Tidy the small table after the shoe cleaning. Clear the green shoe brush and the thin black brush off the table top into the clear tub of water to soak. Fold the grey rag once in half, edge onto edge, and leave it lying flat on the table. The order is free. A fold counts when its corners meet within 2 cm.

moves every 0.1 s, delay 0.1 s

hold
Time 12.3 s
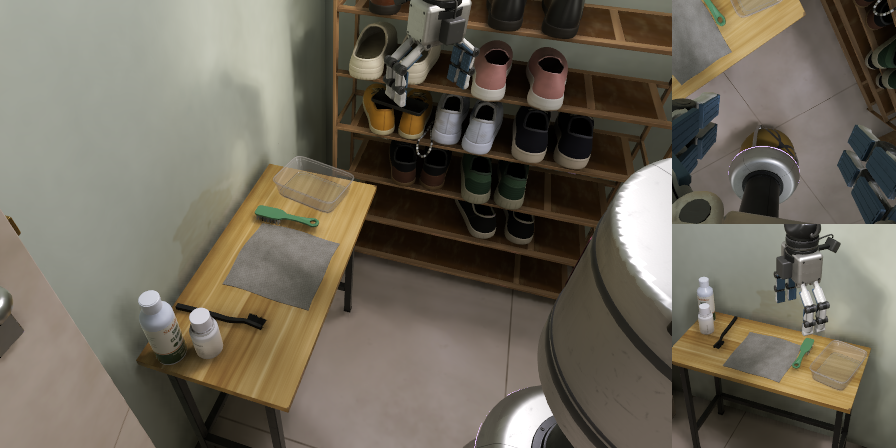C544 R538607445500600500589500546120e569488393

R500502500
R500507500e500507500
R500511500e500511500
R500509500e500510499
hold
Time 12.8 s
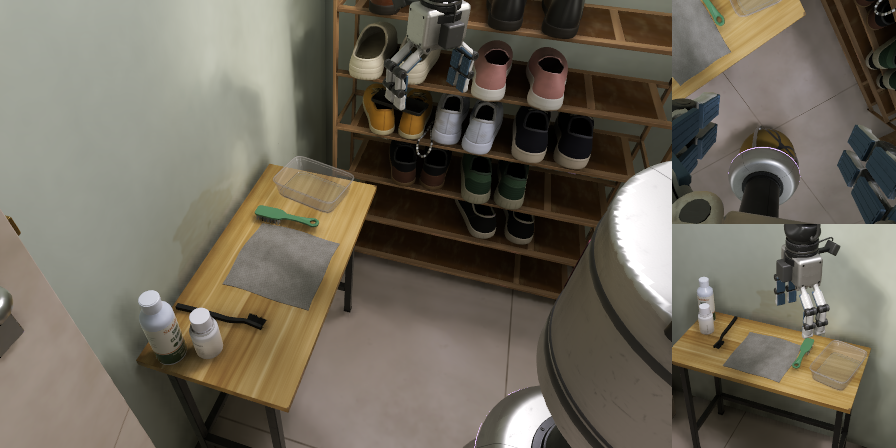C544 R538610445500600500589500546120e569490393

hold
hold
hold
R493509499501497501494
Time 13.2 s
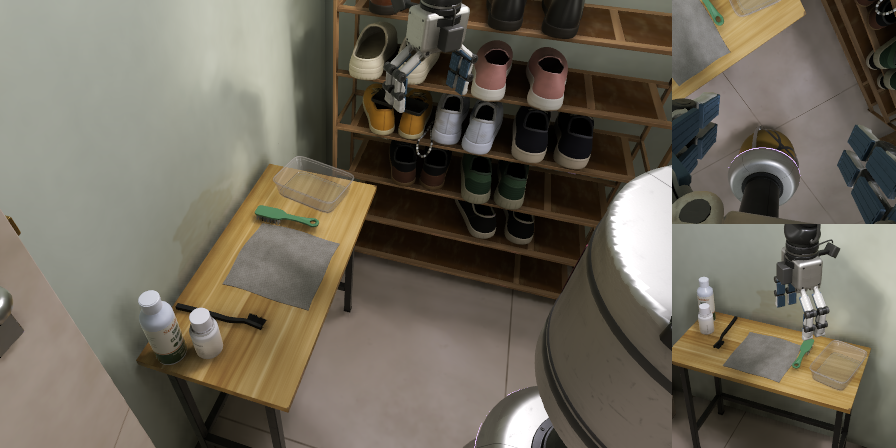C544 R538610445500600500589500546120e569491393

R485519499502494503483
R474532499503490505500
R468538500504487506476
R464544500504485507500
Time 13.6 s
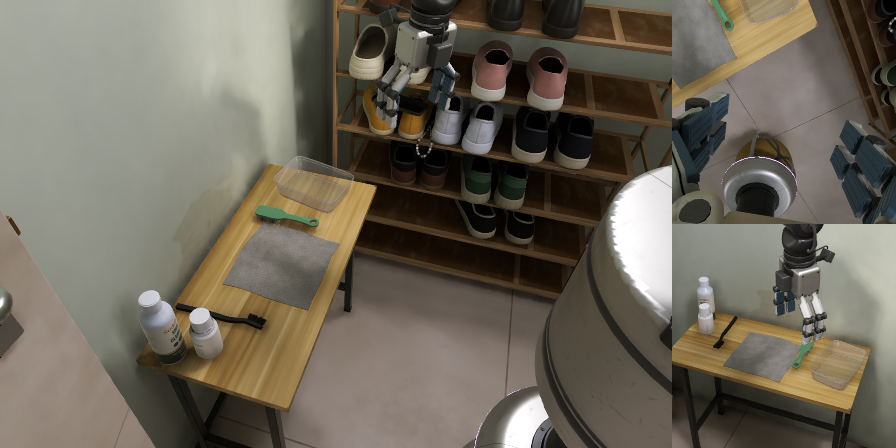C544 R532618445496600502584502554104e566495394

R462545500505485507480
R461546500506485507500
R461546499507484507480
R461546499507484507500
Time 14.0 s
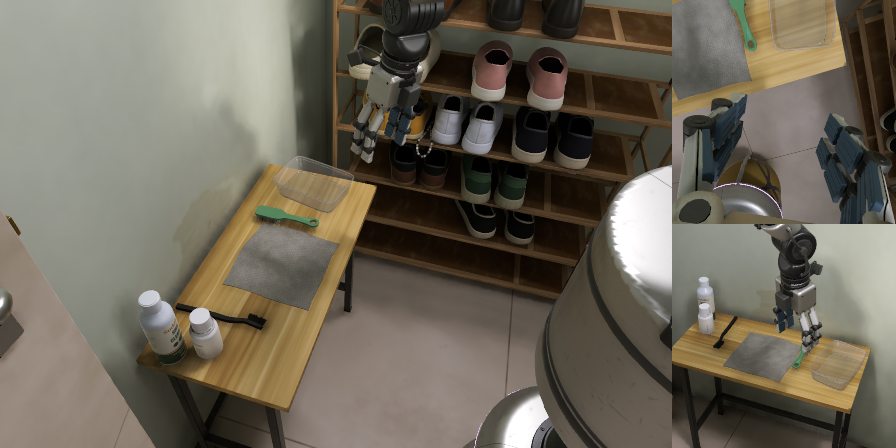C544 R517636444486599507571505570078e558507397

R461546500507484507481
R461546500507485507500
R461546500508485506480
R461546500508485506500
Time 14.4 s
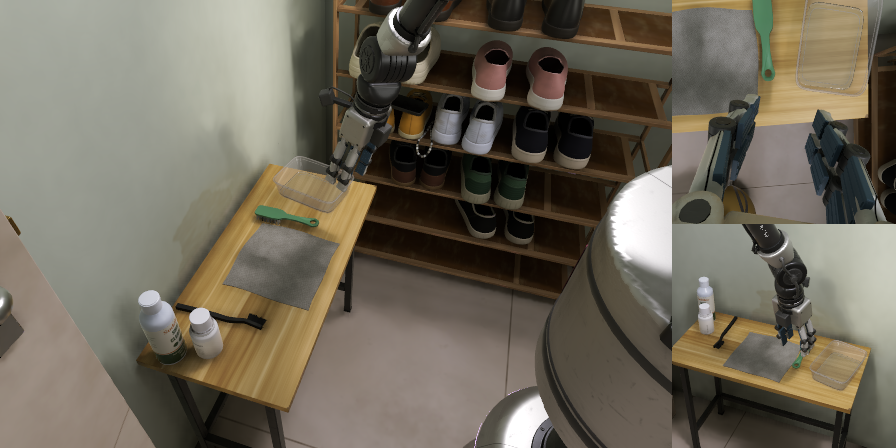C544 R503653444476596511555504583054e550524399

R461545500509485506486
R466545500509486506500
R471543501508487505500
R480536503507490504500
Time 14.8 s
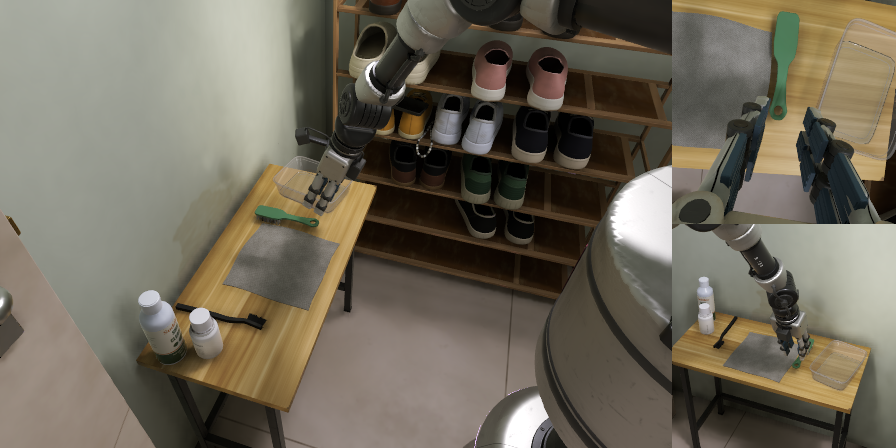C544 R489671444467593516538497592037e545543397

R487526503505493503500
R493514502503496502500
hold
hold
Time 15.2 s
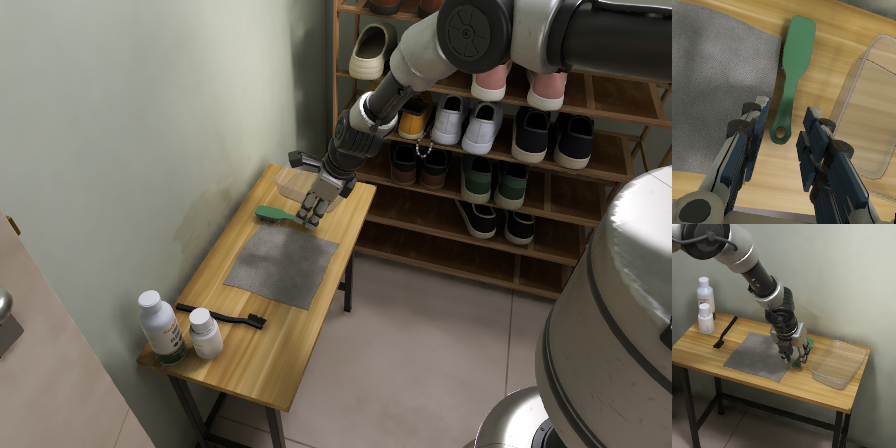C544 R485680444463591518530493595037e544557396

hold
R500500501
R499502500500500501500
R497504500
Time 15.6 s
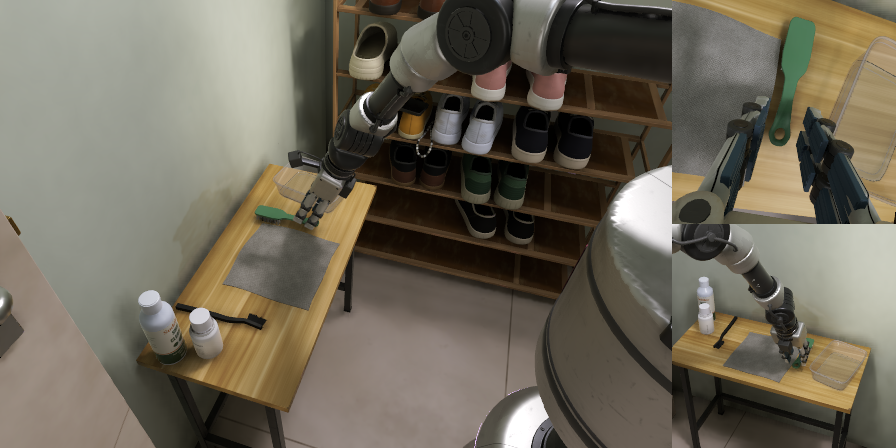C544 R484680445463591518530493595037e544557396

R496505499
R496505500
R498506499
R499507500
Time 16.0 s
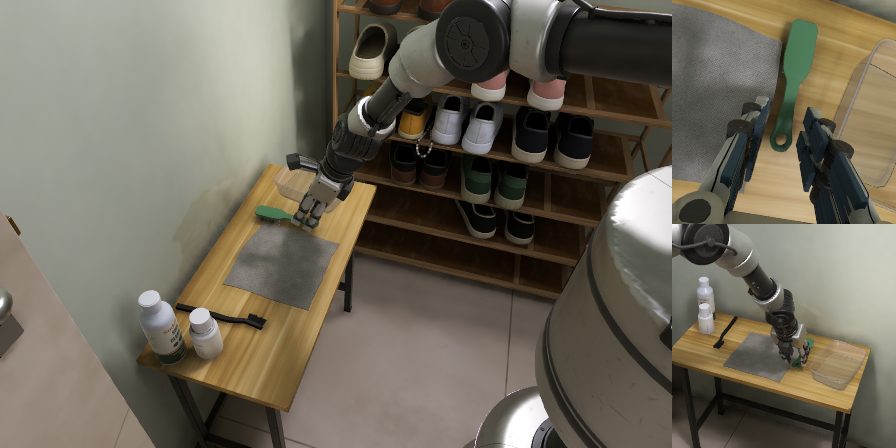C544 R483682445462591518530493595037e544560395

R499506500
R499506500
R500506500
R500506500
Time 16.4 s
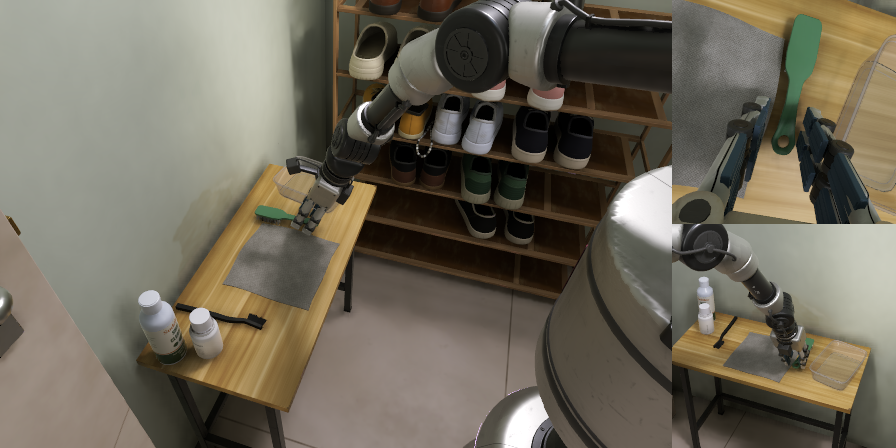C544 R483684444462591518530493595037e544563395

R500505501
R500506500
R500506500
R500500500
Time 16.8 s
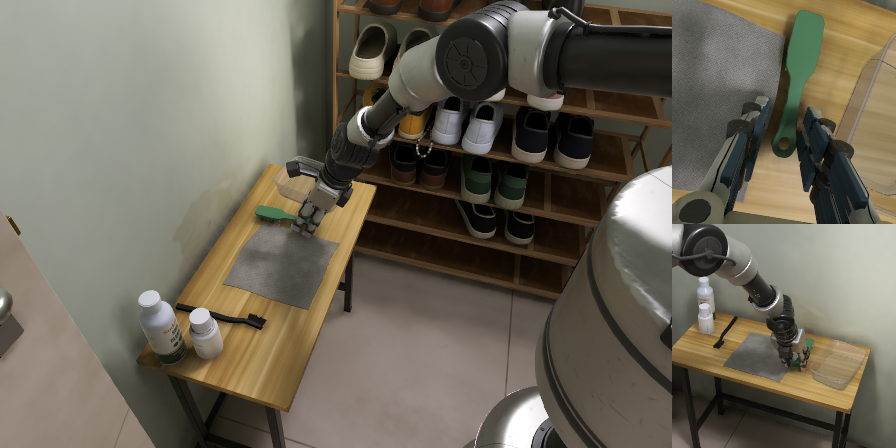C544 R483686444462591518530493595037e545565394

hold
hold
hold
hold
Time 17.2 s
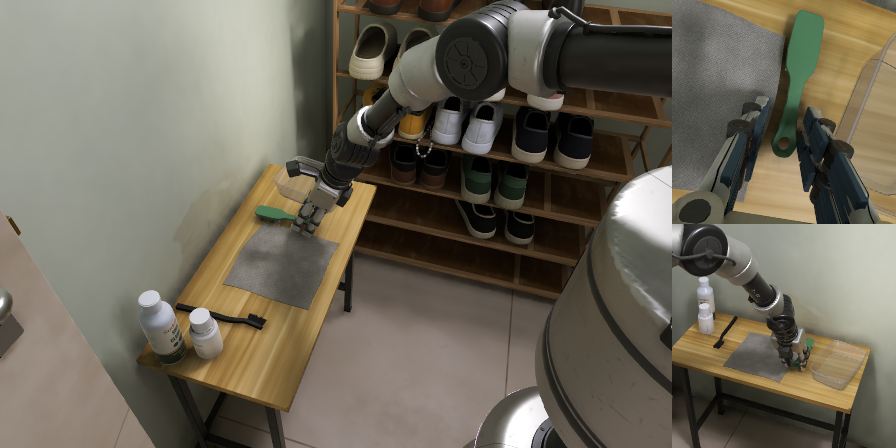C544 R483686444462591518530494595037e545565394

hold
R500498500500500500493
R500496500500500500463
R500495500
hold
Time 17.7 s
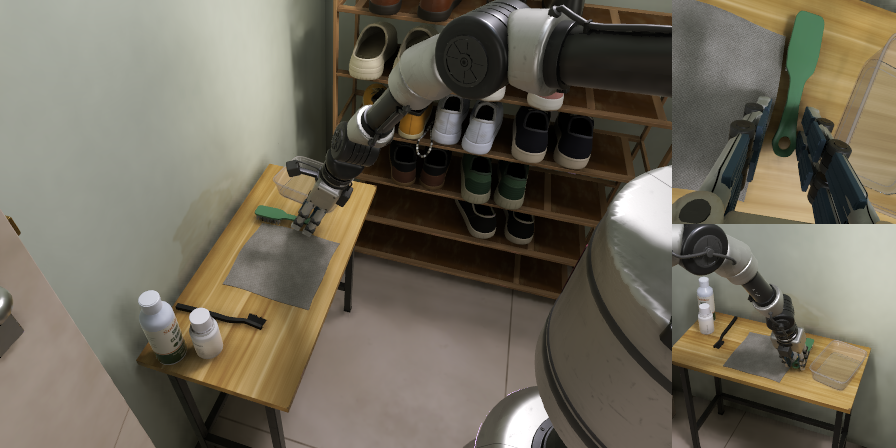C544 R483685444462591518530494595031e544564395

hold
hold
hold
R500489500499501497500
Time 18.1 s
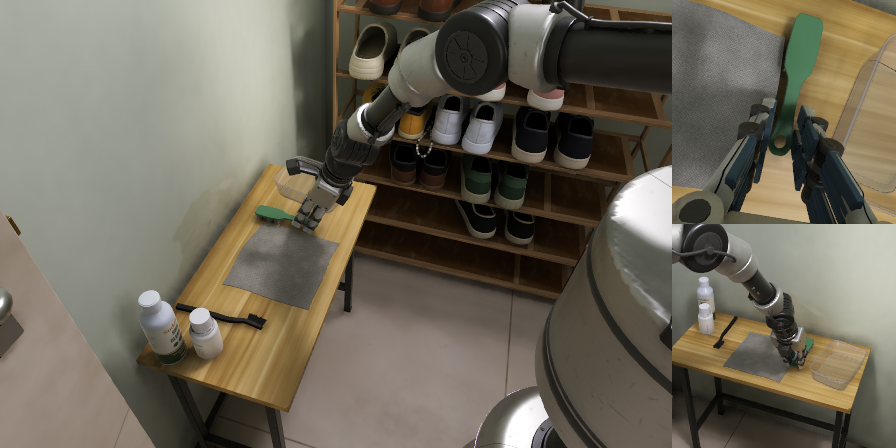C544 R483684444462591518530493595024e544563395

R500478500497501493500
R501465501496502490500
R505462502495502487500
R506458504495503486500
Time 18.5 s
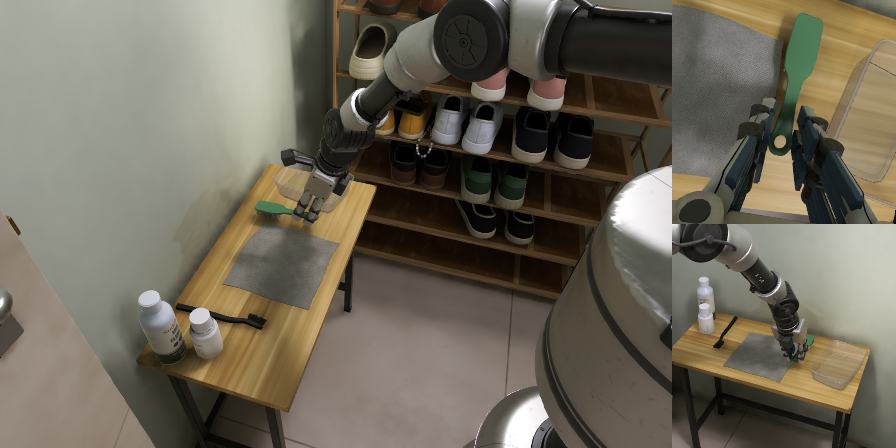C544 R483678444469594516531494595024e543557395

R508458505495503485500
R507463506495503487500
R507472505496502490500
R504485503
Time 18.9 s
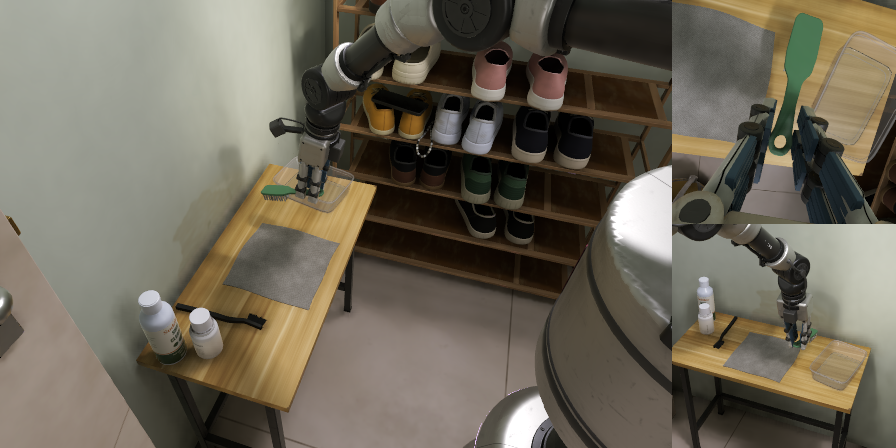C544 R486662446486599511533494594024e541549394

hold
hold
hold
hold
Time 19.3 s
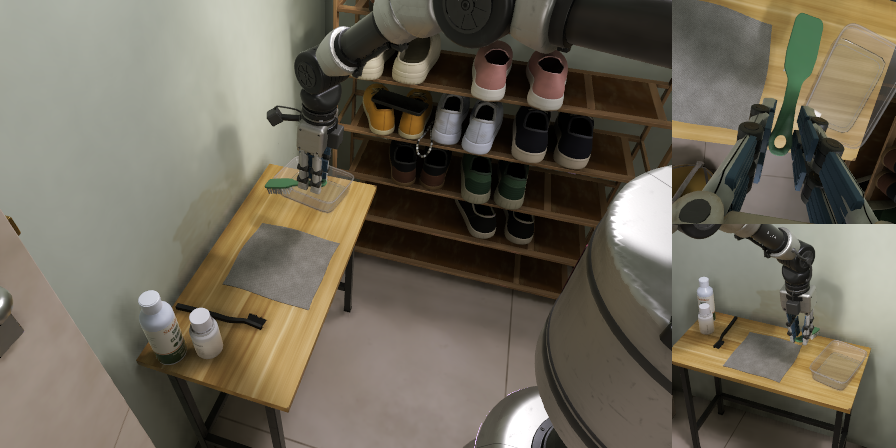C544 R487658447491599509534495594024e541548394

R507500506500505500500
R515501513500511500500
R525503522499517500500
R527506524499518500500
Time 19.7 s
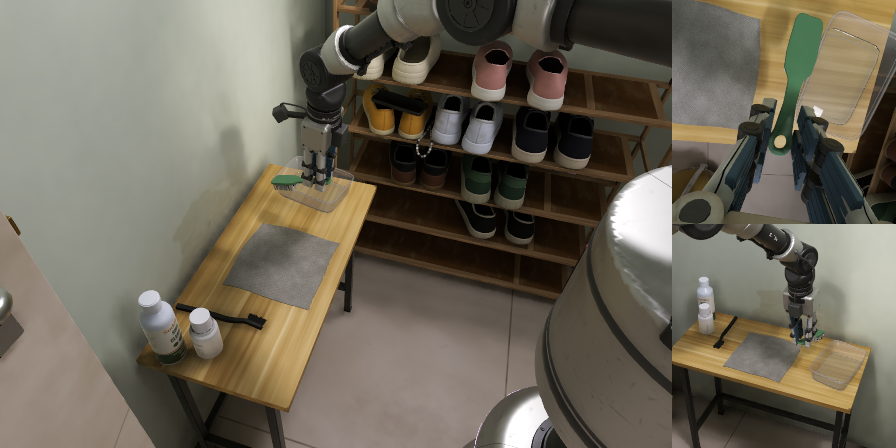C544 R490659450492599510542495591024e542548395

R524514521500515499500
R516522514501510499500
R508528506500505499500
R503527503
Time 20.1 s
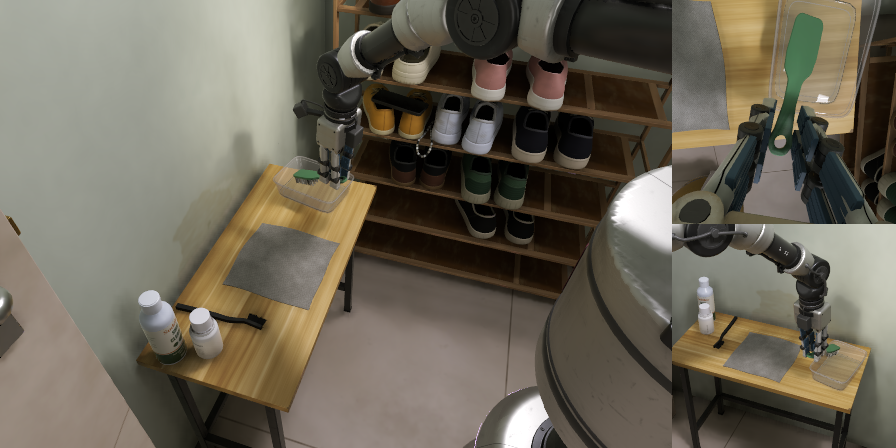C544 R498665457495599510558495582024e547554399

R500521501
R499515500501500501500
R499512500
R500511500
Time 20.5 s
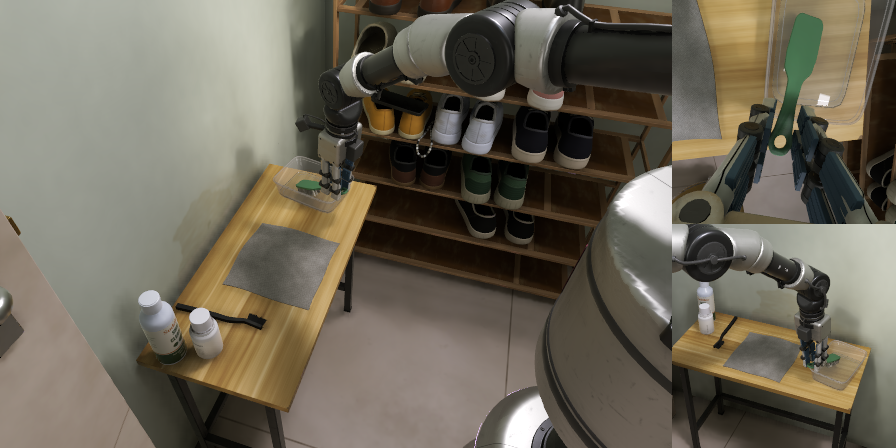C544 R499672457494599510558495581024e548566398

R500507500
hold
hold
hold
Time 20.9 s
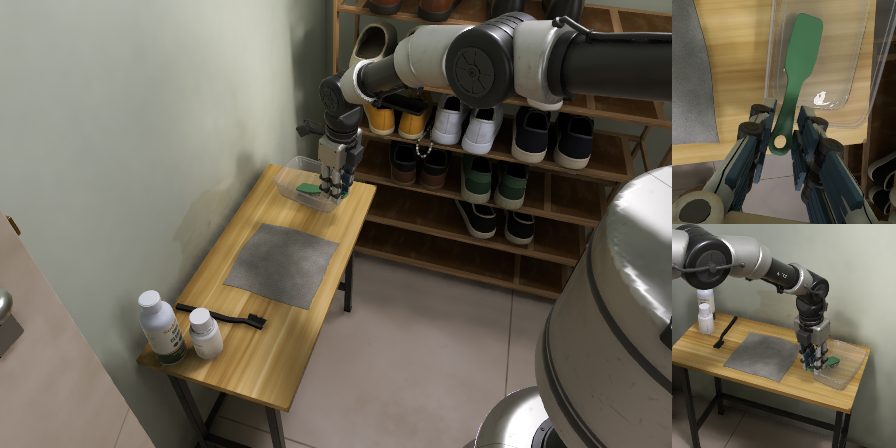C544 R499675457494599511558495581024e549569397

hold
hold
hold
hold
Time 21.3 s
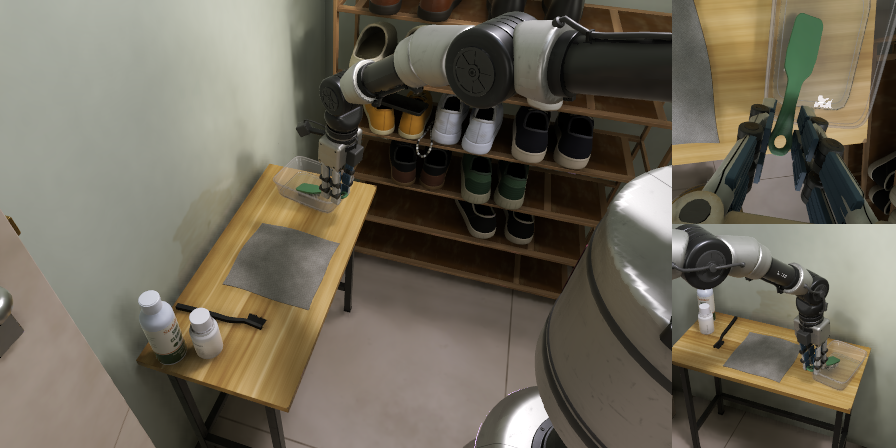C544 R499675457494599511558495581024e549569397

hold
R500500500500500500512
hold
hold
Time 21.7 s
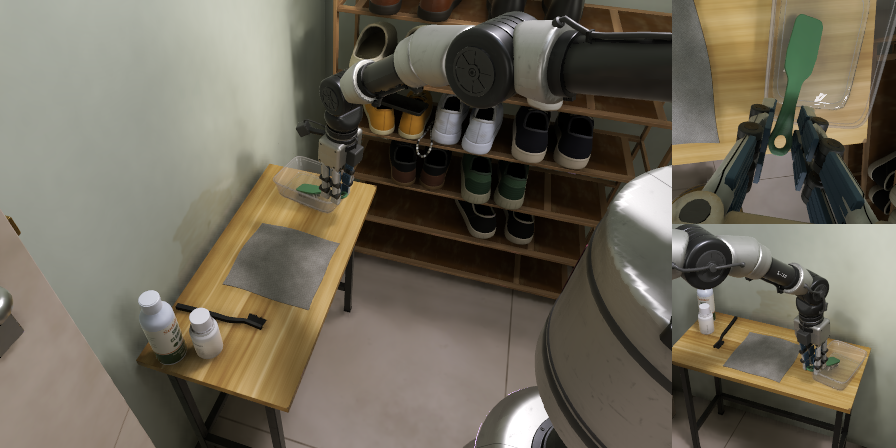C544 R499675457494599511558495581026e549569397

hold
hold
R500491500
R500480500
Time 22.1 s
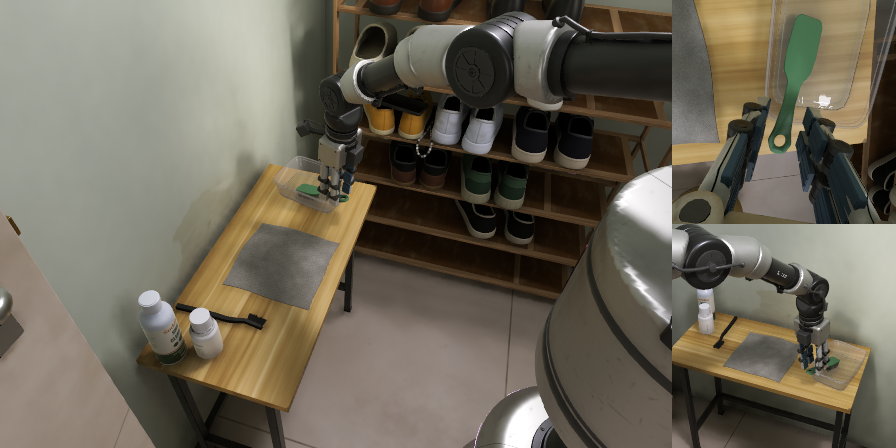C544 R499674457494599510558495581036e549568397

R496468495500499500500
R492466485499497501500
R482477470499494502500
R474493457498492503497
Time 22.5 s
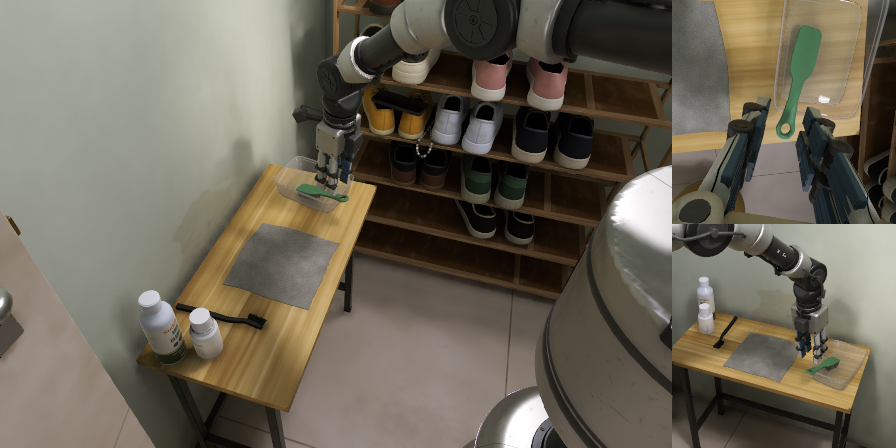C544 R497663454493599510556496582036e546554398

R468507449497490504500
R466510448497489505500
R466509448498489505500
R466509448498490505500
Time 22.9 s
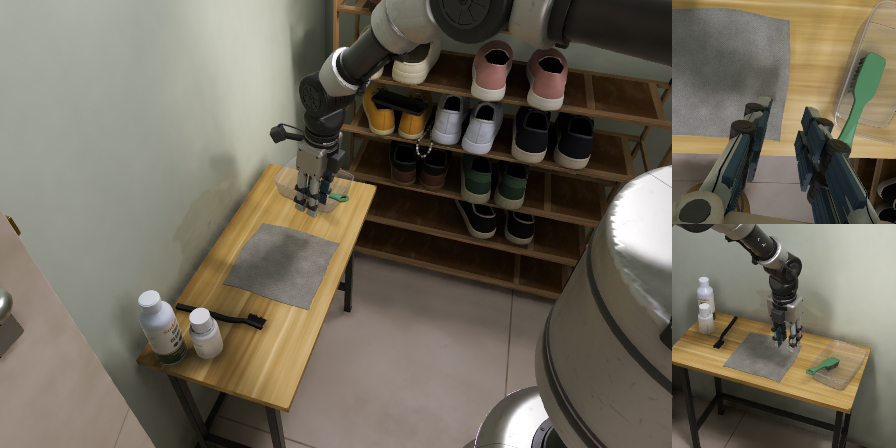C544 R483665433486599506544501590033e538545390

R466510448498490505500
R467511447498489505500
R467511447499489505500
R467510448499490506497
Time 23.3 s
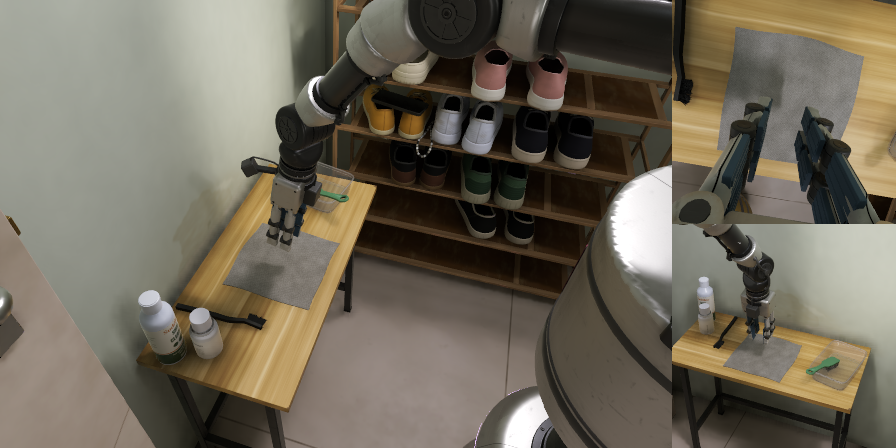C544 R472669415480598502532505595033e532546383

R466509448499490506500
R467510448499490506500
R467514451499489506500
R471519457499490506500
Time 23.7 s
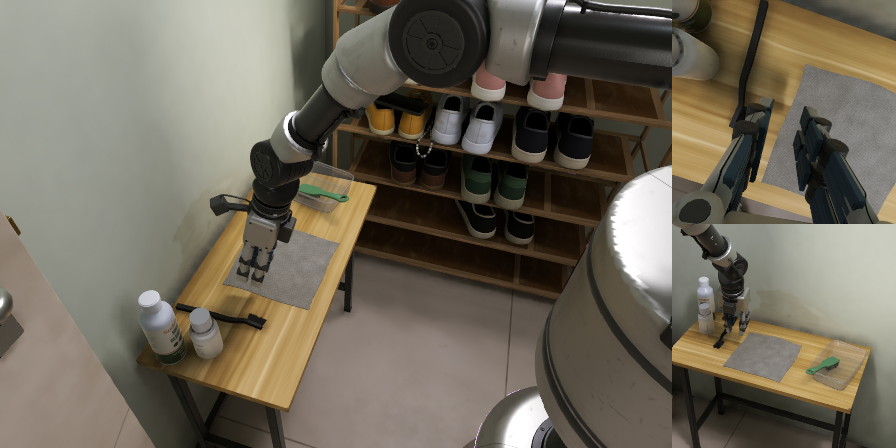C544 R460673395473596498519507598030e526549373

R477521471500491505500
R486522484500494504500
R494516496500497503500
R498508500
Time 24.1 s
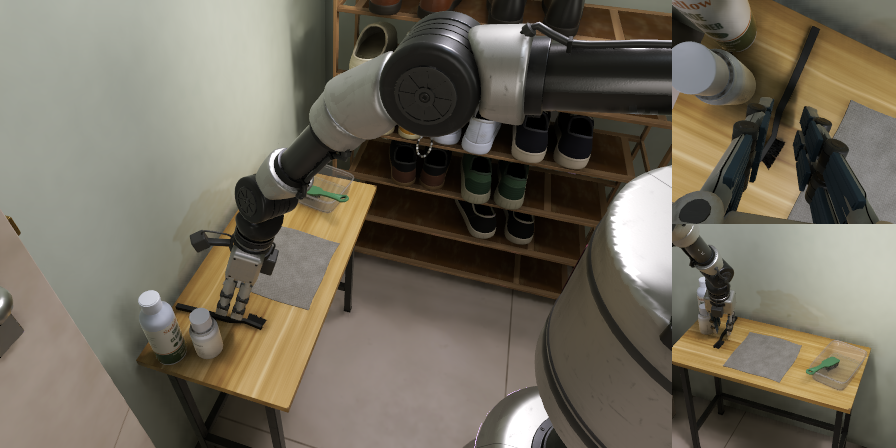C544 R452681384468595495508508599030e524558366

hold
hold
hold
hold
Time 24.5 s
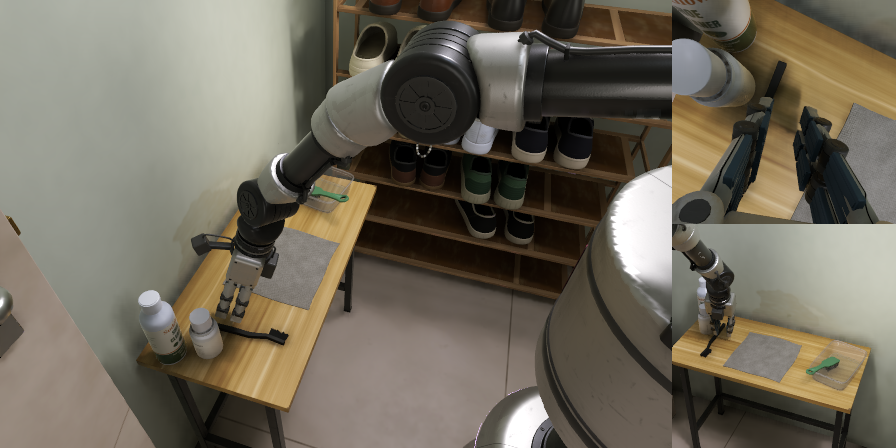C544 R452682384467594494508509599030e524561366

R510500498501500499500
R520500495502500497500
R526501486504500496500
R523501478505500495500
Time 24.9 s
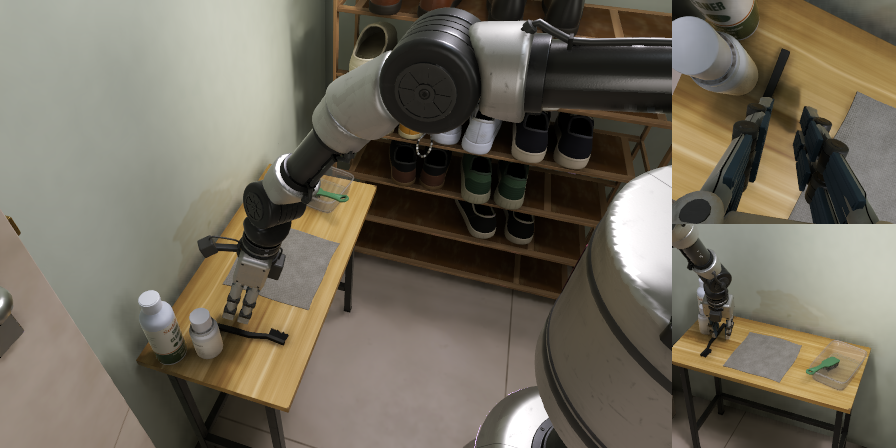C544 R456682383469595496508507599030e524558366

R516502474505500495500
R508501477504501496500
R502501487
R500501494
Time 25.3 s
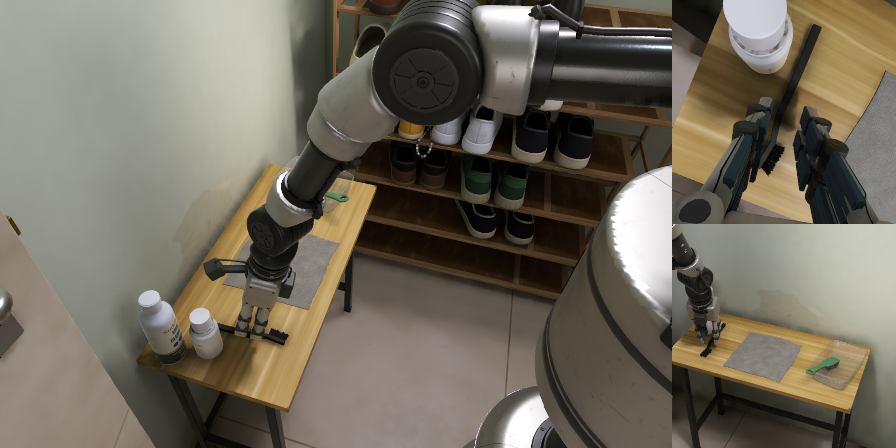C544 R462682375474596502509500600030e521551360

hold
hold
R500500500
R500501500
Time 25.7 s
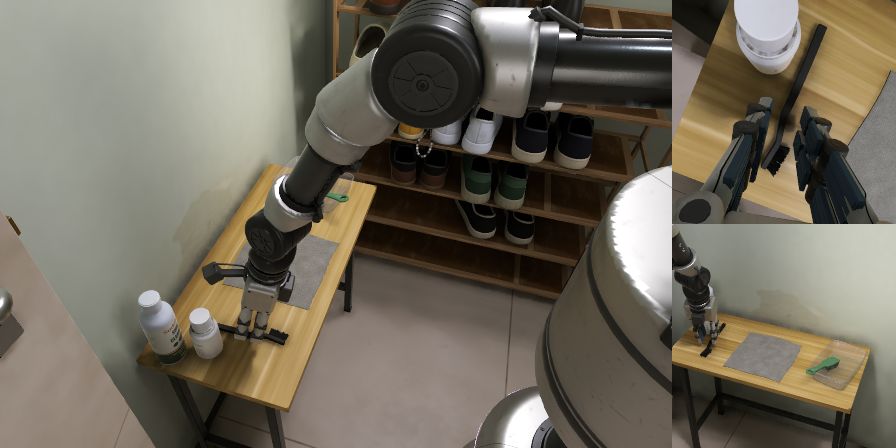C544 R462682374474597502509500600030e520551359

R500504500500499500500
R500506500
R500507500
R500506500
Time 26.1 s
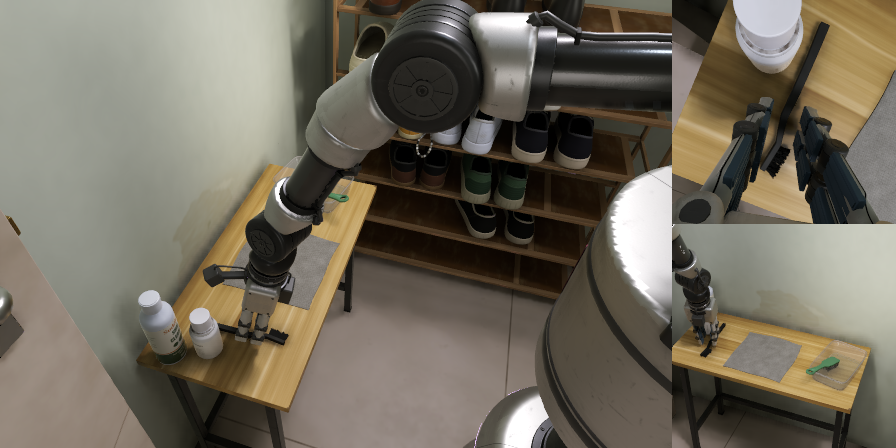C544 R462684374474597502508500600030e521552359

R500506500
R500506500500499500500
R500506500
R500507500
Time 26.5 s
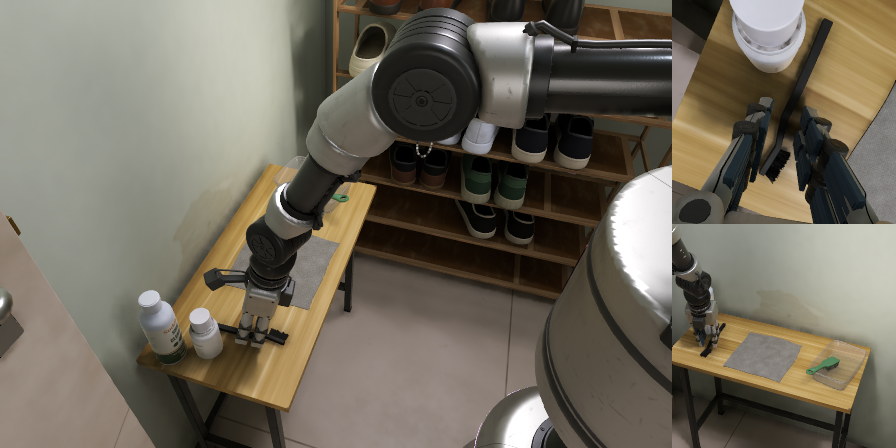C544 R462686374474597502507500600030e521555359

R500507500
R500507500
R500500500
hold
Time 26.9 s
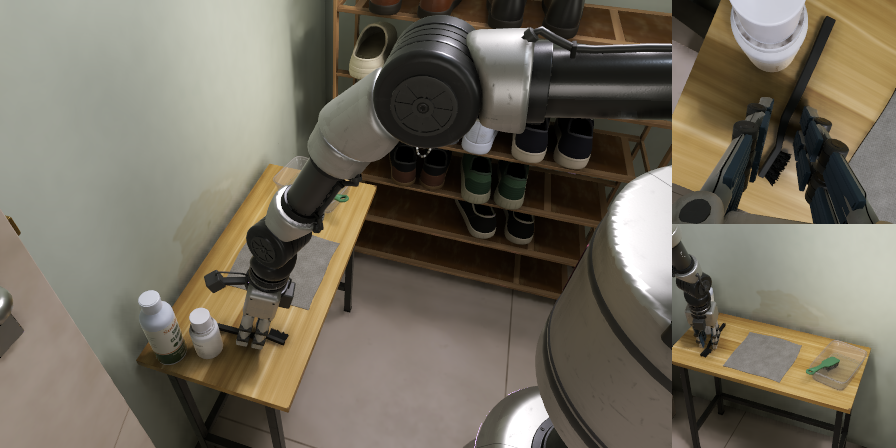C544 R462687374474597502507500600030e521557359

hold
hold
hold
hold
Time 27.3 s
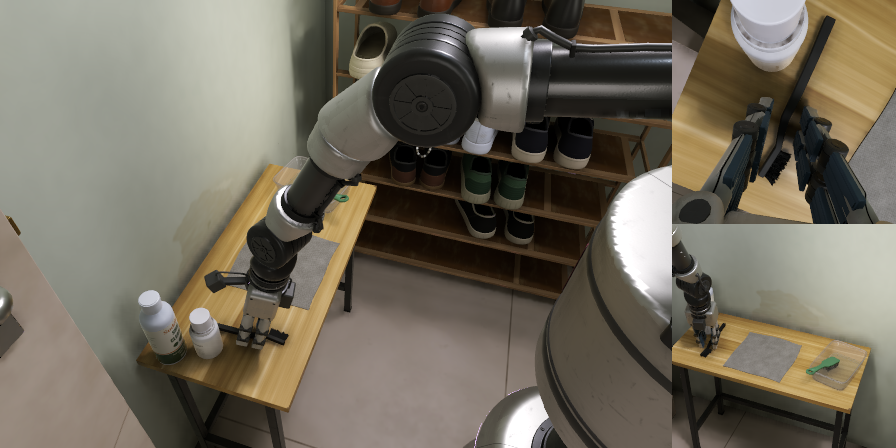C544 R462687374474597502507500600030e521556359

R500501500500500500490
R500502500500500500470
hold
hold
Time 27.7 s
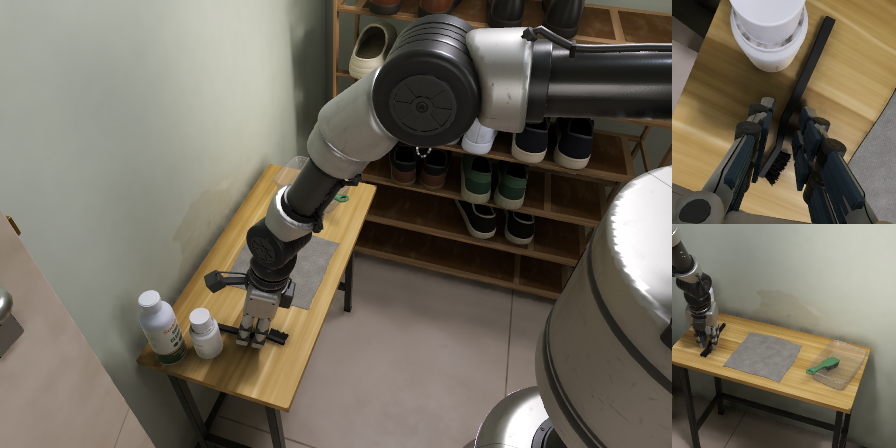C544 R462687374474597502507500600024e521557359

hold
hold
hold
hold
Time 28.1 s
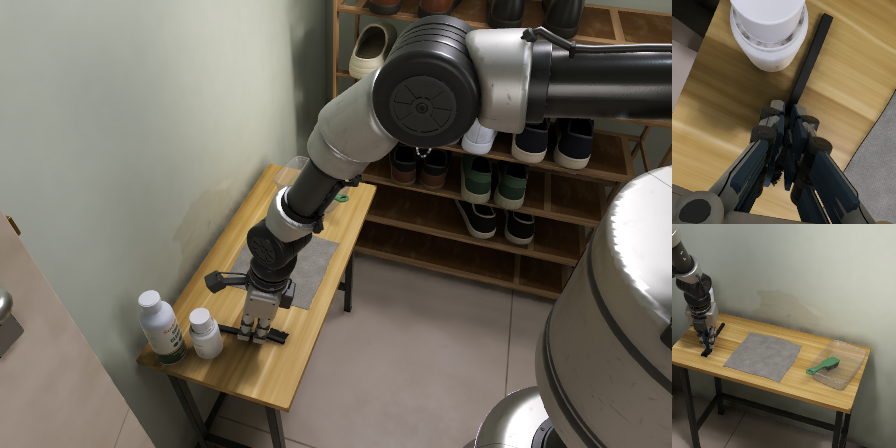C544 R462687374474597502507500600008e521557359

hold
R500490500
R501478500
R502464503
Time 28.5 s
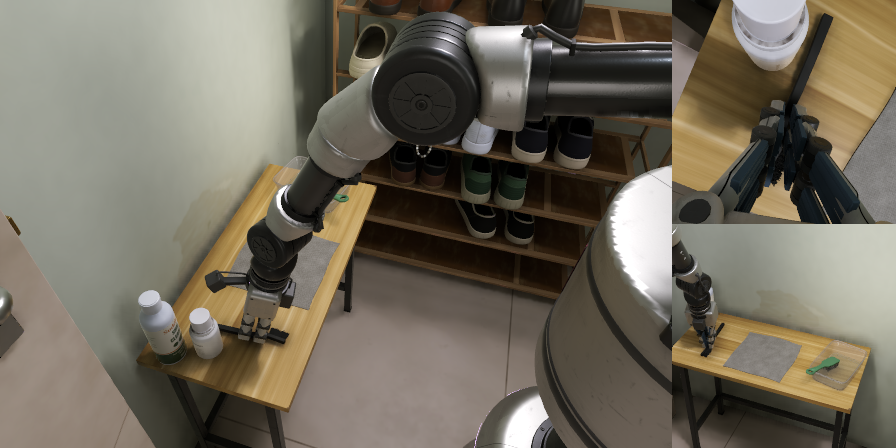C544 R462686374474597502507500600008e521556359

R505461508
R508467523501503500500
R512477538501506500500
R515488550502508500500
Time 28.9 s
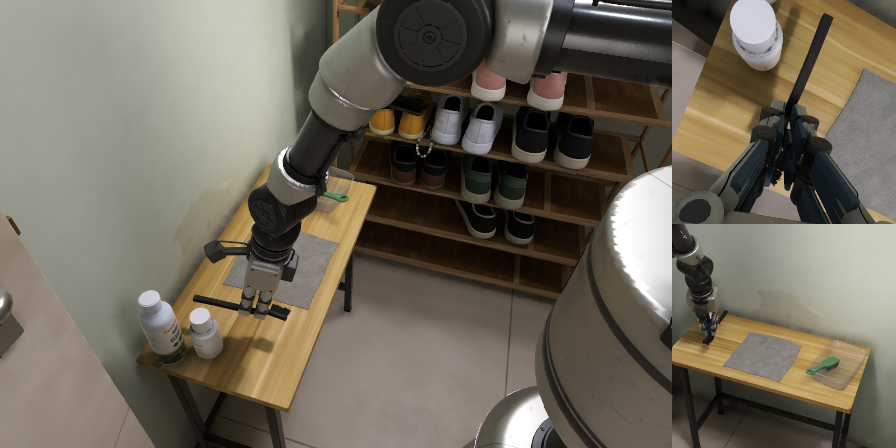C544 R464672379474596503509499600008e521542361

R516493556502508500500
R517497558503508501500
R517498559503509501500
R517498559503509501500
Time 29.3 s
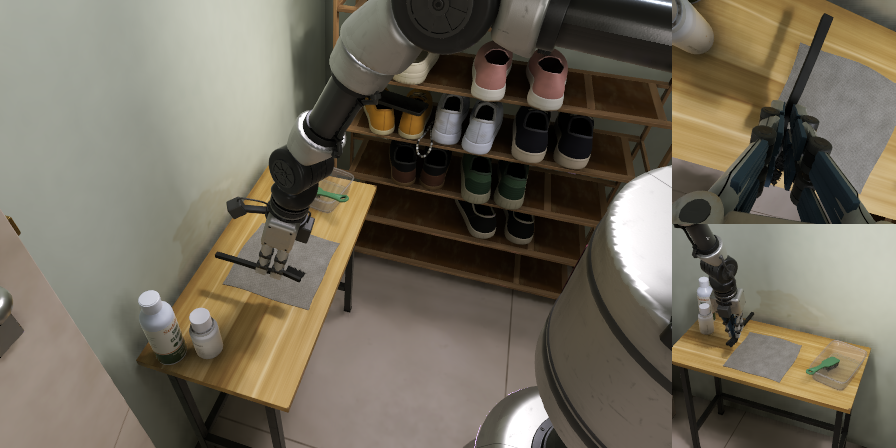C544 R470670400474596508520497598008e526539372

R516497559503509501500
R517497559502509501500
R517497559502509502500
R517498558503509502500
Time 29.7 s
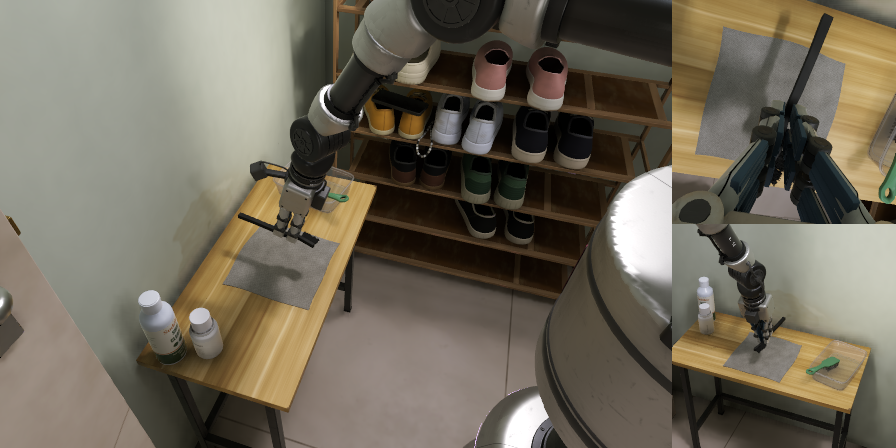C544 R476669423474595514531495595008e532542383

R517498557503508502500
R516497558503508502500
R517497559503508502500
R517498558503509502500
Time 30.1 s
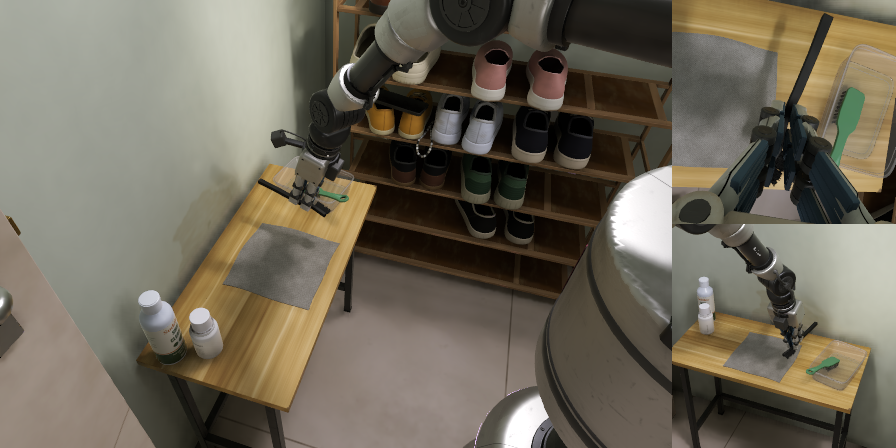C544 R482668445473594520542493591008e540547393

R517498558503509502500
R516497556503508502500
R514497553503507502500
R511498542502506502500
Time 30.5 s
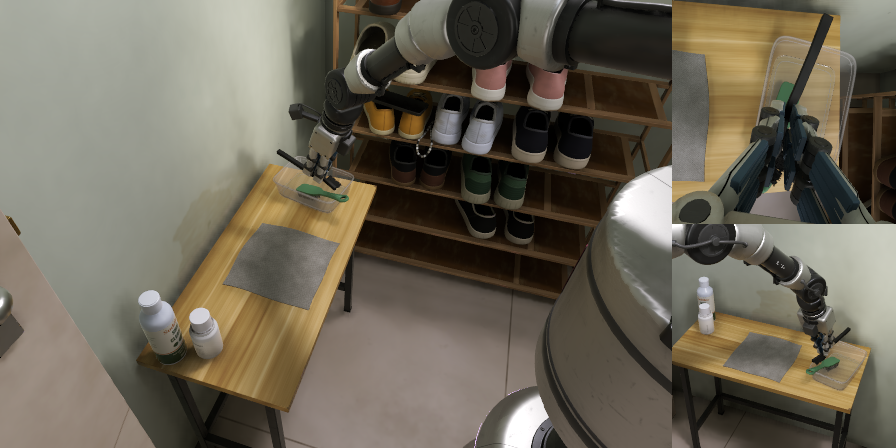C544 R488667467473593525551491585008e547557399

R508499530501505502500
R504499516
hold
R499500501501500500500
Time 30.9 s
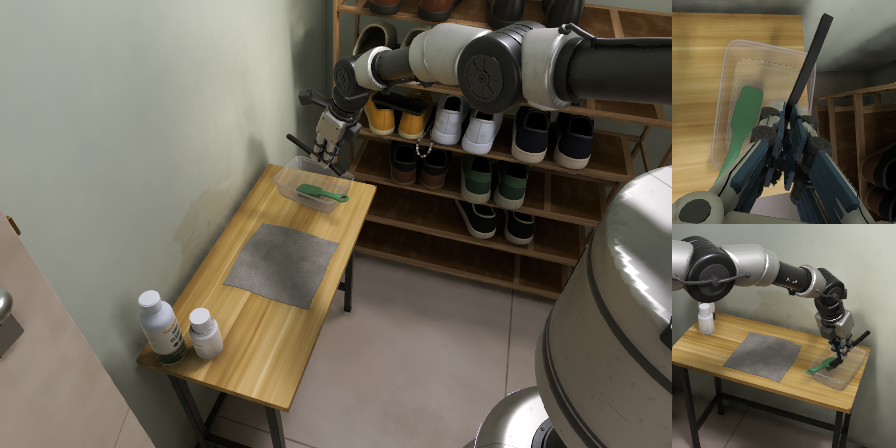C544 R491666477473592528556492582008e554573400

hold
hold
R500500500
R500506500502499501500
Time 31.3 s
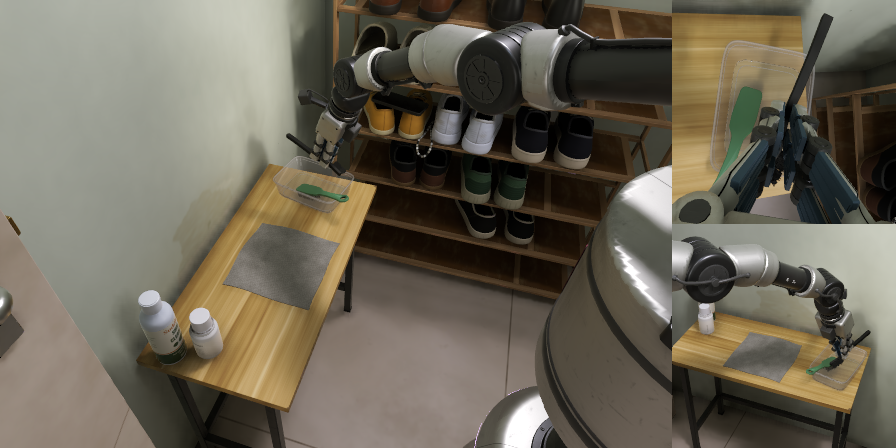C544 R491666477473592529556491582008e554573399

R500515500505498504500
R500524500508497505500
R500528501509496506500
R500526501508497505500
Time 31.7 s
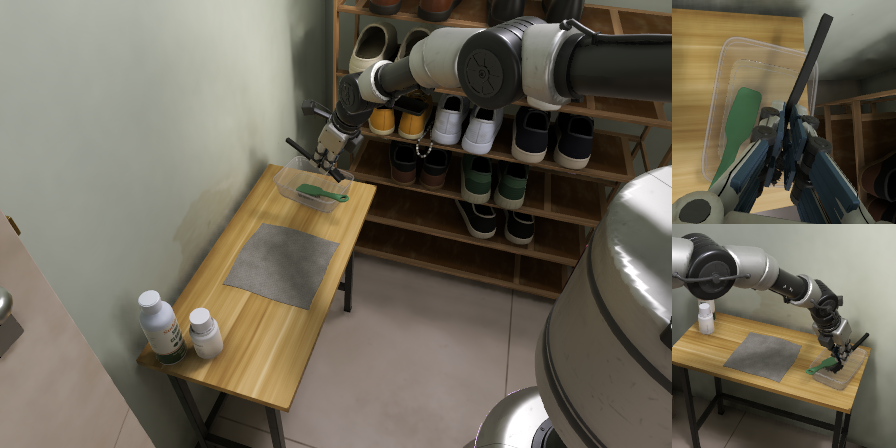C544 R491672477468588534554488583008e554572400

R501521501507498504500
R500514501506498504500
R500512500504498503500
R500510500503499502500
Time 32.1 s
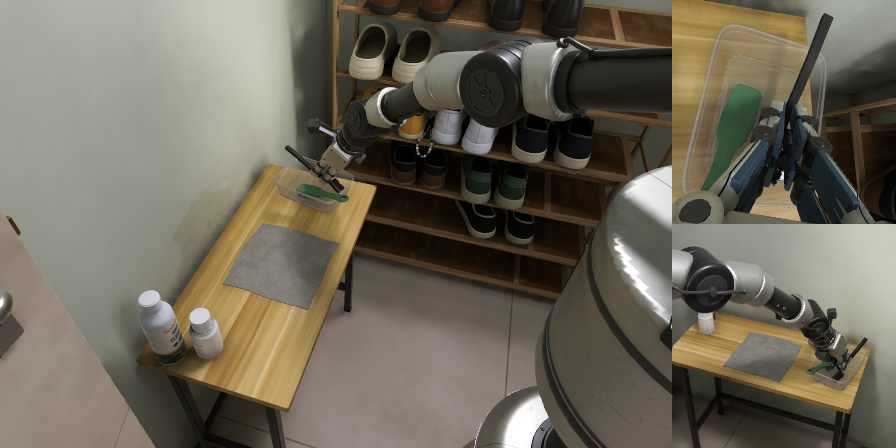C544 R491680478462583540552483584008e555578399

hold
hold
hold
hold
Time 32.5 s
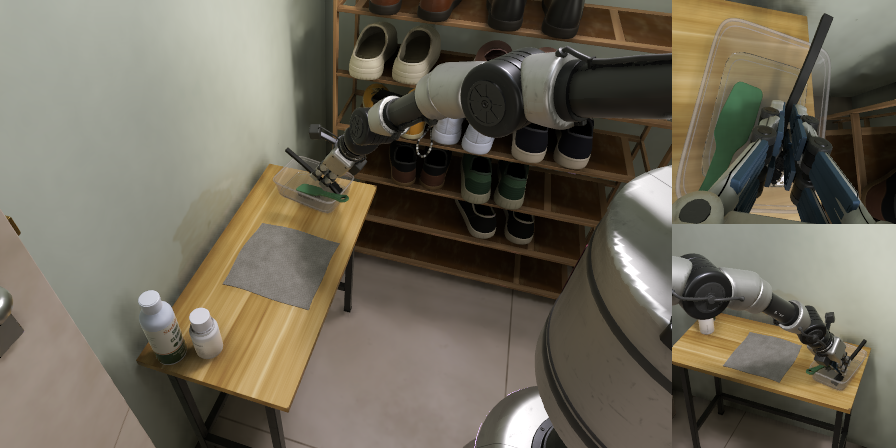C544 R491682478460582542552482584008e556581398

hold
hold
hold
hold
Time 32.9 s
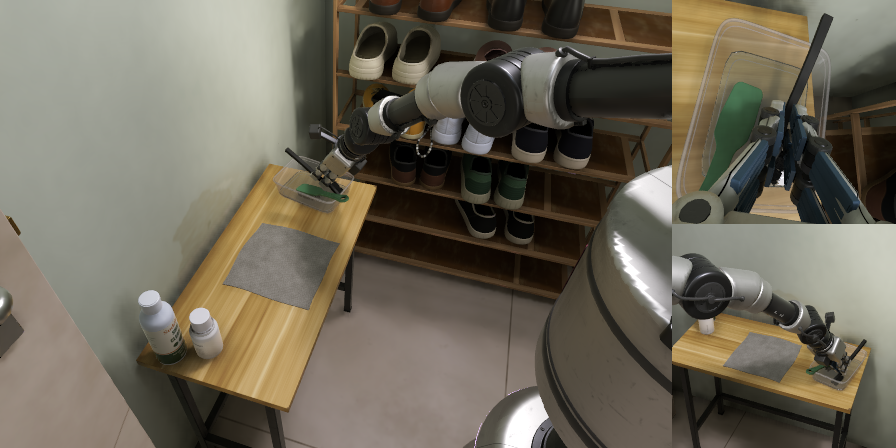C544 R491682478460582542552482584008e556581398

hold
hold
R500500500500500500511
hold
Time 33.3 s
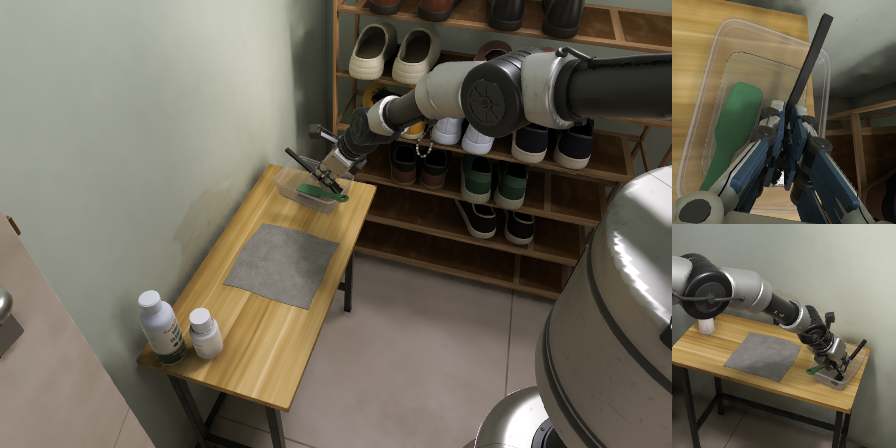C544 R491682478460582542552482584008e556581398

hold
hold
R500497499499500499500
R502487498496500497500
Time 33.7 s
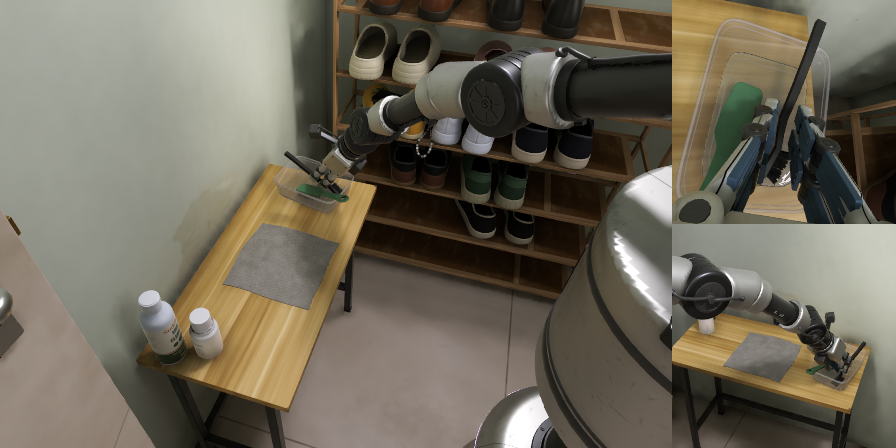C544 R491682478461582541552483584019e556580398

R502475496493500494500
R503464492490500491500
R503464482487503490504
R502474466486512494500
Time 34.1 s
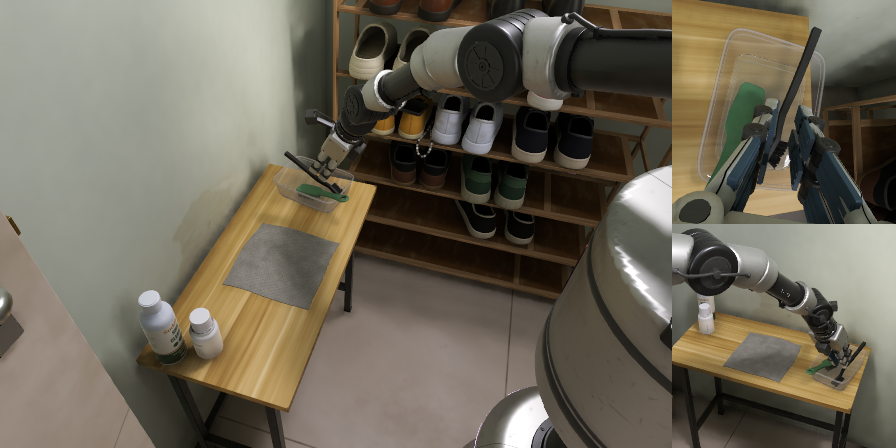C544 R492672475467588534551486585019e553570401

R499487451485521498506
R497498440486526500500
R495501439487527501504
R496504437487527500500
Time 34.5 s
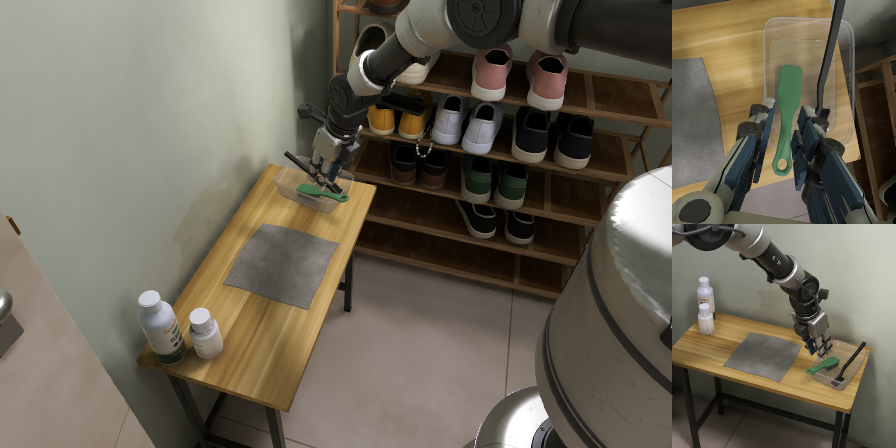C544 R492667457477594524571499570026e546551399

R495504438488527500504
R495504438488527499500
R495504438489527499503
R495504438489527498500
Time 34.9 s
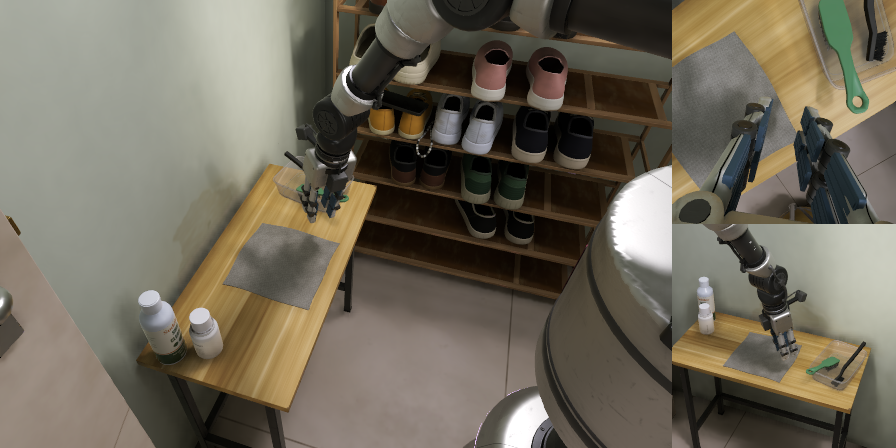C544 R490669434485597516591508540033e539542391

R495504438490527497504
R495504439491527497500
R495506439491528497503
R496511444492529496500
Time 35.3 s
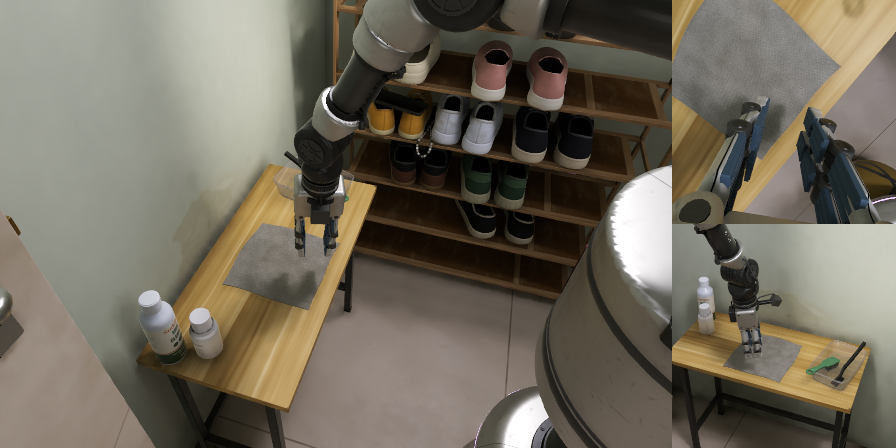C544 R488670410493599508600507505039e532538382

R497516454492527496500
R498521472494521496500
R499520487496514497500
R500514497498507499500
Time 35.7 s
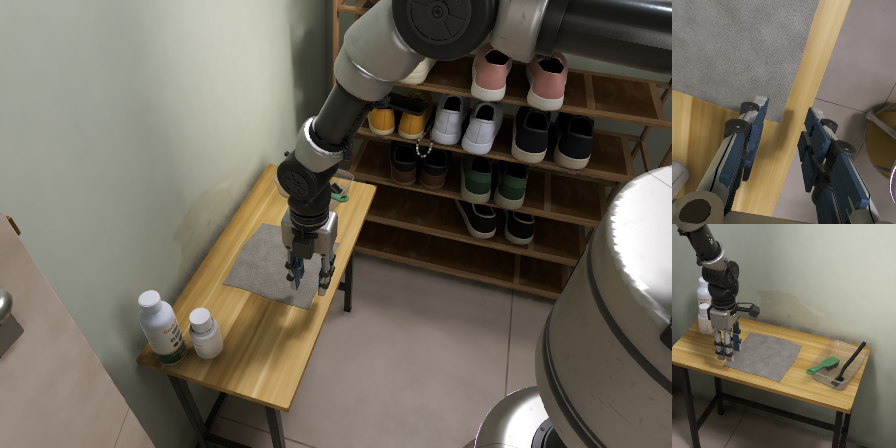C544 R487676395500600501596501472040e526541374

R500505500499503500500
hold
hold
R500507500
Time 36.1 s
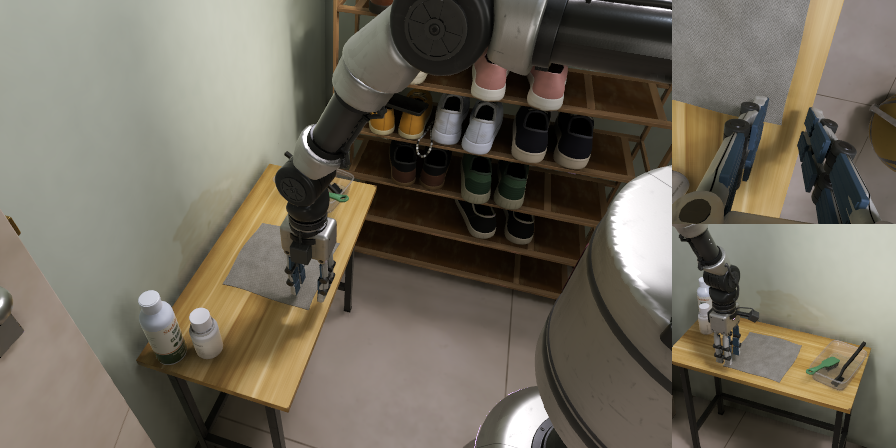C544 R487679394500600500595500468040e526545374

R499514500
R499520500
R499520500500501500500
R500517500
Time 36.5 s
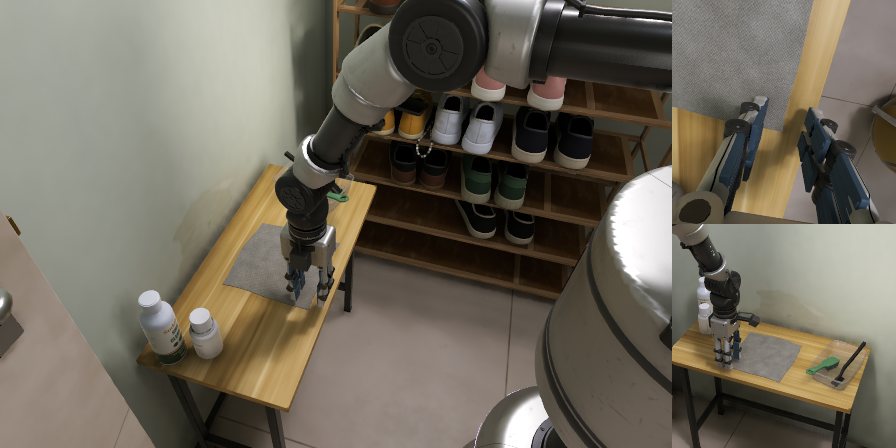C544 R487684394500600500595500468040e526550374

R499513500500501501493
R497508501
R497504501500500500486
R497503501
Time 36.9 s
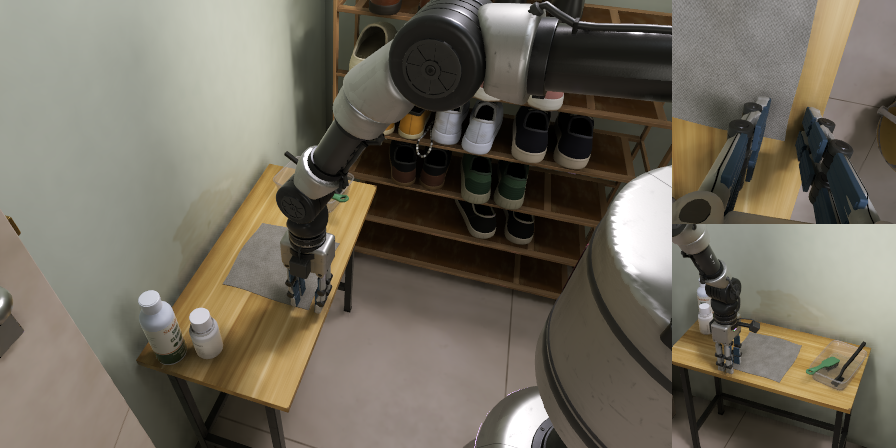C544 R486688394499600500594501467032e527555373

R498503500500500499490
R498503500
R497503501500500500490
R497503501
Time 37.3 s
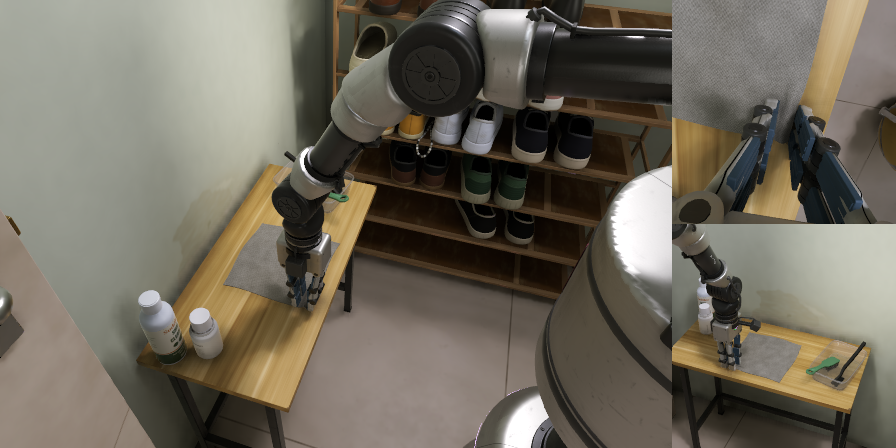C544 R484688395500600500594500467018e527557373

R497503501500500499492
R497503501500500499494
R496503501500500499495
hold
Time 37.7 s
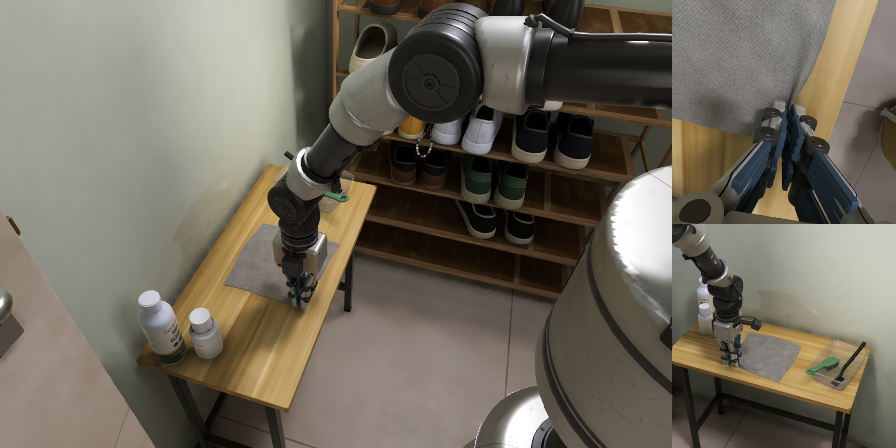C544 R483689396500600500594500467004e527559373

hold
hold
R503500493499500500490
R507497486
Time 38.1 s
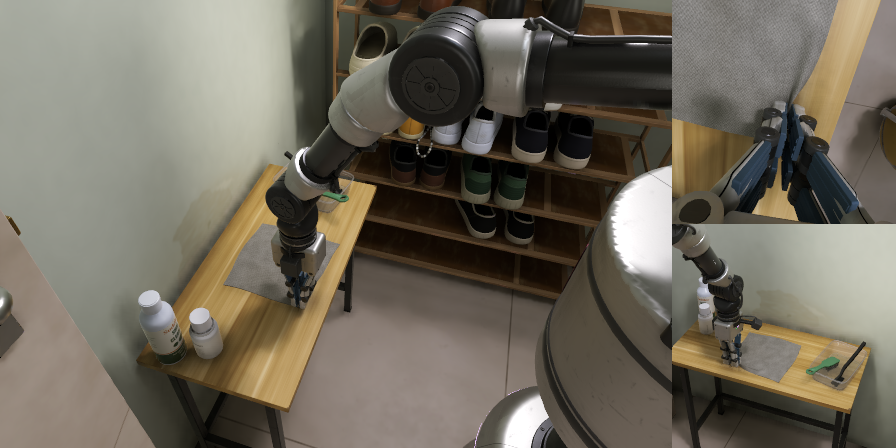C544 R482689396500600500594500467003e527559373

R511496478
R512496474
R513499472
R513500473
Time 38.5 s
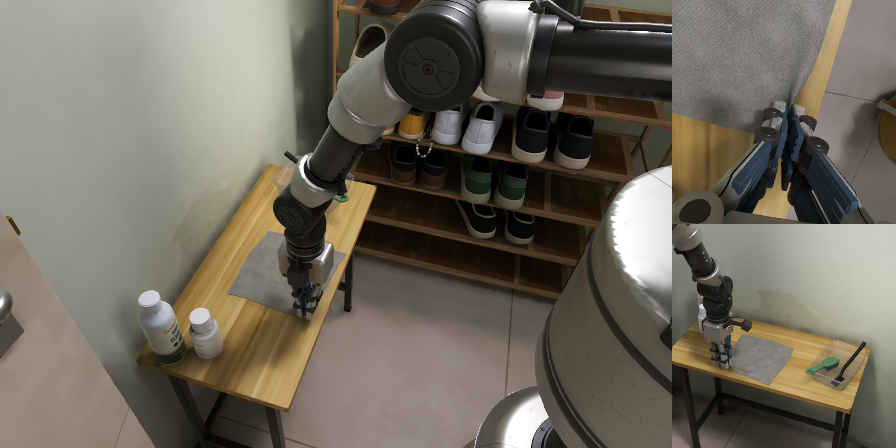C544 R486687387500600500594500467003e525553370

R511500477
R508499483
R505500490
hold
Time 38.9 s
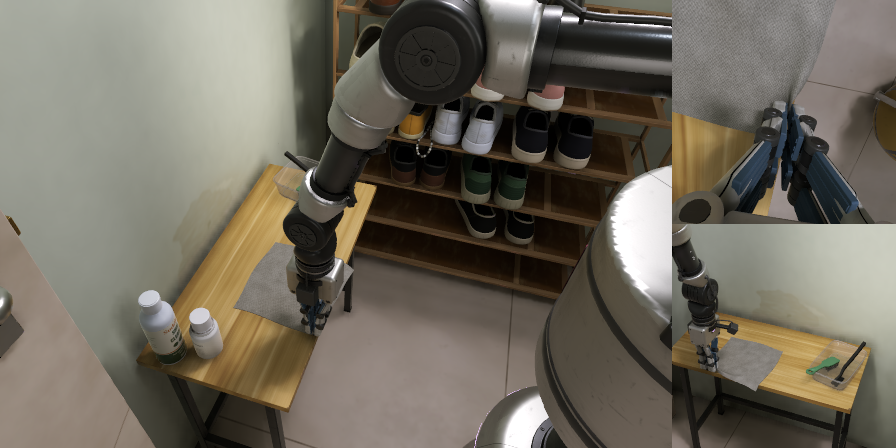C544 R490687379500600500594500467003e523549366

hold
hold
hold
hold
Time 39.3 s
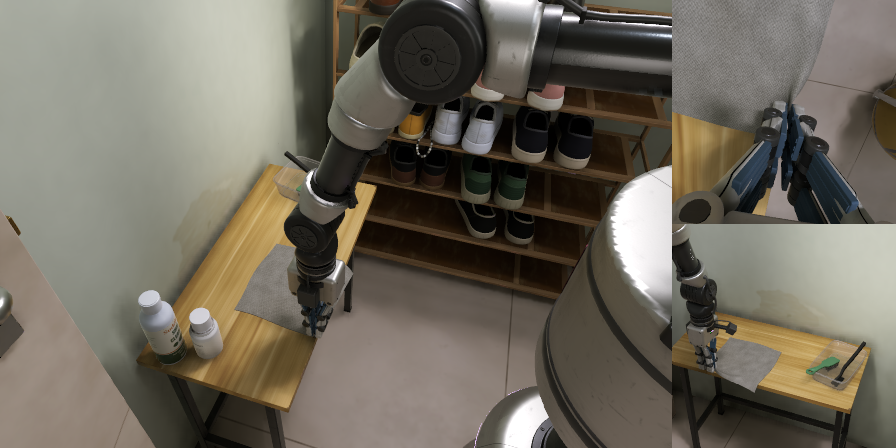C544 R491687379500600499594500467003e523549366

hold
hold
R496491501
R492482503501500501500
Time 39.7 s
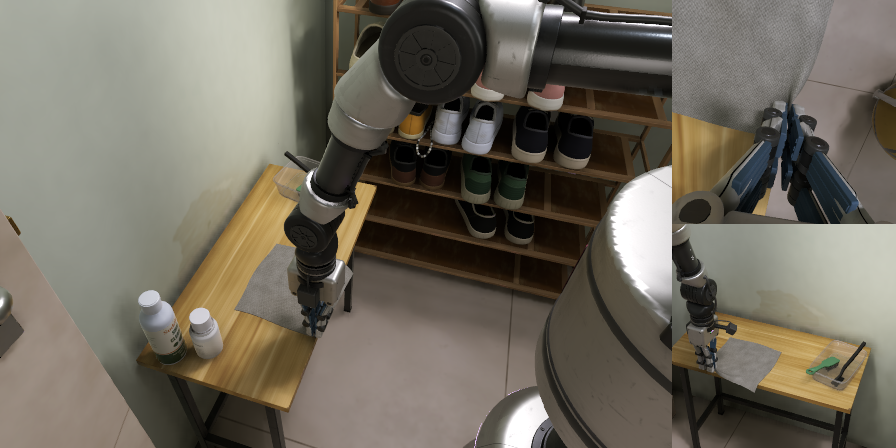C544 R491687379500600499594500467003e523549366

R483475506502500503500
R477476509502500504500
R469480512502500504500
R466486513502500505500
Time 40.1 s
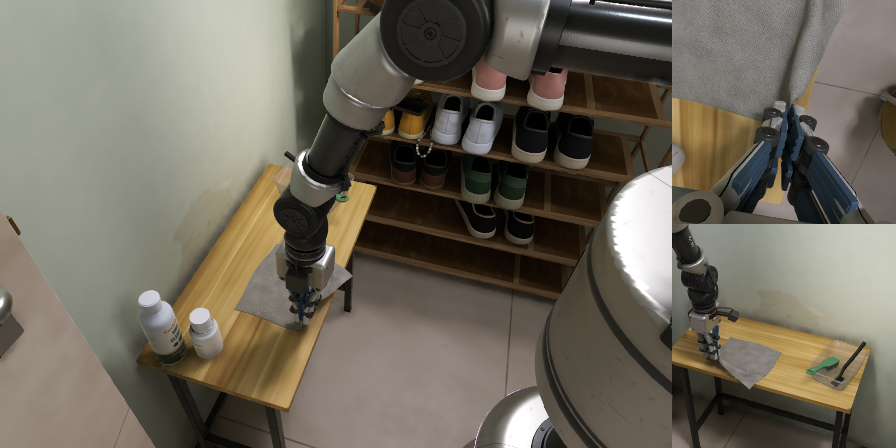C544 R484679381496600502594504467003e523543366

R465494513502501505500
R464499514502501506500
R463504515502501506500
R464509514502500506500
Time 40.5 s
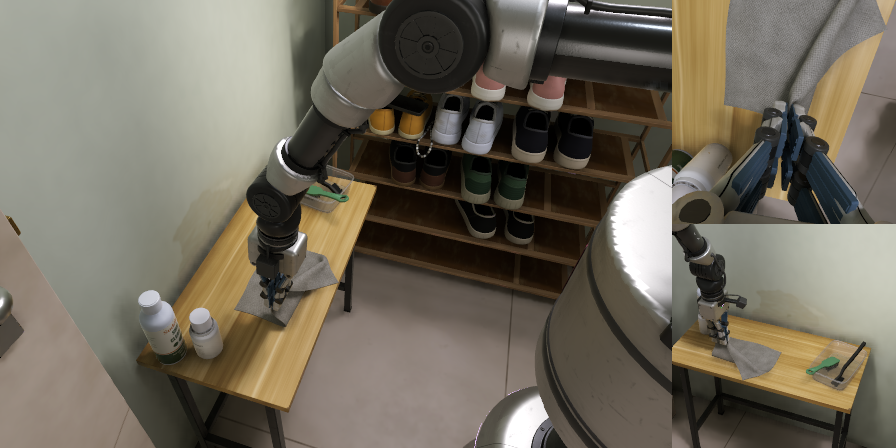C544 R470676387490599504593511466003e523546365

R469516512502500506500
R475521509502500505500
R484521506502500504500
R490518504
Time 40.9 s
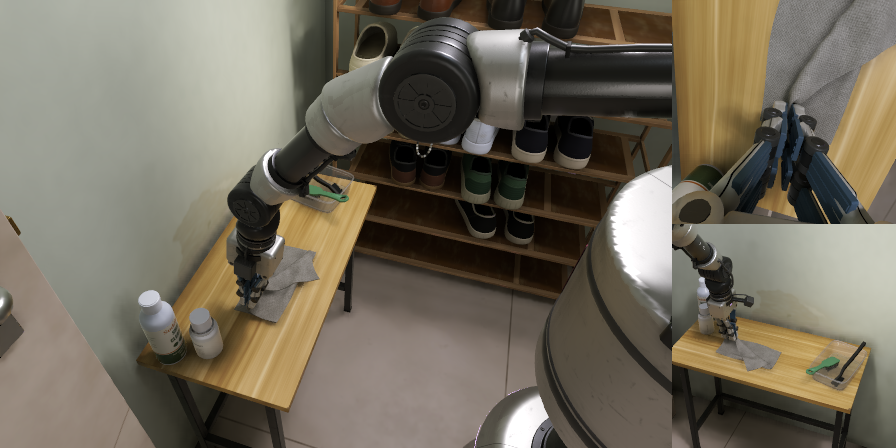C544 R459682391484598506593517466003e524560365

R496511502
hold
R500501500
hold
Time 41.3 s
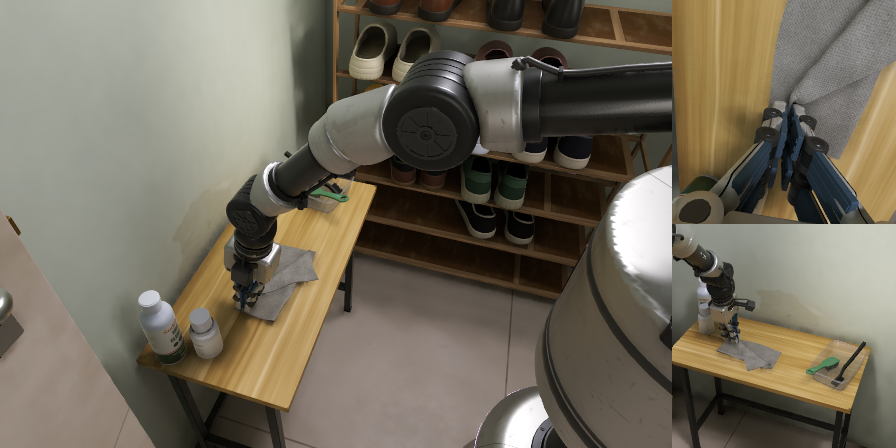C544 R457686391482598507592519467003e525568364

hold
R497499501500501500515
R494497502500501500529
R492496503500500500500
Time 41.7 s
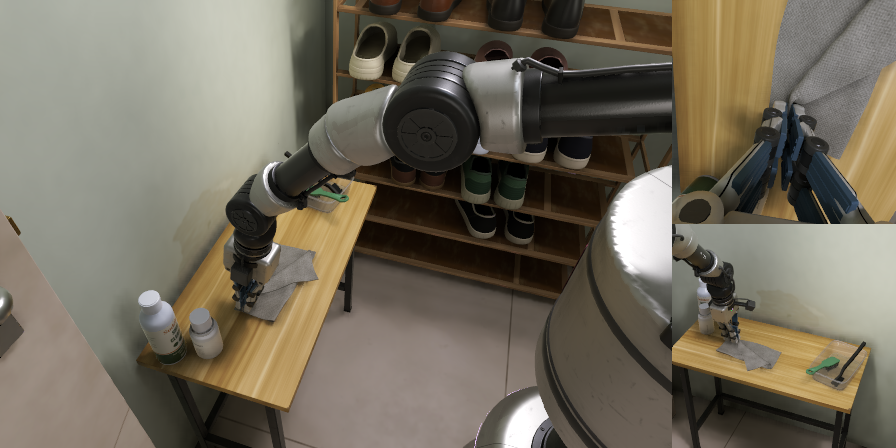C544 R457686392482598507592519466006e525568364

R492495503
R496490502
R502483502500500500512
R515480505500501500500
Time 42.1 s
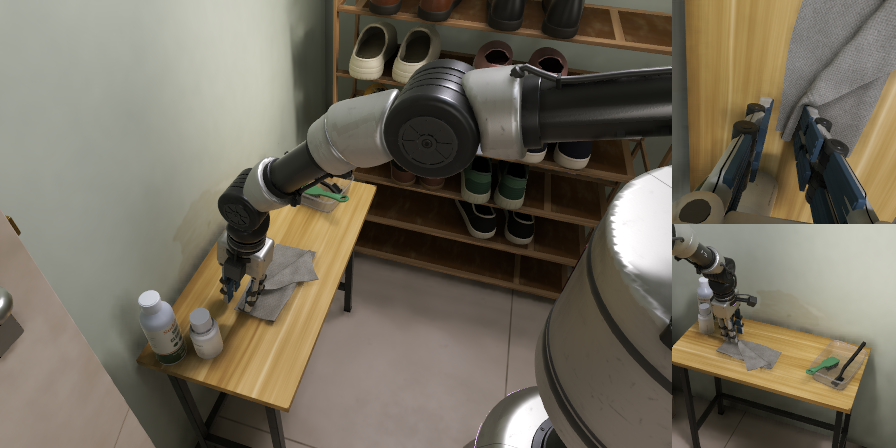C544 R454683393482598507592519466033e526570364

R530484510499503499500
R543493515499504498500
R548499518498505497504
R550503519498505497500
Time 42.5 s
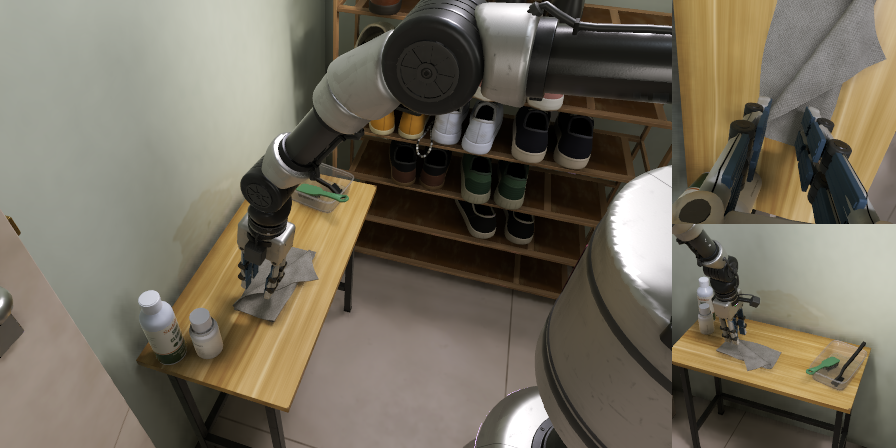C544 R466678397484598507591518463035e524554369

R549504519498505497500
R547504517499504497500
R543503515499504497500
R534502512
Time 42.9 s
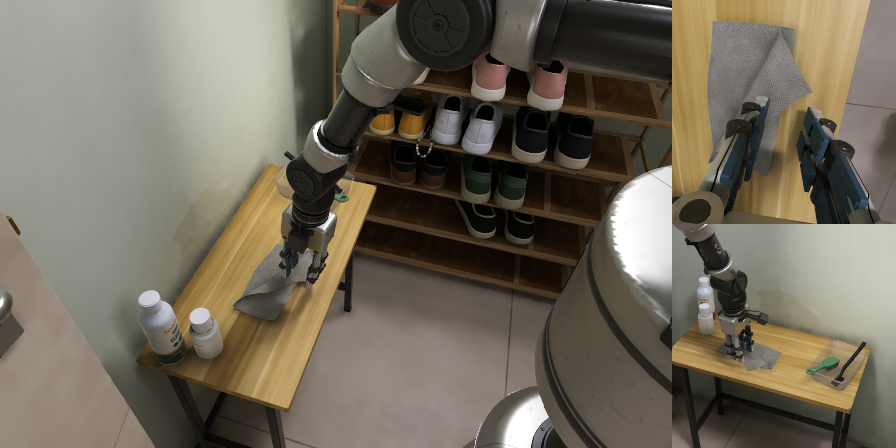C544 R485679404487599506589514457038e528546377

R524501509500502499500
R512501505500501499503
R504500502500501499503
R500500500500500499503
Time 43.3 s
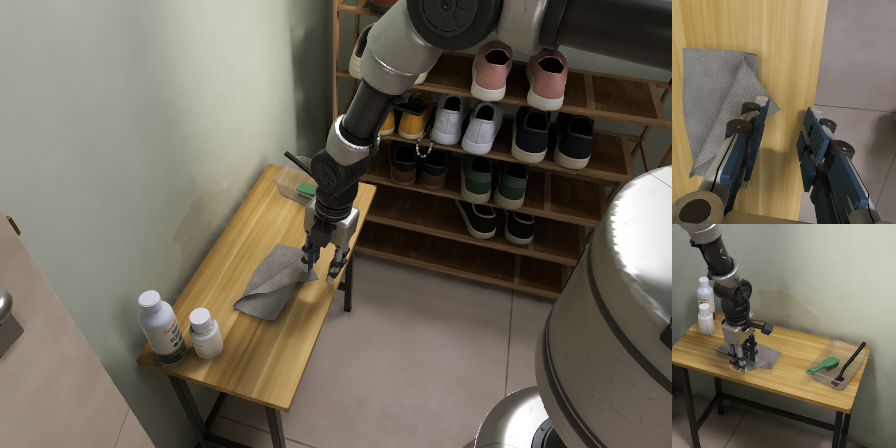C544 R493680407489599506588513455040e531543382

R500500500500500500500
R500500500
hold
hold
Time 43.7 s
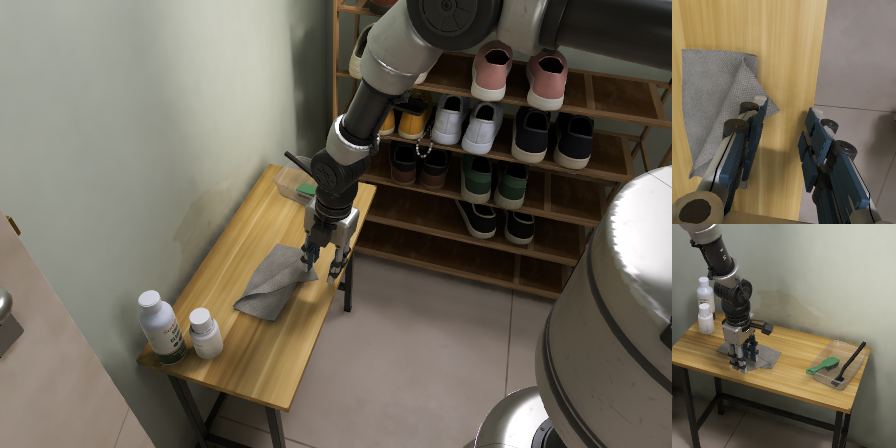C544 R493680407489599506588513454041e531543382

R494506502500498500500
R490512504500497499500
R489517504500497499500
R492517503500498500500
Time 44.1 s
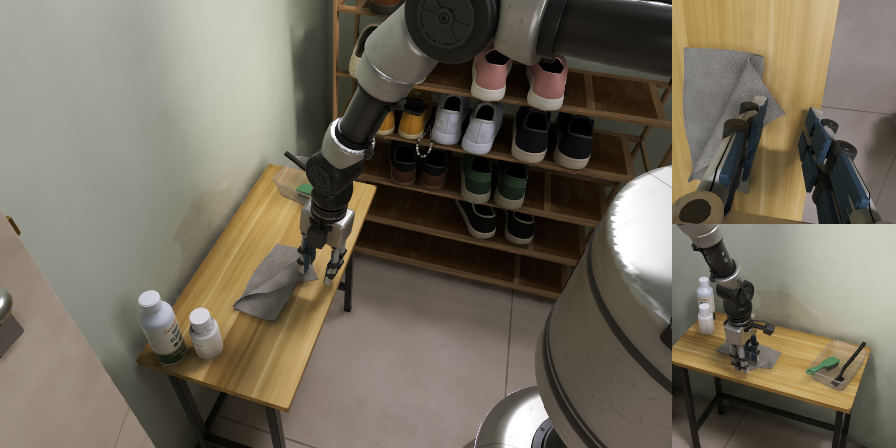C544 R490683408489599505589512457041e531546382

R495515502
R498512501500499500492
R498507501500500500500
R497503501500500500486
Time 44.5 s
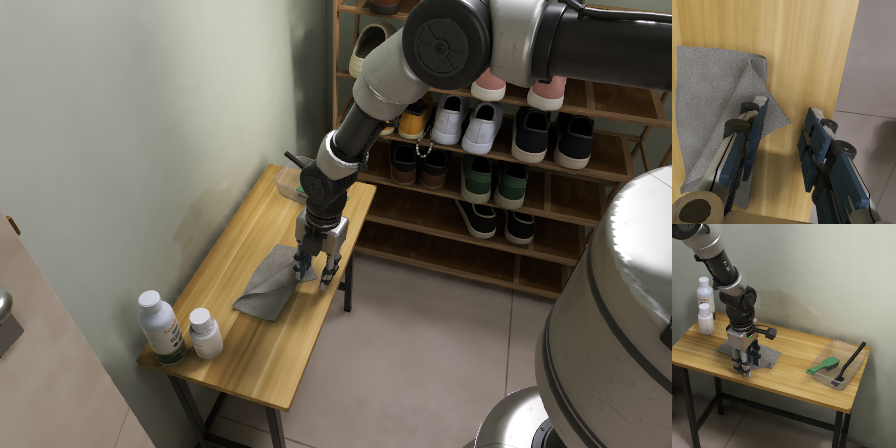C544 R489688409490599505590511458035e531554381

R495502502
R495502502500500501491
R495502502
R496502502501500501489
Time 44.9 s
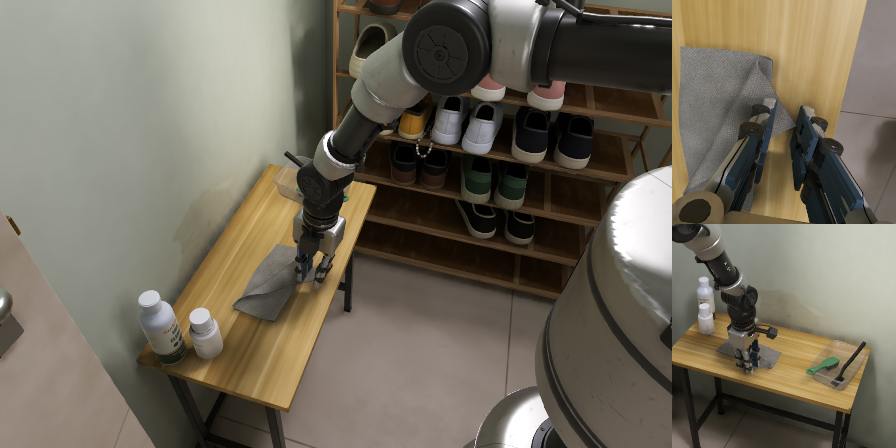C544 R487688409489599505590512458020e531556381

R495501503
R495501502500500500492
R496501502500500500494
R496501502
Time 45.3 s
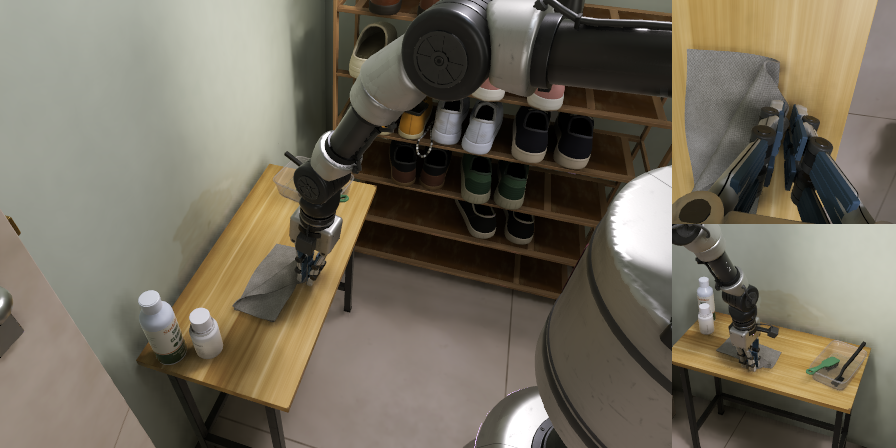C544 R486688410489599505590512458005e531557381

hold
R498501501
hold
hold
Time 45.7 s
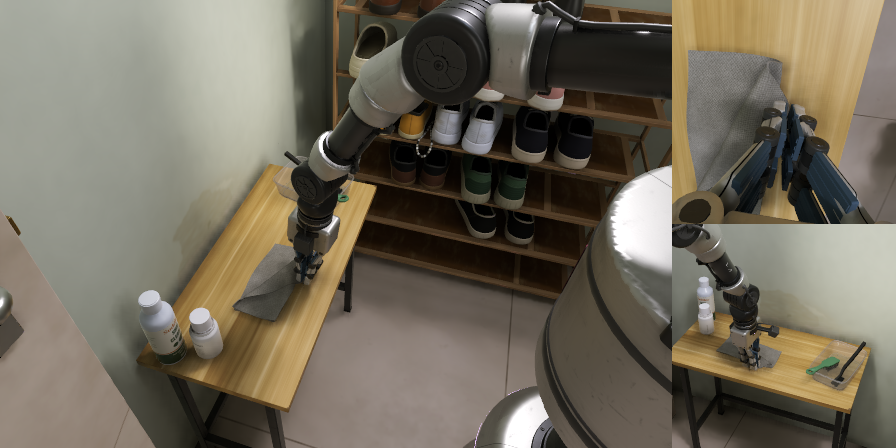C544 R485689410489599505590512458004e532558381

hold
R498491502500502500500
R496482504500505501500
R491473509501511504500
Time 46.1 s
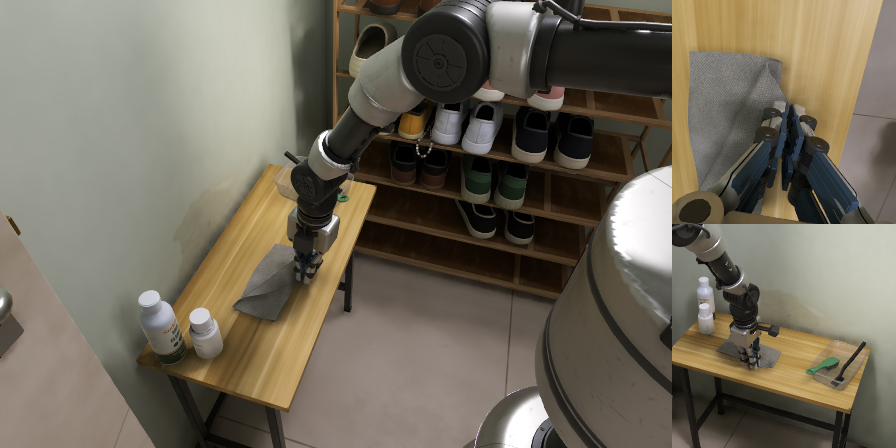C544 R484687411489599506589512457004e531558381

R488473513501516506500
R482476519501522508500
R479483522501526509500
R478494523501529510500
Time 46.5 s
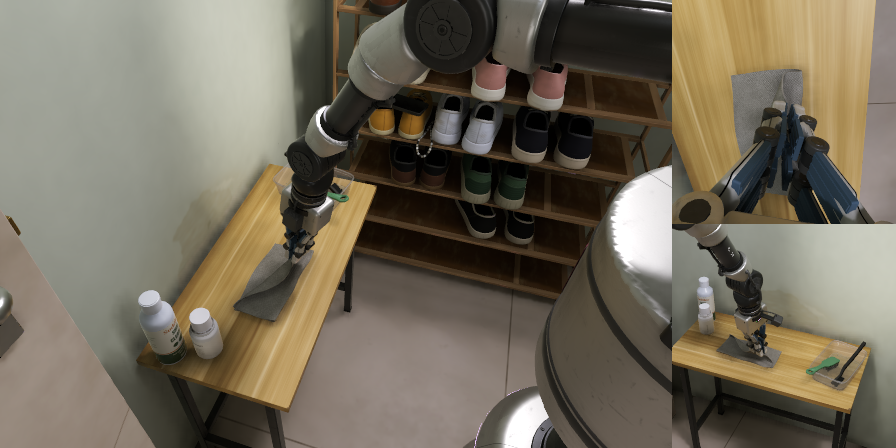C544 R479677416483598510576520438004e531549382

R478503523500528511500
R481513520500524510500
R486519515500519508500
R491522509500512506500
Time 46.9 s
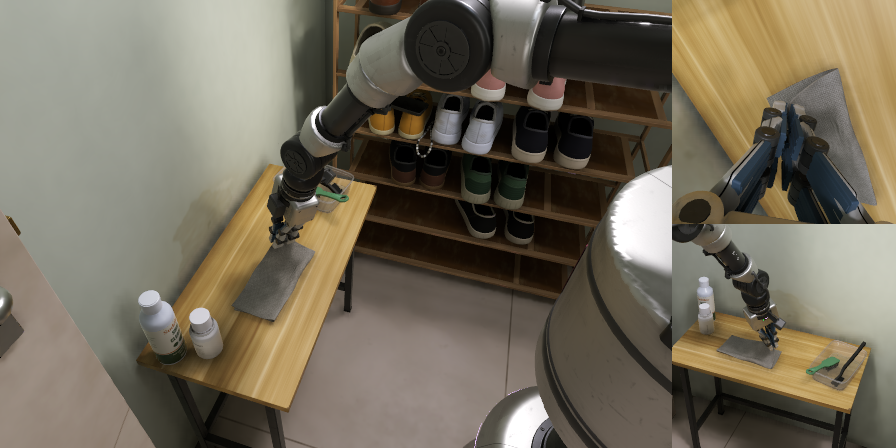C544 R471679424475595518547528416004e532555382

R495519505500506504500
R498512502
hold
R500501500
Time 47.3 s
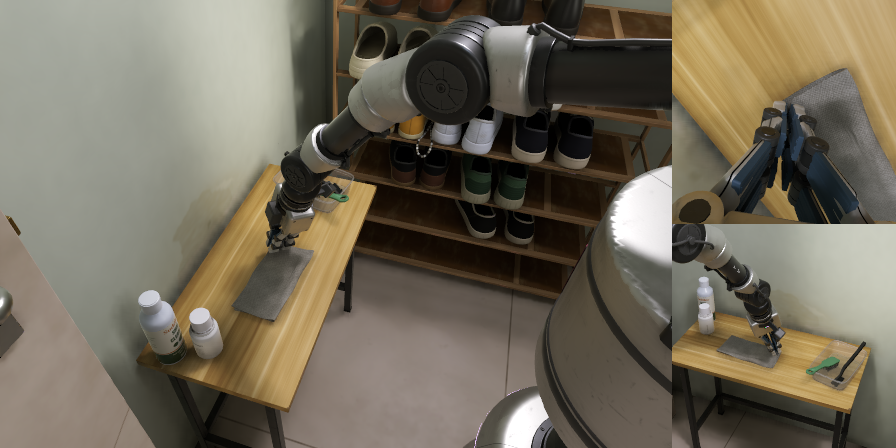C544 R469685426472594519539530413004e534565382

hold
hold
R499501503500501500511
R498501506500501500518
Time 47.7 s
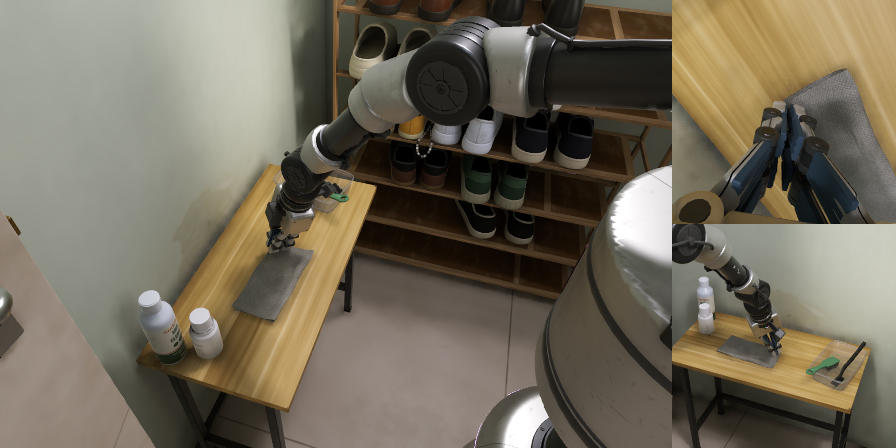C544 R469685427472594520539530413006e534566382

R496498511
R494495514
R493496516
R493497515
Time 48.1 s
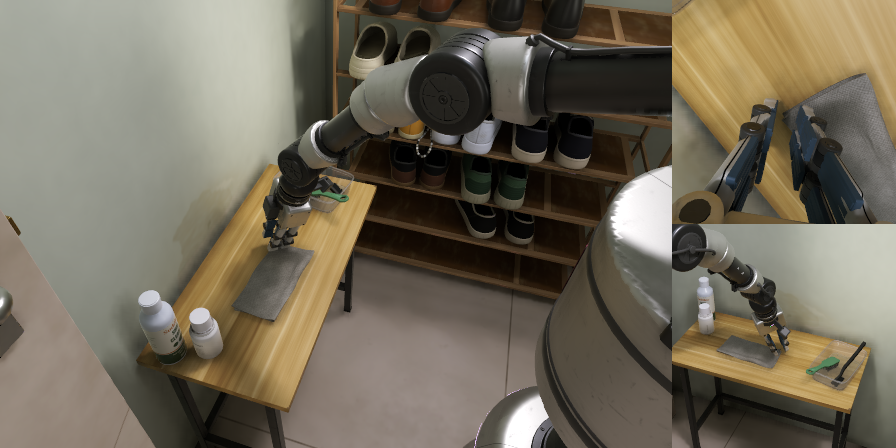C544 R467684431472594520538530412022e535569382

R496492509
R500482503500500500507
R505470499499500498500
R511464497497500496530
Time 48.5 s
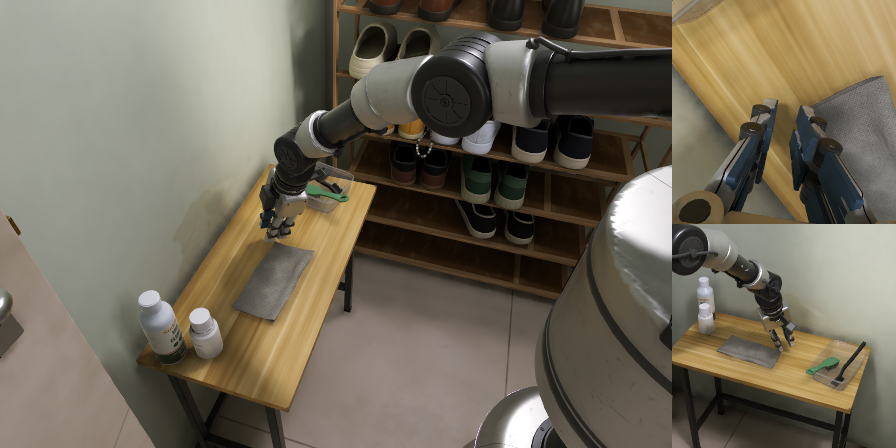C544 R466680434472594520538529412023e536570383

R518459495494500491500
R525457494490500486538
R527458494489500484500
R526462495489500485529
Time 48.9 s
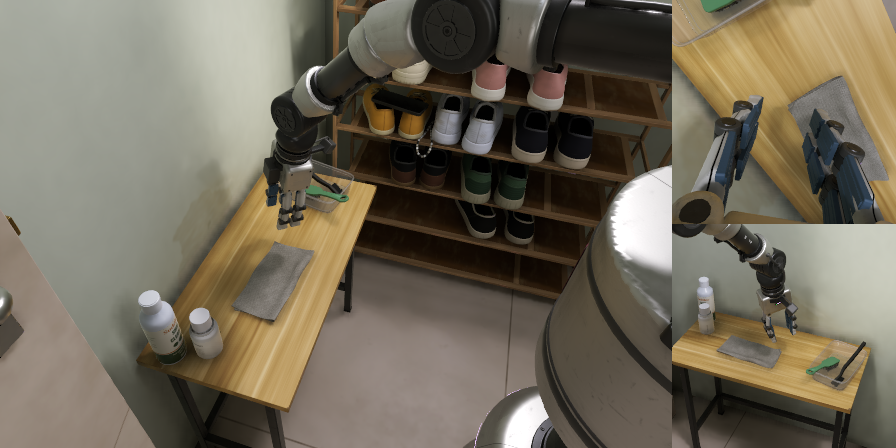C544 R473664432485598511541517410055e534551386

R521470495491500487500
R515479496493500491500
R508490498496500495500
hold
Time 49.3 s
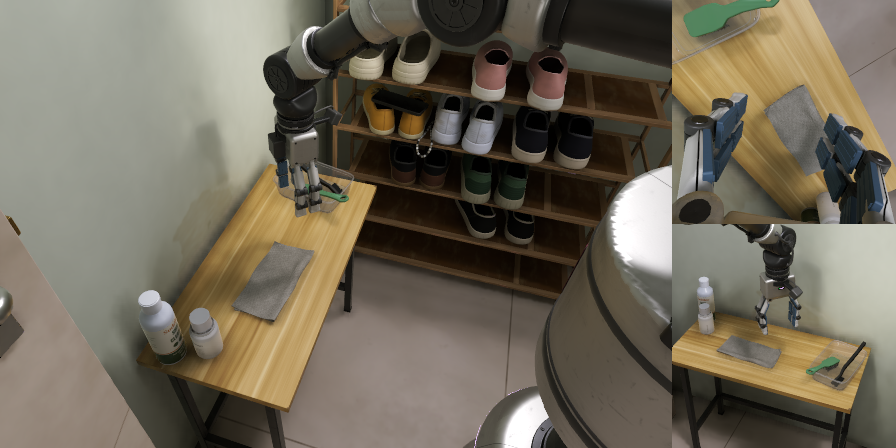C544 R481654430499600501543501410080e535544387

hold
hold
hold
hold
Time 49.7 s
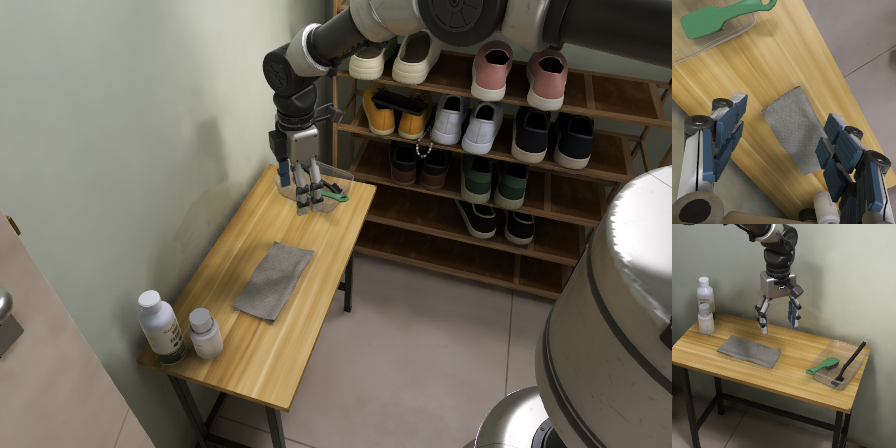C544 R481653430500600500543500410080e535545387

hold
hold
hold
hold
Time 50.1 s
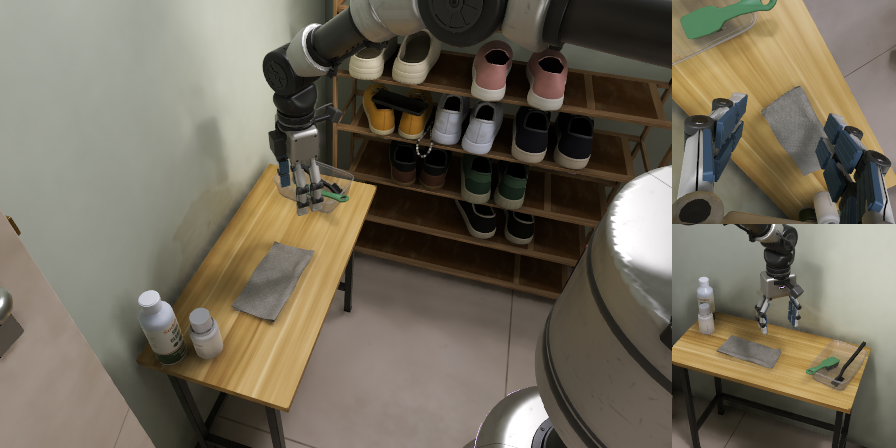C544 R481653430500600500543500410080e535545387

hold
hold
hold
hold
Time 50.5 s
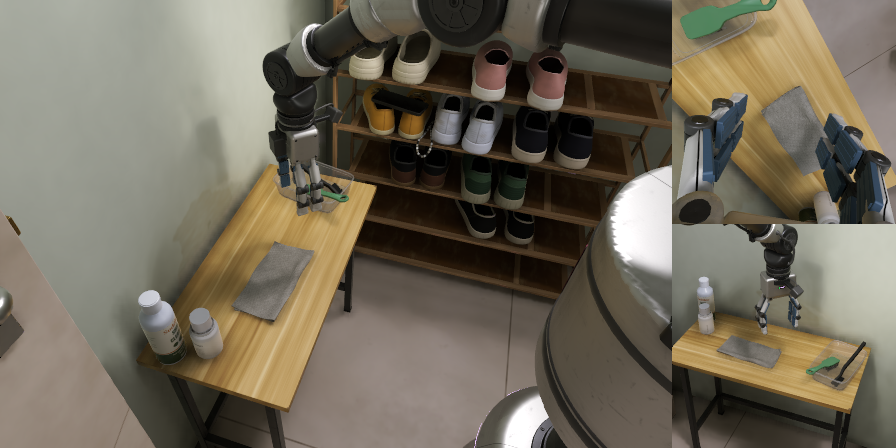C544 R481653430500600500543500410080e535545387

hold
hold
hold
hold
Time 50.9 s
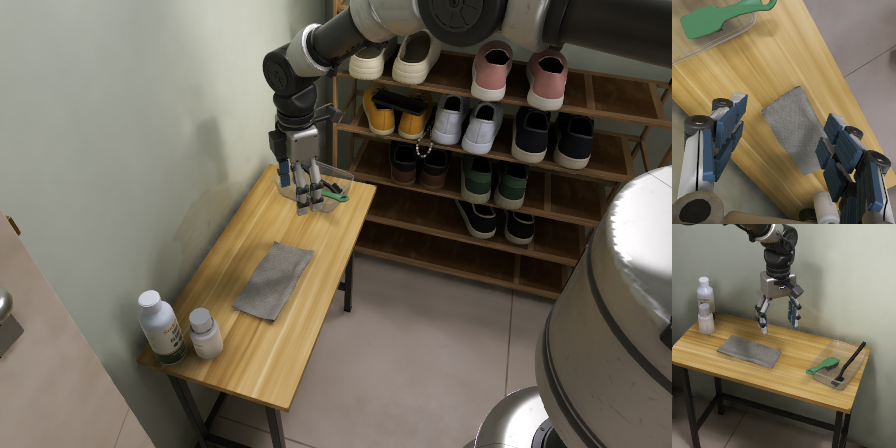C544 R481653430500600500543500410080e535545387

done
